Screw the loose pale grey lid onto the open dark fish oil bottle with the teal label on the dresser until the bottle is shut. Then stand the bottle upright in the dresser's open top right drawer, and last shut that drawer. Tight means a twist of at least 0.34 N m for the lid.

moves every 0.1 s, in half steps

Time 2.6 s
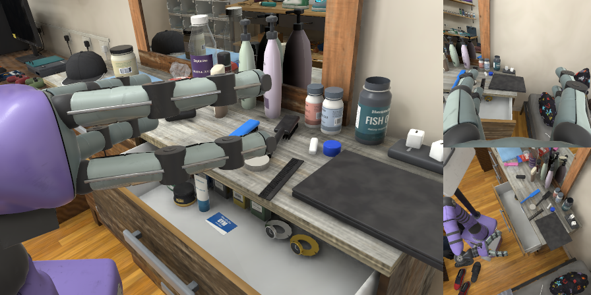C530 R493527310577512563564479426126t518426647i518574647m482574647r482426647e397499336

hold
R504502508t500506500i500494500m500494500r500506500
R512506520498500502500t500512500i500489500m500489500r500511500
R524512536498500506500t500511500i500489500m500489500r500511500
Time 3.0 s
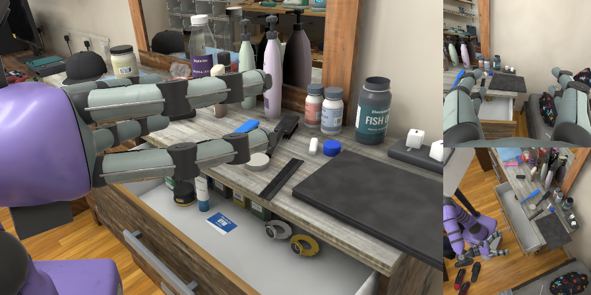C530 R495528313577514562564479426114t518435647i518565647m482565647r482435647e396500337

R532516550496500508500t500503501i500496501m500496501r500504501
R542522564496498510500t500510502i500482503m500482503r500518503
R548526574496498510500t500499499i500498499m500498499r500502499
R553528580494500510500t500499498
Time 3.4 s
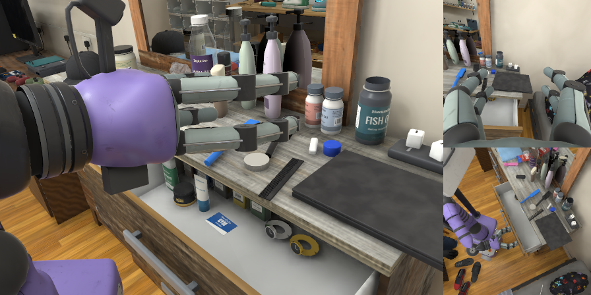C530 R505534328575521563566482427099t518440648i518555648m482555648r482445648e394500338

R553526582494500512500t500499499i500501499m500501499r500499499
R555526582494500512500t500515501i500481500m500481500r500519500
R557528582494500512500t500501500i500502500m500502500r500498500
R553528582494500510500
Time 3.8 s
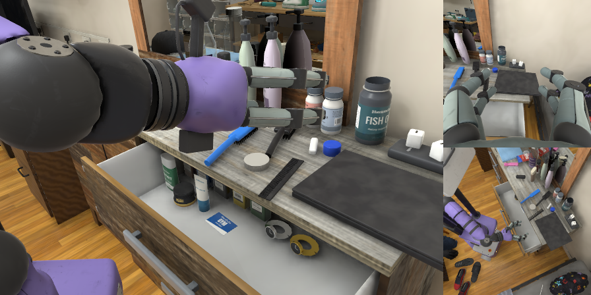C530 R515539344572530562568485428085t518447648i518548648m482548648r482452648e396500338

R553528580494500510500
R555526580494500512500i500505499m500505499r500495499
R557526582494500512500
R555528582494500512500
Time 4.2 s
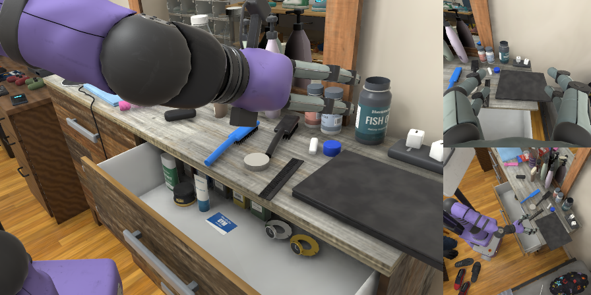C530 R529547365568540561570488429104t518440647i518560647m482560647r482440647e405498336

R555528582496500510500
R555528582496498510500
R555528582494498512500
R555528582494500512500
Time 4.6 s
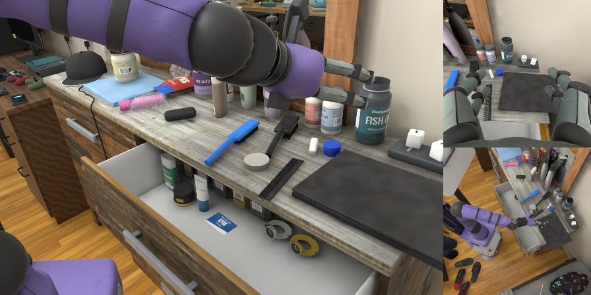C530 R541554383564549560572491431104t518440647i518560647m482560647r482440647e420499334

R555526582494500510500
R557526580494500510500
R557528580496500512500
R555528582496500512500
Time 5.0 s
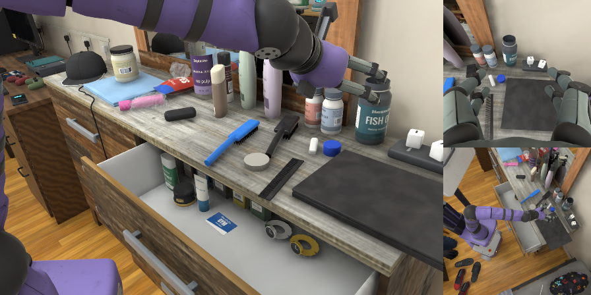C530 R553560401559557558573495431104t518440647i518560647m482560647r482440647e439502336

R553526582494500510500
R553526582494500510500
R555528582496500510500
R550528576496500510500
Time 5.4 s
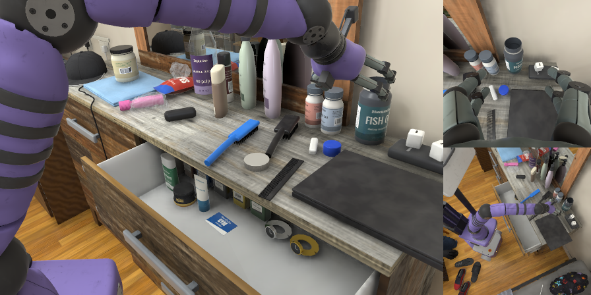C530 R565567419553564555573498432104t518440647i518560647m482560647r482440647e456511347

R544522566496500508500
R534516552496500506500
R524512536498500504500
R514506522500500502500
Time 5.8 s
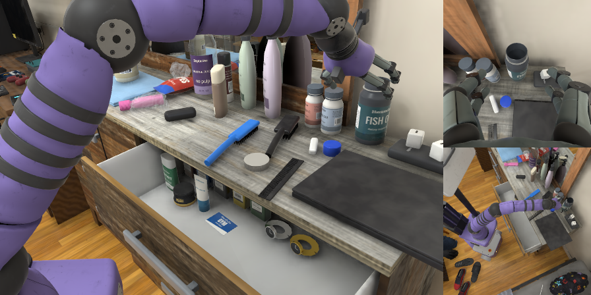C530 R572570430550568554573500432104t518440647i518560647m482560647r482440647e466521358

hold
R500500502500500500500
hold
hold
R502504502t500504500i500497500m500497500r500503500
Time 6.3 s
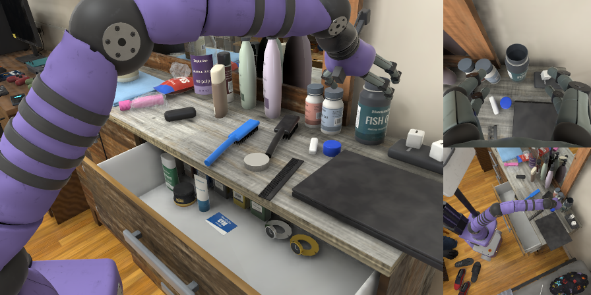C530 R572571430550568553573500432104t518440647i518560647m482560647r482440647e467522359

R506508508t500506500i500496500m500496500r500504500
R514518516i500496500m500496500r500504500
R522528522i500496500m500496500r500504500
R528538528i500495500m500495500r500505500
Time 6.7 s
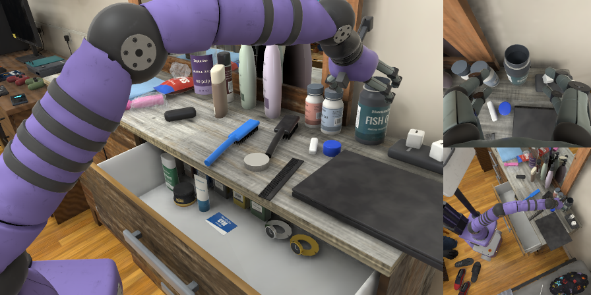C530 R576576434550568554573500432093t518446647i518555647m482555647r482445647e470526362

R530542532t500501500m500495500
R530542534t500502500i500495500m500495500r500505500
R530542534t500503500i500495500m500495500r500505500
R528538530t500503500i500495500m500495500r500505500
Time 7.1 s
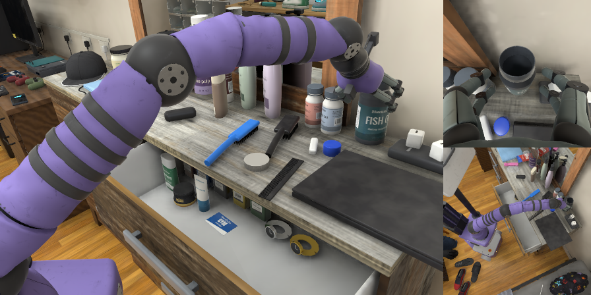C530 R583585442549569553573500432085t518448647i518549647m482549647r482451647e478537368

R524532526t500503500i500495500m500495500r500505500
R516520518t500503500i500495500m500495500r500505500
R508512510t500504500i500495500m500495500r500505500
R504504504t500504500i500495500m500495500r500505500
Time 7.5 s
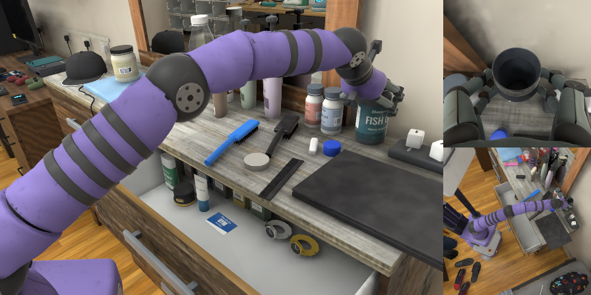C530 R586590445550568553573500432075t518453647i518544647m482543647r482457647e482545371

Rt500504500i500495500m500495500r500505500
Rt500504500i500495500m500495500r500505500
Rt500504500i500495500m500495500r500505500
Rt500505500i500499500m500499500r500501500
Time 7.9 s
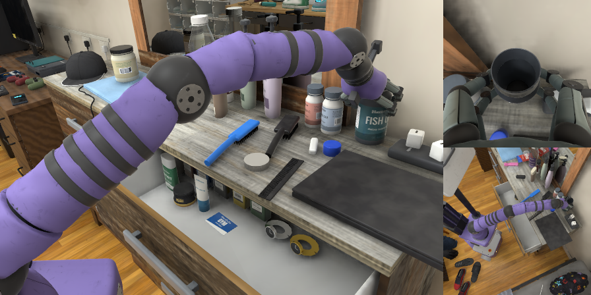C530 R586590445550568554573500432067t518457647i518540647m482540647r482460647e482546372

Rt500505500i500501500m500501500
Rt500505500i500501500
Rt500501500i500498500m500498500r500502500
Rt500510498i500481497m500481497r500517497
Rt500521495i500466491m500466491r500532492
Rt500529492i500458486m500458486r500541486
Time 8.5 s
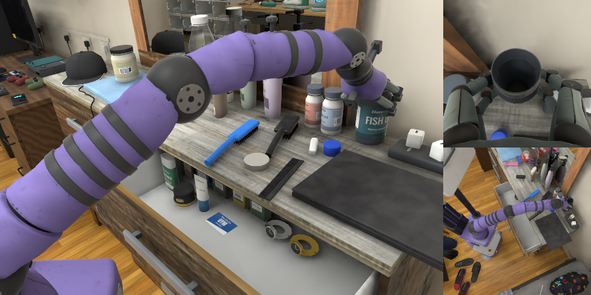C530 R586590445550568553573500432059t518462646i518538646m482538646r482462646e482545372

hold
hold
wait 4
R500496500
hold
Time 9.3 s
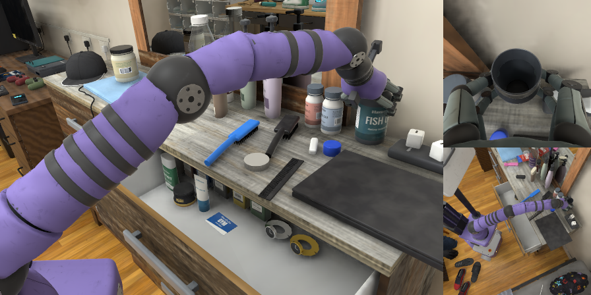C530 R586590445550568553573500432059t519463646i518538646m482537646r482463646e482546372

hold
hold
R498486500
R498470500
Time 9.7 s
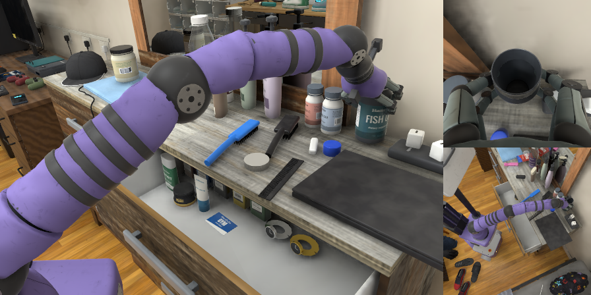C530 R586588445550568554573500432059t519463646i518538646m482537646r482463646e482546372

R492444498
R482428494500498500500
R456438484500496500500
R432462474498496502500
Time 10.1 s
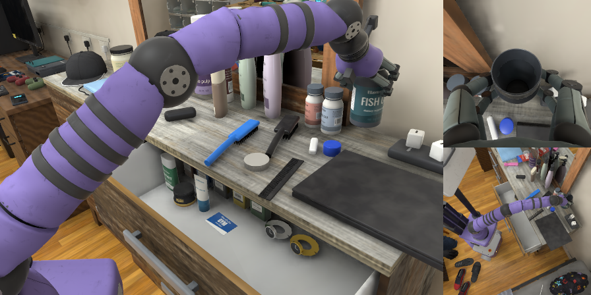C530 R579576443549568554575500433059t519463646i518538646m482537646r482463646e478538370

R414478471498494502500
R406488471500494500500
R400494477500494500500
R396498487498494502500
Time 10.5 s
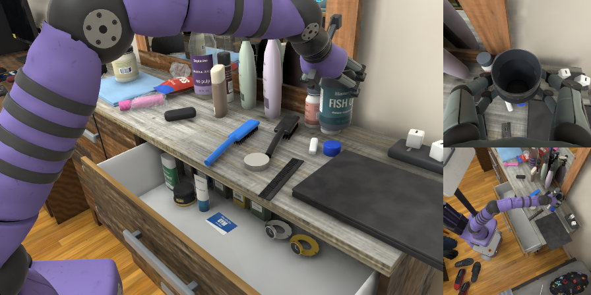C530 R561573438547568556577500436059t519463646i518538646m482537646r482463646e461518360

R396500497498494502500
R396498505498492502500
R398498513498492502500
R398500521498494502500
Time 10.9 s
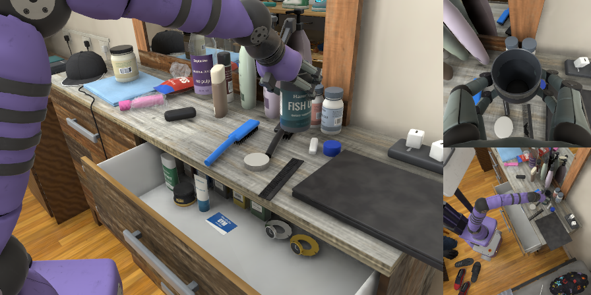C530 R535574439543569558581500441059t519463646i518538646m482537646r482463646e446508354

R398500523498494502500
R400500523498494502500
R402500525500494500500
R400500527500492500500
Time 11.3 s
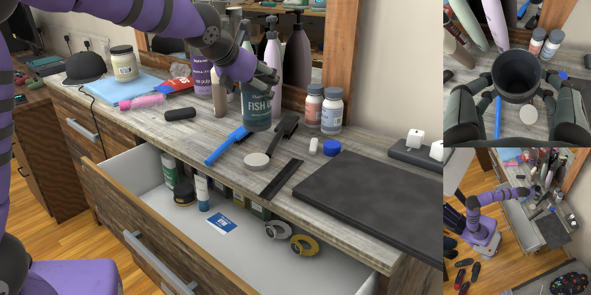C530 R515574444540570559583500444059t519463646i518538646m482537646r482463646e434503352

R398500525500492502500
R400500525500494502500
R400500525498494500500
R402502525498494500500
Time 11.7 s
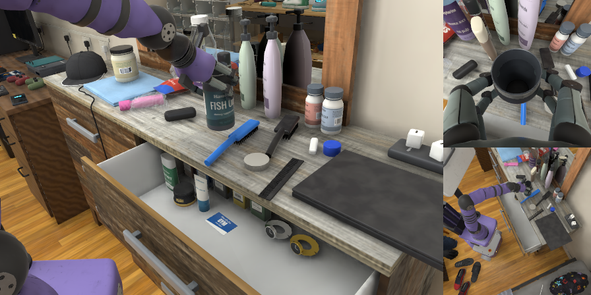C530 R490574451537570561586499449059t519463646i518538646m482537646r482463646e424501349

R418524521500494502500
R442552514
R466560508500498500500
R486550502500498500500
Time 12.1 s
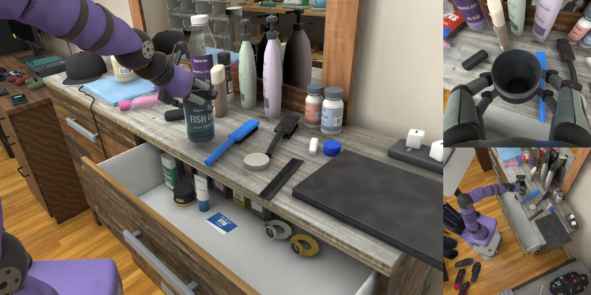C530 R479585453535570562587500451059t519463646i518538646m482537646r482463646e421500350

R498534498
R500522500
R498512500
hold
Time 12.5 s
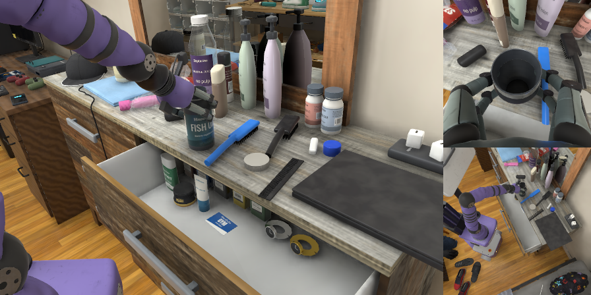C530 R479590453535570562587500451059t519463646i518538646m482537646r482463646e423501353

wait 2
R500498500t500524494i500463488m500463488r500536489
Rt500511498i500482497m500483497r500517497
Rt500499500i500500501m500500501r500500501
Ri500501500m500501500r500499500
Rt500499500i500501500m500501500r500499500
Rt500499500i500501500m500501500r500499500
Rt500497500i500503500m500503500r500497500
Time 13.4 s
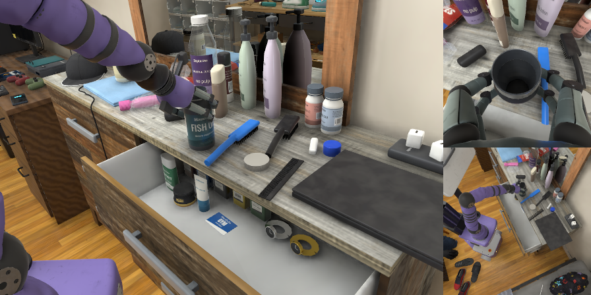C530 R479589453535570562587500451064t519460646i518540647m482540647r482460646e423501353

Rt500490500i500509500m500510500r500490500
Ri500509500r500490500
Rr500493500
Rr500498500
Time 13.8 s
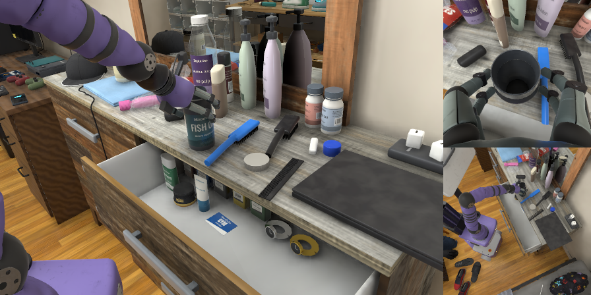C530 R479589453535570562587500451081t519451646i518548647m482548647r482451647e423501353

hold
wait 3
R500492498
R498480498
R496458494
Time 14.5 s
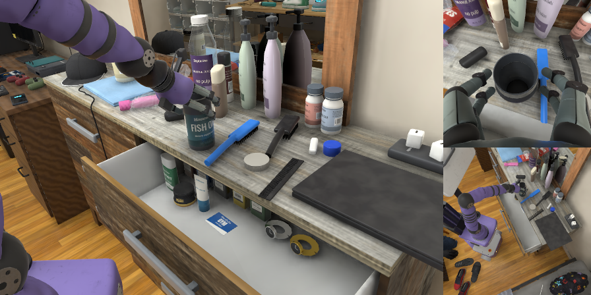C530 R479587453535570562587500451083t519450646i518549647m482550647r482450647e422501352

R494436492
R496418486498496496500
R500410482494490492500
R518426468480474480500
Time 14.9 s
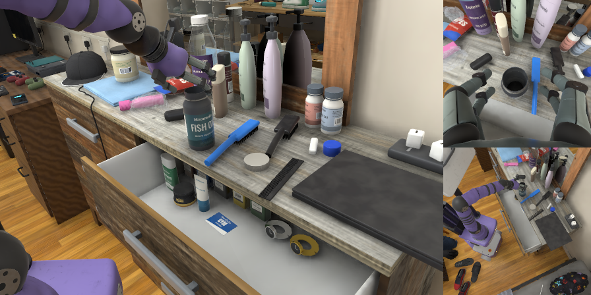C530 R479568449535571561590493457083t519450646i518549647m482550647r482450647e417499343

R538454452466454462500
R550480446460440454500
R552494446456434452500
R552506450456434452500
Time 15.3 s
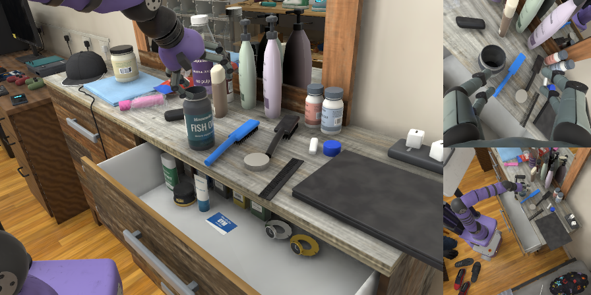C530 R489565437534577553589455508084t519450646i518549647m482550647r482450647e417499340

R548514454458432454500
R542524456456430458500
R538536462456430460500
R534546468456428460500
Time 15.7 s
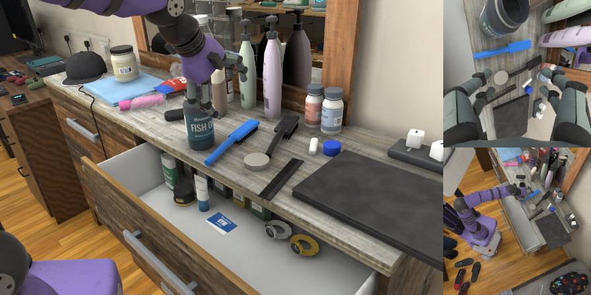C530 R497570429533582546558444559084t519450646i518549647m482550647r482450647e420499342

R528554472456428462500
R524564476458426466500
R522570478458426468500
R520566480460430470500
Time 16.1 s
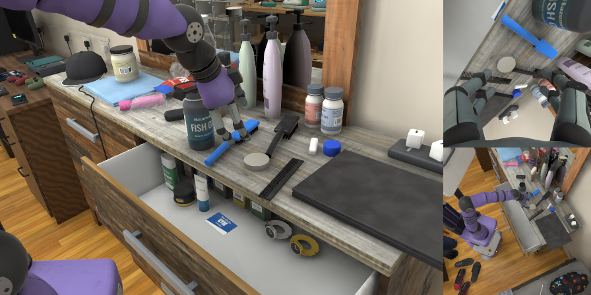C530 R504586422533588535493465593084t519450646i518549647m482550647r482450647e426500347

R516558484464436474500
R514544486472452482500
R508528492482468490500
R502514496492484496500
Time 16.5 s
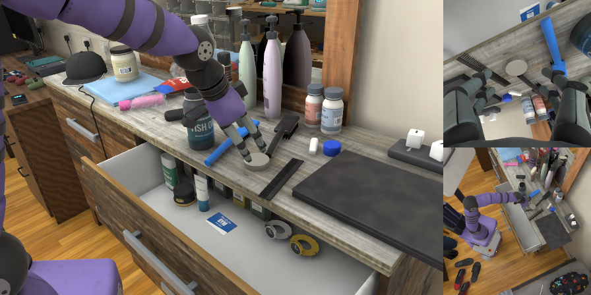C530 R506595419532590530459485590084t519450646i518549647m482550647r482450647e431502350

R500504498498496498500
hold
R500498500500500500500
hold
hold
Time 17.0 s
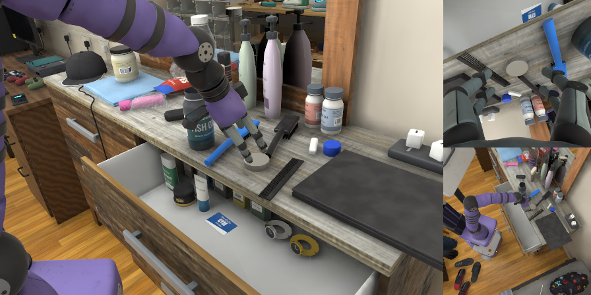C530 R506595419532590530458486590084t519450646i518549647m482550647r482450647e431502350

R502504504496500504500t500503501m500499500r500501500
R508510508492500510500t500507501i500496500m500495500r500505500
R516520516484500518500t500506500e538522546
R520528520476500526500t500503500i500496500m500495500r500505500e558536566
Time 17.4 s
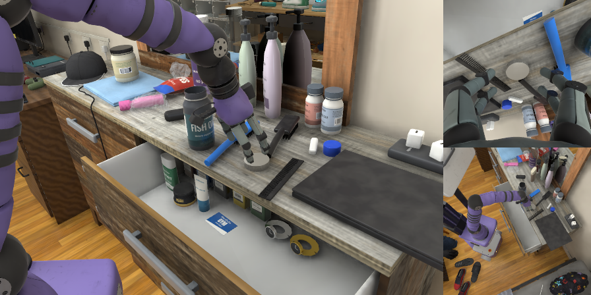C530 R508598421523595521459490591074t519456647i518546647m482546647r482454647e436505355

R526536528468500532500i500496500m500495500r500505500
R530542526468500534500i500496500m500495500r500505500
R520544520478500526500t500503500i500495500m500495500r500505500
R508540510488500514500t500504500i500495500m500495500r500505500
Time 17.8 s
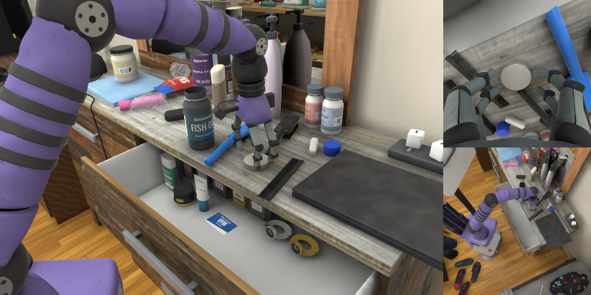C530 R513608426501600501461499592068t519458647i518542647m482540647r482460647e452517371

R502528502t500505500i500495500m500495500r500505500
R500518502t500505500i500495500m500495500r500505500
R500508500500500500500t500505500i500495500m500495500r500505500
R500500500t500505500i500495500m500495500r500505500
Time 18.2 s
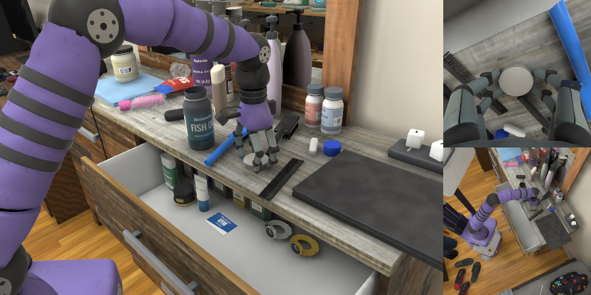C530 R513611426500600500461500592056t519464647i518536647m482534647r482465647e455520373

Rt500505500i500495500m500495500r500505500
Rt500505500i500495500m500495500r500505500
Rt500505500i500494500m500495500r500505500
Rt500501500i500494500m500500499r500500499
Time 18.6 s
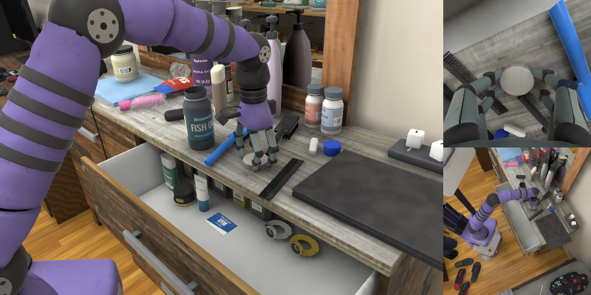C530 R513611426500600500461500592047t519468647i518532647m482532647r482468647e455520373

Rt500510497i500485496m500485496r500515496
Rt500521493i500471490m500470490r500530490
Rt500529489i500461483m500460483r500541483
hold
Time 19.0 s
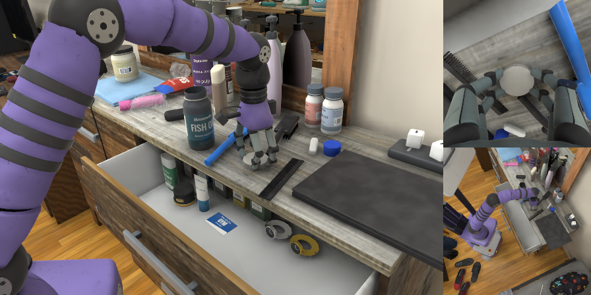C530 R513611426500600500461500592042t520471646i518529646m482529646r482471646e455520373

hold
hold
R500490500e500490502
R500474500e500474502
R498458500e500462500
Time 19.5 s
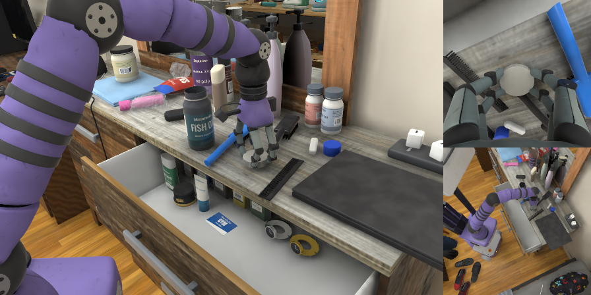C530 R513608426500600500461500592042t520471646i518529646m482529646r482471646e455517373

R500450500e500458498
R500450500e500458498
R500458500e500460500
R498470500e502462502
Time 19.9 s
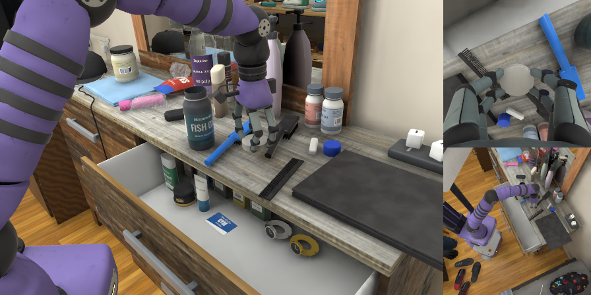C530 R513598426500600500461500592042t520471646i518529646m482529646r482471646e455508373

Re502478504
R500498498
hold
hold
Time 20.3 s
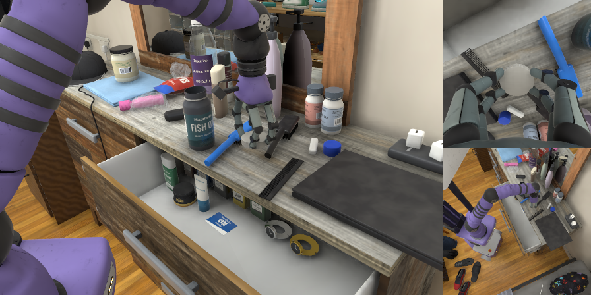C530 R513596426500600500461500592042t520471646i518529646m482529646r482471646e455505373

hold
R496488504502490500500
R490472508504476500500
R482446514506458500500
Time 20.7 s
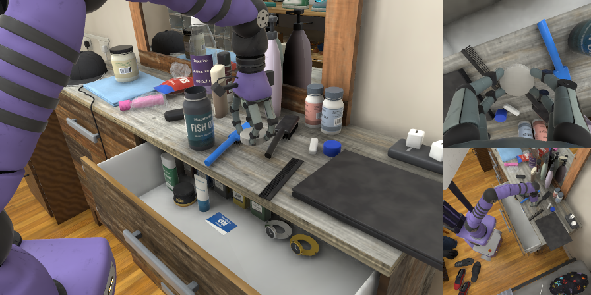C530 R512593427500600502453498588042t520471646i518529646m482529646r482471646e454504372

R474426520508440500500
R468414522510426500500
R464410528512418498500
R456416536516414494500
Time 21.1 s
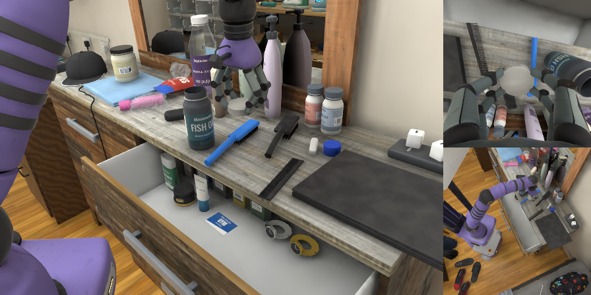C530 R505575432498600509414494551042t520471646i518529646m482529646r482471646e451499366

R446430542516410492500
R432454552516410490500t498526491i501462484m501462484r501538484
R426478560516414490500i501462484m501462484r501538484
R426492560514422488500i501462483m501462484r501538484
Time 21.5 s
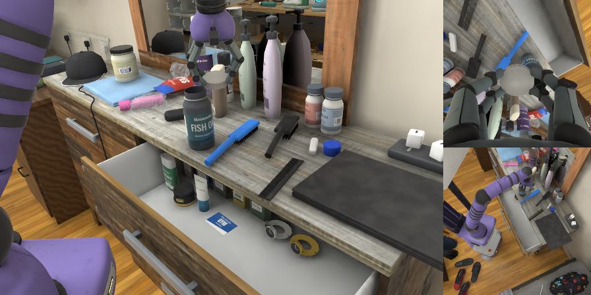C530 R491564444496598519401499484042t519471646i518529646m482529646r482471646e447496363

R432498554514432488500i501462483m501462483r501538483
R450502538510452492500i501462484m501462484r501538484
R470502522508470494500i501462484m501462484r501538484e490496504
R486500510504486498500i501462484m501462484r501538484
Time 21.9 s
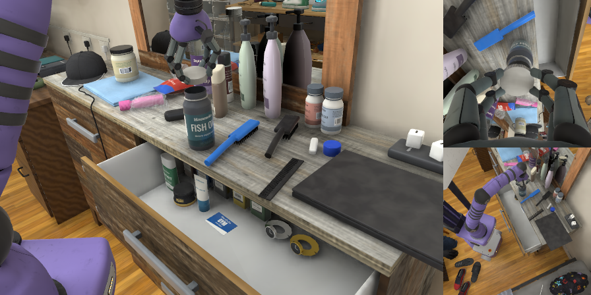C530 R480565453494597525415508448042t519471646i518529646m482529646r482471646e445496364

Ri501462484m501462484r501538484
Ri501462484m501462484r501538484
Ri501462484m501462484r501538484
R500500500i501462484m501462484r501538484
Ri501462484m501462484r501538484
Ri501462484m501462484r501538484
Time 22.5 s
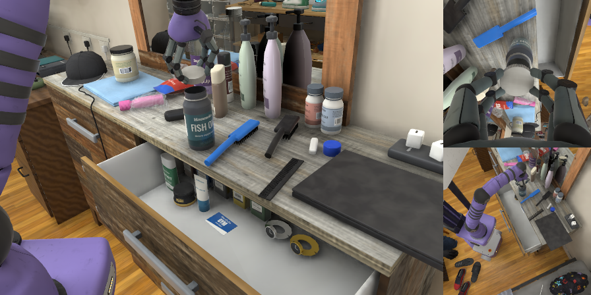C530 R479564454494597525416508447042t519471646i518529646m482529646r482471646e445496364

Ri501462484m501462484r501538484
R500500500i501462484m501462484r501538484
R500508498496500498500i502462484m502462484r502538484
R502518496492500496500i502462484m502462484r502538484
R502524496490500498500i502462484m502462484r502538484
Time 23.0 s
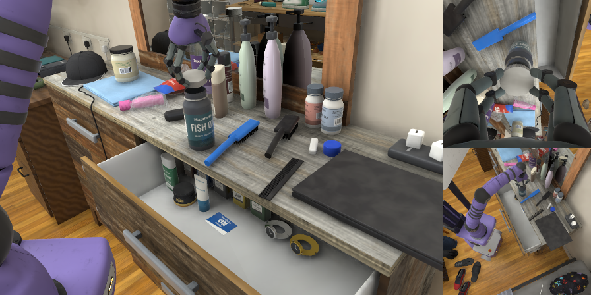C530 R480567453495598521416508446042t519471646i518529646m482529646r482471646e445496365

R502524498492500498500i502462484m502462484r502538484
R500518500i502462484m502462484r502538484
R498512502496500500500i502462484m502462484r502538484
R500506504i502462484m502462484r502538484
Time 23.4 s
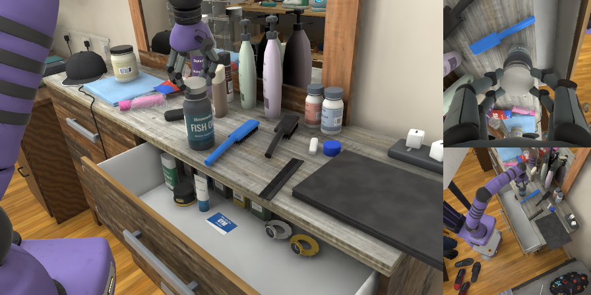C530 R480571453496598517416506446042t519471646i518529646m482529646r482471646e446498368

R500502506498500500500i502462484m502462484r502538484
R498500504496500498500i502462484m502462484r502538484
R498502506494500498500i502462484m502462484r502538484
R498504506490500498500i502462484m502462484r502538484
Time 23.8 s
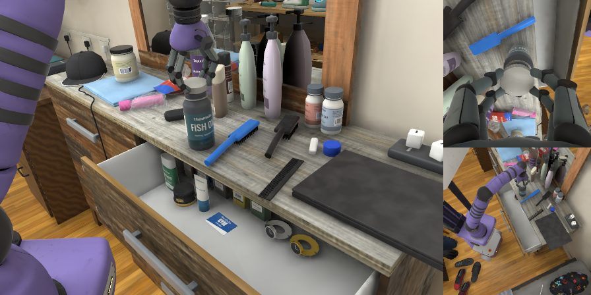C530 R480571454497599513416504446042t519471646i518529646m482529646r482471646e447499370

R498506504484500496500i502462484m502462484r502538484
R498508506484500496500i502462484m502462484r502538484
R498508504486500496500i502462484m502462484r502538484
R500510502490500496500i502462484m502462484r502538484
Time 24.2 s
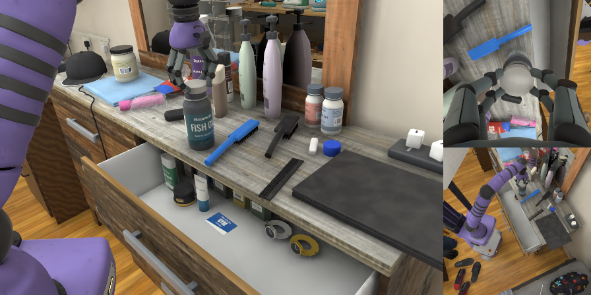C530 R479572454500600502416501445042t519471646i518529646m482529646r482471646e447503376

R498512502494500498500i502462484m502462484r502538484
R500512500496500500500i502463484m502462484r502538484
R500512500i502463485m502462484r502538484
Ri502463485m502462484r502538484
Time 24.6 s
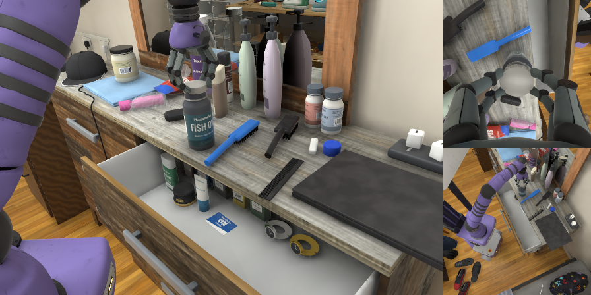C530 R479573454500600499416499446042t519471646i518529645m482529646r482470646e448504378

R500512500i502463485m502463484r502539484
Ri502463485m502463484r502539484
Ri502463485m502463484r502539483
R500510500i502463485m502463484r502539483
R500502500i502463485m502463484r502539483
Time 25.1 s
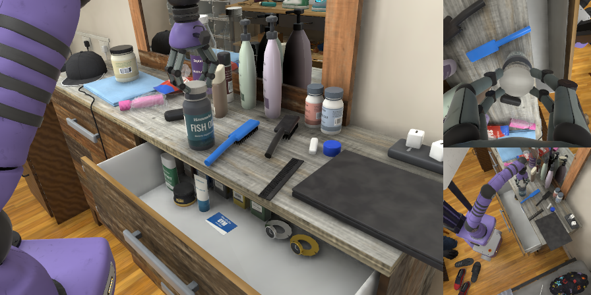C530 R479573454500600499416499446042t519471646i518529645m482528646r482470646e448504378

R498494500504500500500i502463485m502463484r502539483
R500490496512500502500i502463485m502463484r502539483
R502488490522500504500i502463484m502463484r502539483
R502490488526500504500i502463484m502463484r502539483
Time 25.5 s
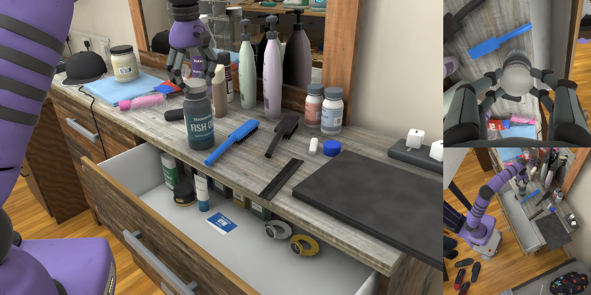C530 R479571454498600508416502446042t519471646i518529646m482529646r482470646e447501373

R502494488522500504500i502463484m502463484r502539483
R500496494512500504500i502463484m502463484r502539483
Ri502463484m502463484r502539483
Ri502463485m502463484r502539483
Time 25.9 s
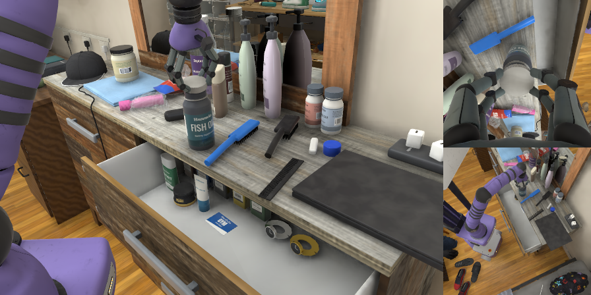C530 R479570453496598518416506446042t519471646i518529645m482529646r482470646e446497367

Ri502463485m502463484r502539483
Ri502463485m502463484r502539483
Ri502463484m502463484r502539483
Ri502463484m502463484r502539483
Ri502463485m502463484r502539483
R500500500i502463485m502463484r502539483
R500502500i502463485m502463484r502539483
R500506502i502463485m502463484r502539483
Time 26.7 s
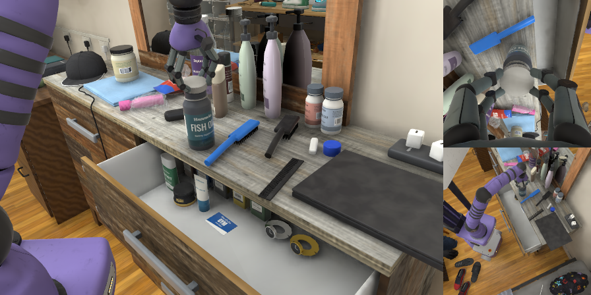C530 R479570453496598518416506446042t519471646i518529646m482529646r482470646e446497367

R500508502i502463485m502463484r502539483
R498508504i502463485m502463484r502539483
R498504506498500498500i502463485m502463484r502539483
R498500506496500498500i502463485m502463484r502539483
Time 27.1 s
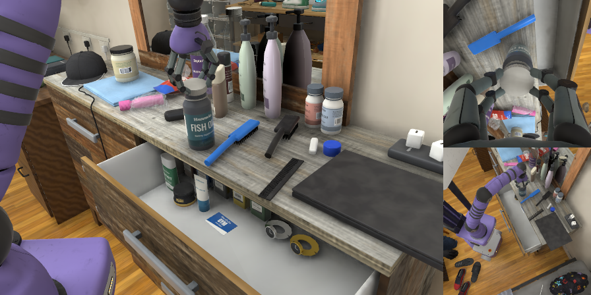C530 R479572454496598517416506446042t519471646i518529646m482529646r482470646e447498368

R498502504494500498500i502463485m502463484r502539483
R498504504492500498500i502463485m502463484r502539483
R498504506486500498500i503463485m502463484r502539483
R500504504484500496500i503463485m503463484r502539483
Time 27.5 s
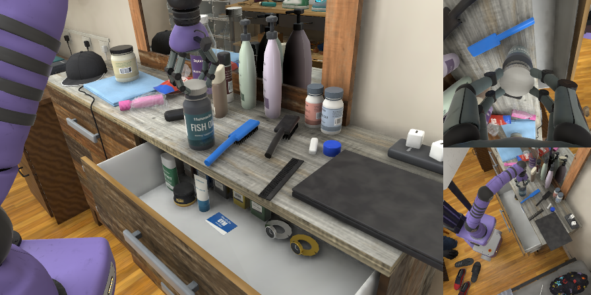C530 R479572454497599512416504446042t519471646i518529646m482529646r482470646e447500373

R500506504486500496500i503463485m503463484r503539483
R498506502488500498500i503463485m503463484r503539483
R500508500490500498500i503463485m503463484r503539483
R500506500i503463485m503463484r503539483
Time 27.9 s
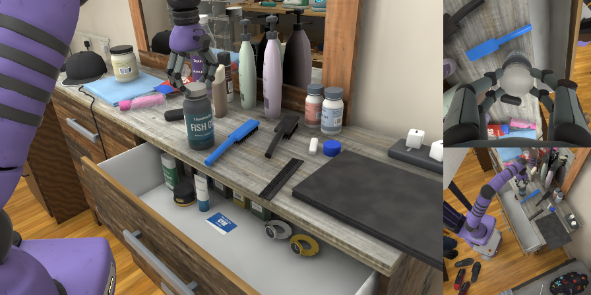C530 R479574455500600501416500446042t519471646i518529646m482529646r482470646e448504378

R500504500i503463485m503463484r503539483
Ri503463485m503463484r503539483
Ri503463485m503463484r503539483
Ri503463485m503463484r503539483
Ri503463485m503463484r503539483
Ri503463485m503463484r503539483
R500506500i503463485m503463484r503539483
R500512500i503463485m503463484r503539483
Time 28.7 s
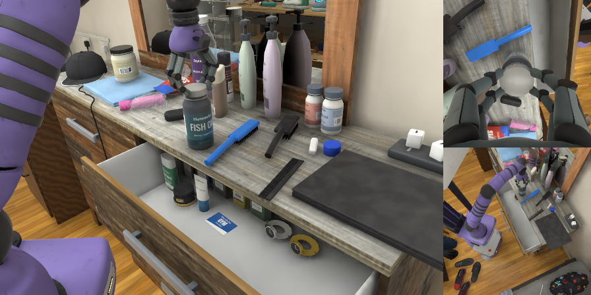C530 R479574455500600500416500446042t519471646i518529646m482529646r482470646e448504378

R500516500498510500500i503463485m503463484r503539483
R502522500498526500500i503463485m503463484r503539483
R502528500500546502500i503463485m503463484r503539483
R502532498500566502500t499526490r500538484
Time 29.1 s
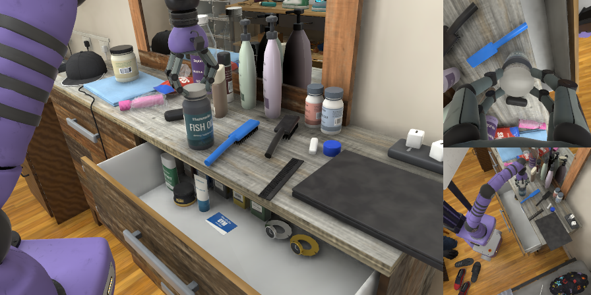C530 R479575455501600501409501457042t519471646i518529645m482529646r482471646e447503378

R502534498498582502500
R502536498496590502500
R502538498496590502500
R502538498498592502500
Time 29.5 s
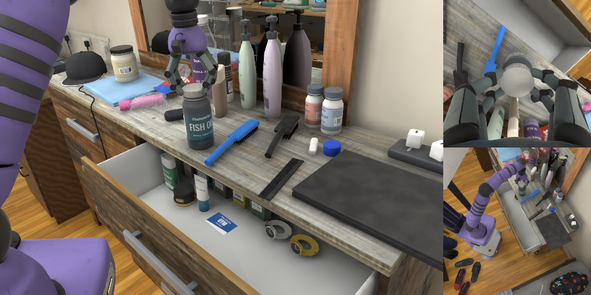C530 R479575455501600501402501518042t519472645i518529645m482529645r482471645e444503380

R502538498498592502500
R502538498498592504500
R502540498498592504500
R502540498498592502500
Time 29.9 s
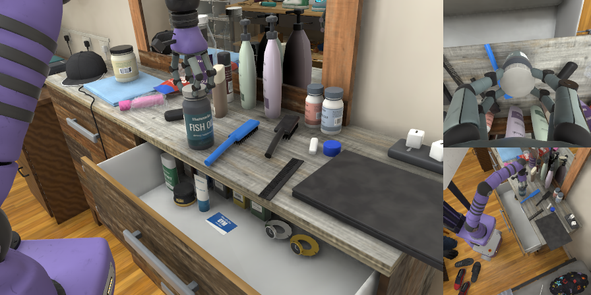C530 R479575455500600501443499582042t519472645i518530645m482530645r482472645e441503381

R502540498496592502500
R502540500496592502500
R502540500498592502500
R502542500498592502500
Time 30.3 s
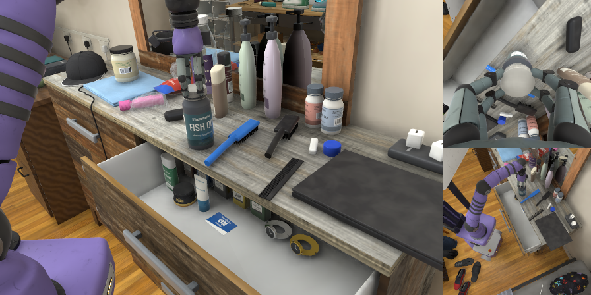C530 R479576455501600501509499600042t519472645i518530645m482530645r482472645e438503383

R502542500498594502500
R502542500498594502500
R502542498496592502500
R502544498496592502500
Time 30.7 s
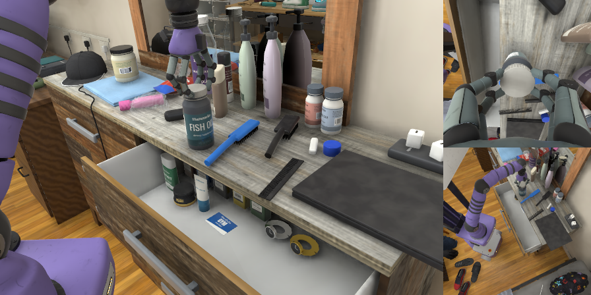C530 R479576455501600501571499570042t519472645i518530645m482530645r482472644e435503384

R502544500496592502500
R504544498496590502500
R504544498496584502500
R502544498496574502500
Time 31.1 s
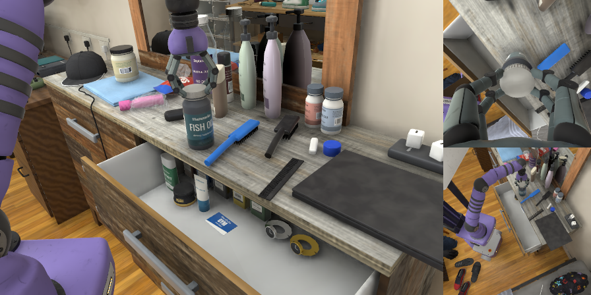C530 R479576455501600501599499511042t519472645i518530645m482529645r482472644e432503386

R502542498496560502500
R502544498496544502500
R502544498496524502500
hold
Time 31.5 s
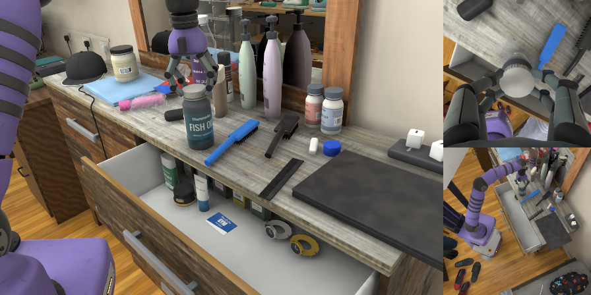C530 R479576455501600501598500479042t519472645i518530645m482529645r482471644e431504387

hold
R502546498496518502500
R502550498496532502500
R502552498496536502500
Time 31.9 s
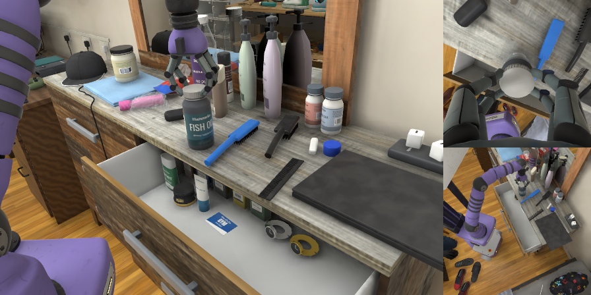C530 R479576455501600502594500467042t519472645i518529645m482529645r482471644e430504387

R502556498496540502500
R502556498496554502500
R502556498494568504500
R502556498494572504500
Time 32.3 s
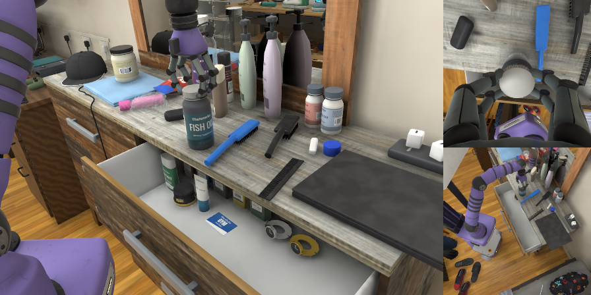C530 R479576455501600502574501433042t519471645i518529644m482529644r482471644e429504389

R502554498496574504500
R502554498496576502500
R500554500494576504500
R498554500496576504500
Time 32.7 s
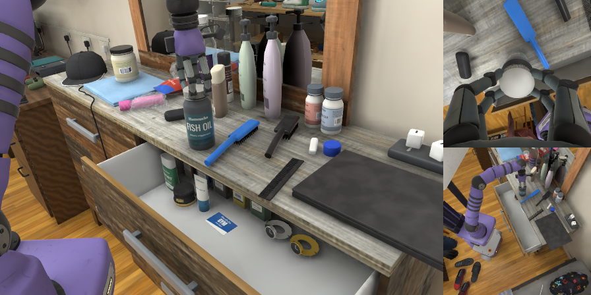C530 R479576454501600502529501404042t519471645i518529644m482529644r482471644e426505390

R498554502496572504500e482518526
R498554502496546504500
hold
R498554502
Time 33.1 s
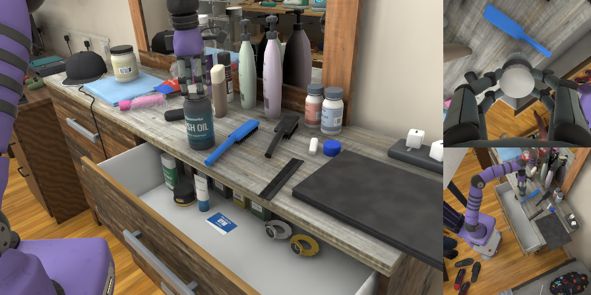C530 R479576454501600502496502400042t519471645i518529644m482529644r482471644e424506392

hold
R498552502
R498542502
R498524502
R500492502
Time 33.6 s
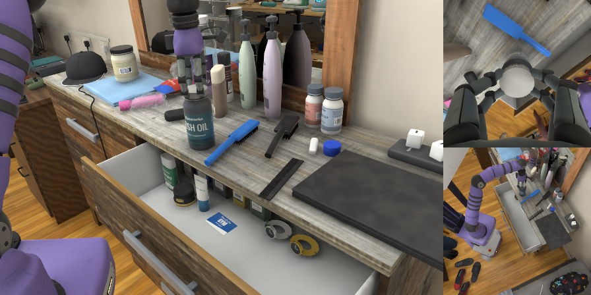C530 R479576454501600501496501400042t519471645i518529644m482529645r482471644e424506392

R496458498498500502500
R474436482500480500500
R448440462500458500500
R428466448500444500500
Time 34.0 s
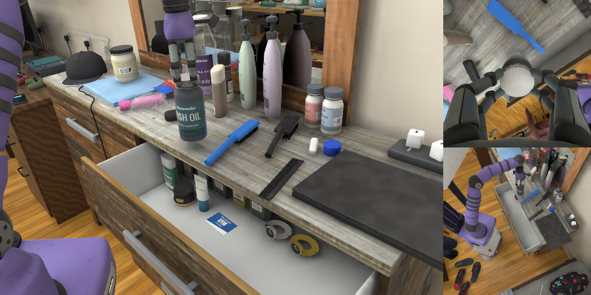C530 R475567452500600500507500400042t519471645i518529645m482529645r482471645e421501386

R418490443500434500500
R414506441500432500500
R420522445498436502500
R446554462498456502500
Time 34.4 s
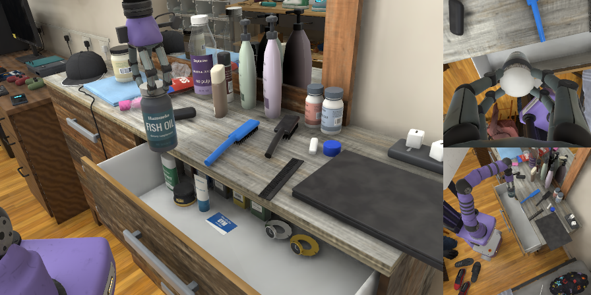C530 R455567438500600500559500419042t519471645i518529645m482529645r482471645e415490367

R472584480500476500500
R488600492500490500500
R496602498
R500604500
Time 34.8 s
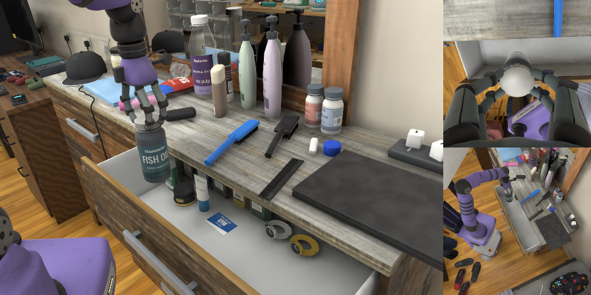C530 R451588435500600500567500426042t519471645i518529645m482529645r482471645e414491369

R502604500e498524552
R500602500
R498602500
R500602498
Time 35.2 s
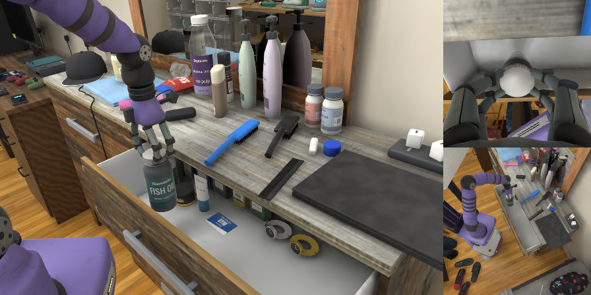C530 R451611435500600500567500426042t519471645i518529645m482529645r482471645e415497381

R500596498
R500580500
R500560500
R500540498
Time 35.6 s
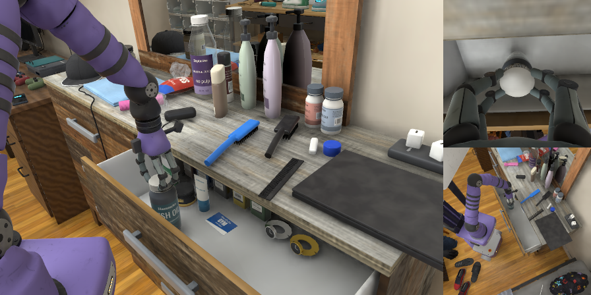C530 R451630435500600500567500426042t519471645i518529645m482529645r482471645e418504392

R500526498
R500512500
hold
R500498500
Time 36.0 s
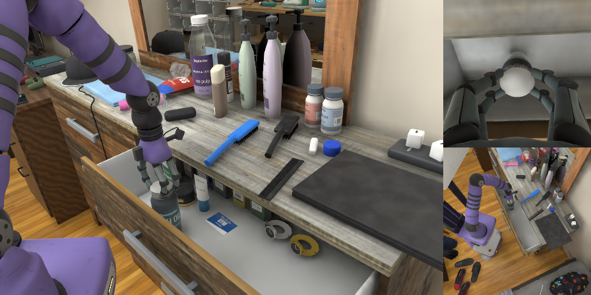C530 R451634435500600500567500426042t519471645i518529645m482529645r482471645e419506394

hold
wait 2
R498500500
R498504500
R500508500
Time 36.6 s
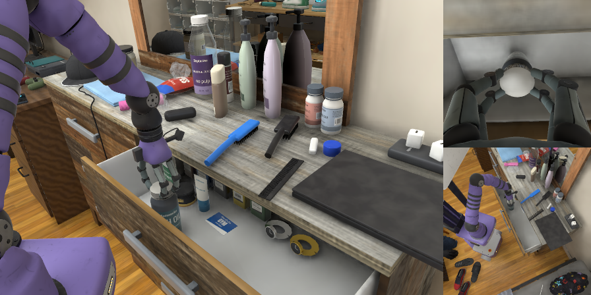C530 R451634435500600500567500426042t519471645i518529645m482529645r482471645e419507394

R500508500
R500508500
R500512500
R500498500
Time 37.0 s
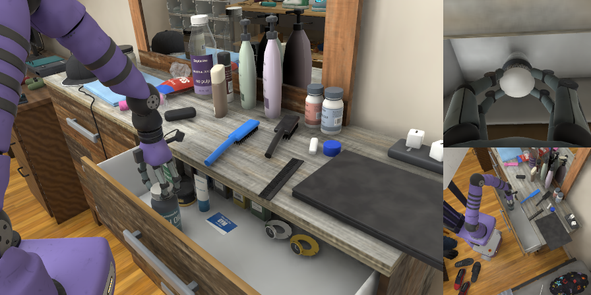C530 R451635435500600500567500426042t519472645i518529645m482529645r482471645e420507395

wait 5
R500500500t499517496i500474492m500474492r500525493
Rt500504499i500493499m500493499r500506499
Rt500499500i500501500m500501500r500499500
Ri500501500m500501500
Rt500499500i500502500m500502500r500499500
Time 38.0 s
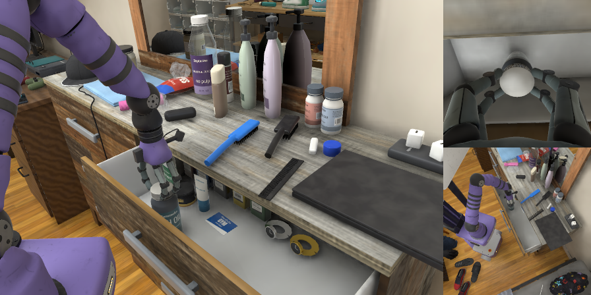C530 R451635435500600500567500426046t519469646i518531645m482531646r482469645e420507394

Rt500498500i500502500r500499500
Rt499493500i500507500m500507500r500493500
Rt499485501i500514501m500514501r500485501
Rt499485501i500514501m500516501r500484501
Rm500510501r500490501
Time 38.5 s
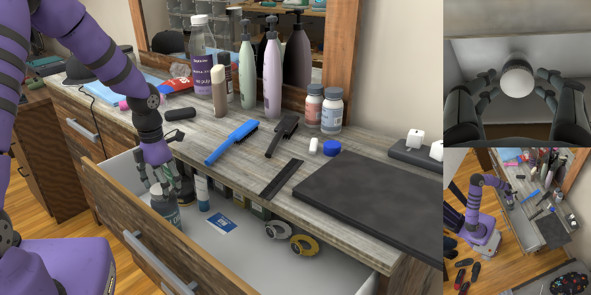C530 R451635435500600500567500426073t519455647i518544646m482544647r482456646e420507394

Rt500497500m500504500
hold
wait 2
R500496500
R500484500
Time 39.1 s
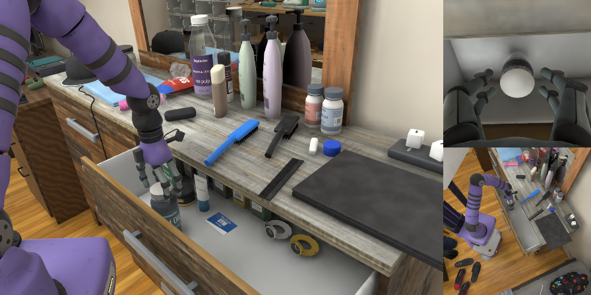C530 R451635435500600500567500426079t518452647i518548647m482548647r482452647e420507394

R500466500
R500438500
R496418496
R484410484500500498500
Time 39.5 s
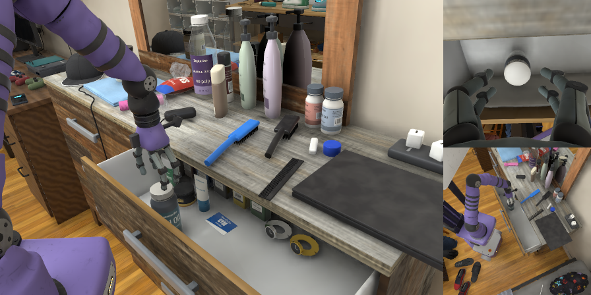C530 R451622435500600500567500426079t518452647i518548647m482548647r482452647e417501387

R468420470502500496500
R444456448506498494500
R428488432506498494500
R422502427506500492500
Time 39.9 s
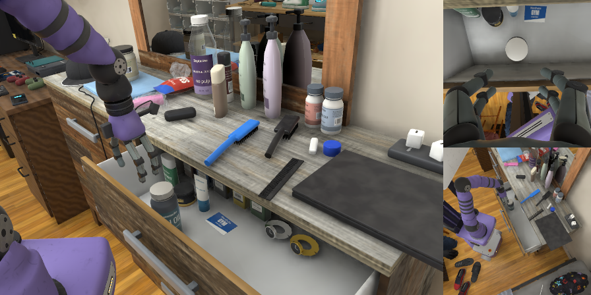C530 R442611426503600504568500426079t518452647i518548647m482548647r482452647e410490369

R424512428506500492500
R428528432506498492500
R442550446504498494500
R468576470502500498500
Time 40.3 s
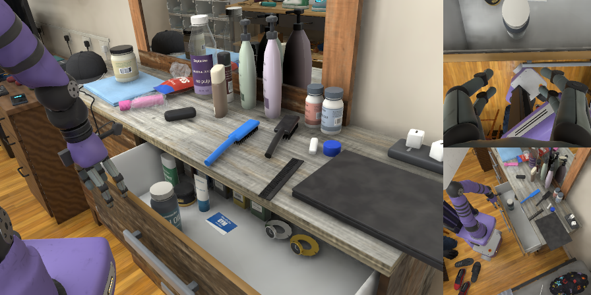C530 R426616411510599509568500427079t518452647i518548647m482548647r482452647e405487359

R494590494
R514574512500500500500
R524548520
R528520526502500500500
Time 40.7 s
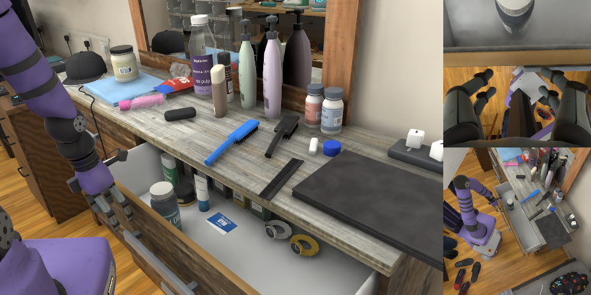C530 R426634411510599509568499427079t518452647i518548647m482548647r482452647e406495377

R534504534504500498500
R544500542508500492500
R558502556512500488500
R562502560514500486500
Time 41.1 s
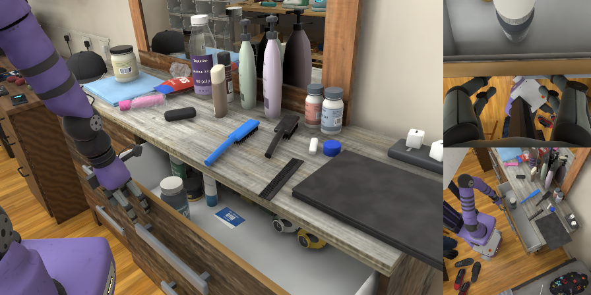C530 R435635420515598514568500427080t518452647i518548646m482548647r482452647e409497382

R564502560514500486500t501499500
R564502562514498486500i500501500
R564500562514498486500
R562500560514500486500
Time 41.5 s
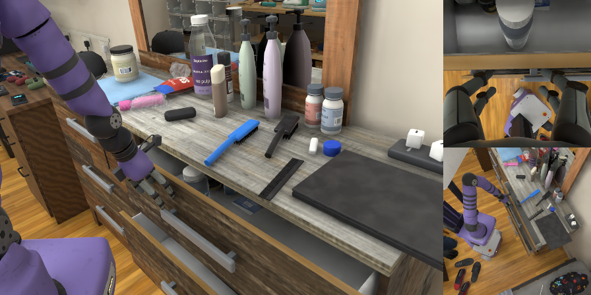C530 R449636433525594523568500427080t519452647i518548646m482548647r482452647e411502389

R556500554512500486500
R542500540510500490500
R524500524506500494500
R510500508
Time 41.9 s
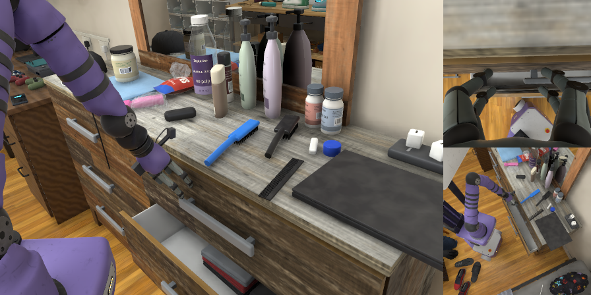C530 R458636442531590529568500427081t519451647i518548646m482548647r482452647e412506394

hold
Rt499501500
hold
R502498502i500499500
R506498506
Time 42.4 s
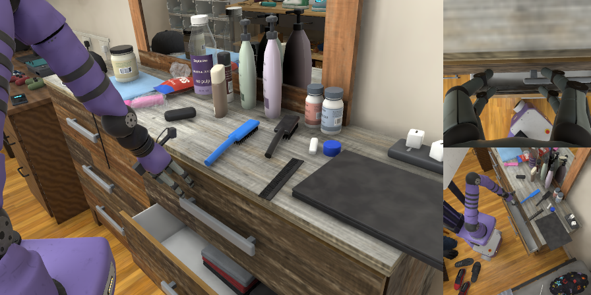C530 R459636442532590529568500427080t518452647i518548646m482548647r482452647e412506394

R508498508
R510498510
R508500510
R508500510i500500501
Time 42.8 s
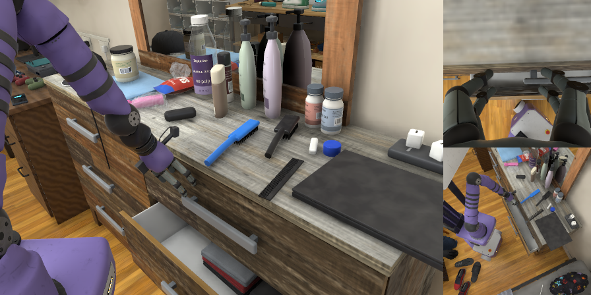C530 R460636443532590529568500426080t518452646i518548646m482548647r482452647e413507395

R512498512t501500500
R500500500500500500500
R500500502502498498500
hold
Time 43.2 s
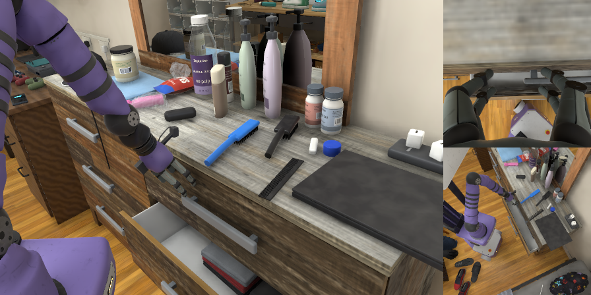C530 R460636443532590529568500426080t518452646i518548647m482548647r482452647e412507395

Rt501499500
hold
Ri500500499
hold
R502498502
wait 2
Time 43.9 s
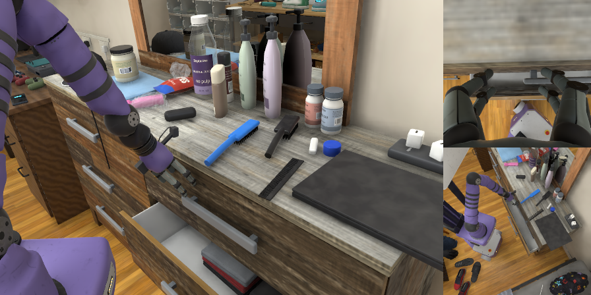C530 R460636443532590529568499427080t519452646i518548646m482548647r482452647e413507395

Re514496496
Rt500499501
hold
Re514498494
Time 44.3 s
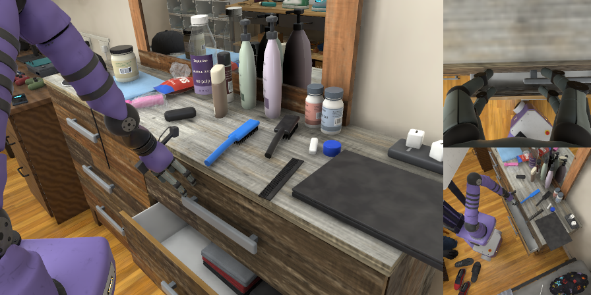C530 R460636443532590530568500427080t518452647i518548646m482548647r482452647e415506394

Ri500500501
Rt501499500
Rt501499499e524496494
hold
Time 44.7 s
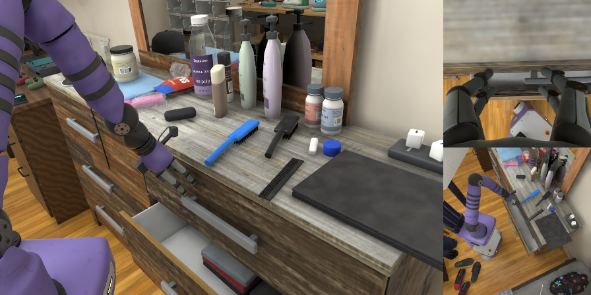C530 R460636443532590529568500427081t518451647i518548647m482548647r482452647e418506393

Ri500499500e540494488
R498498500
R494496492
R478494482502498500500
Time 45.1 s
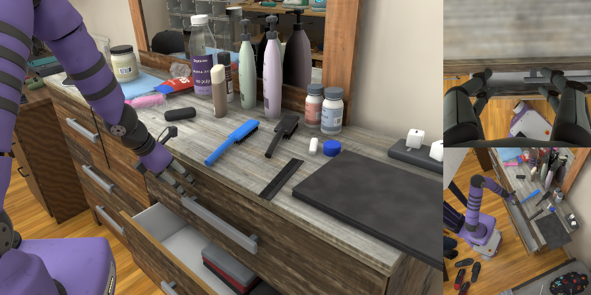C530 R459635442533590530568499427081t519451646i518548647m482548647r482452647e423505391

R466492468t500501500
R462478462
R458462462
R468448468
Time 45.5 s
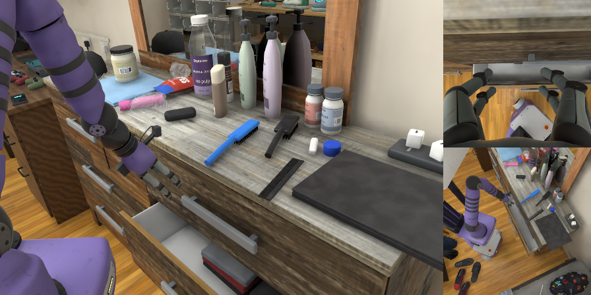C530 R451629434532590531569500427080t519451646i518548647m482548647r482452647e421499383

R482438480e468460440
R488436490e494464434
R492442492
R492452492
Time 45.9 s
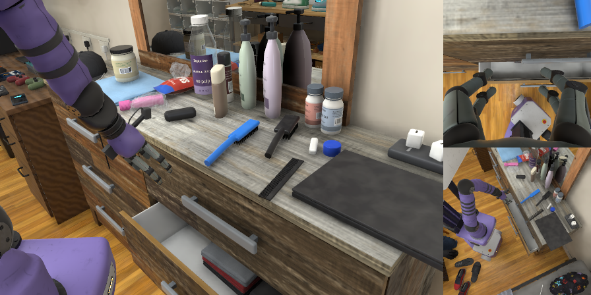C530 R448615432532589531569500427080t519451646i518548647m482548647r482452647e418491369

R494468496
R498482498
hold
hold
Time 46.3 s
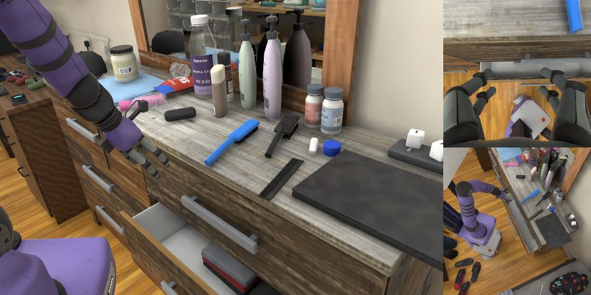C530 R448612431532590531569500427080t519451646i518548647m482548647r482452647e418489364

hold
hold
hold
hold
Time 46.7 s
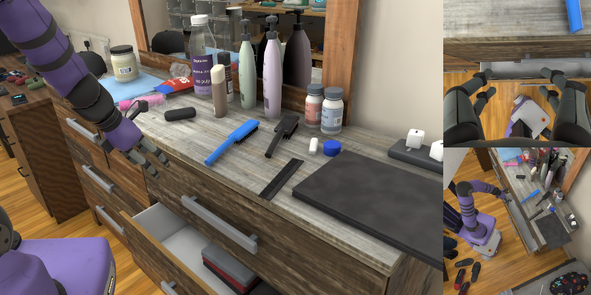C530 R448612431532590530569500427080t519451646i518548647m482548647r482452647e418489364

hold
hold
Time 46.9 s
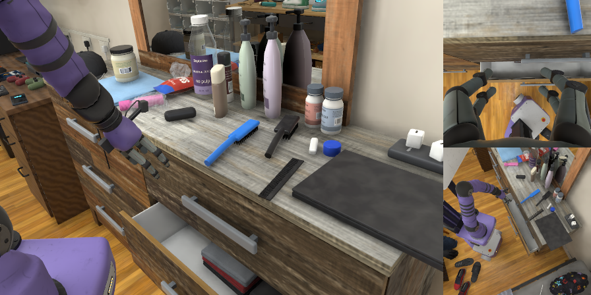C530 R448612431532590530569500427080t519451646i518548647m482548647r482452647e418489364

hold
hold
hold
hold
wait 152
done
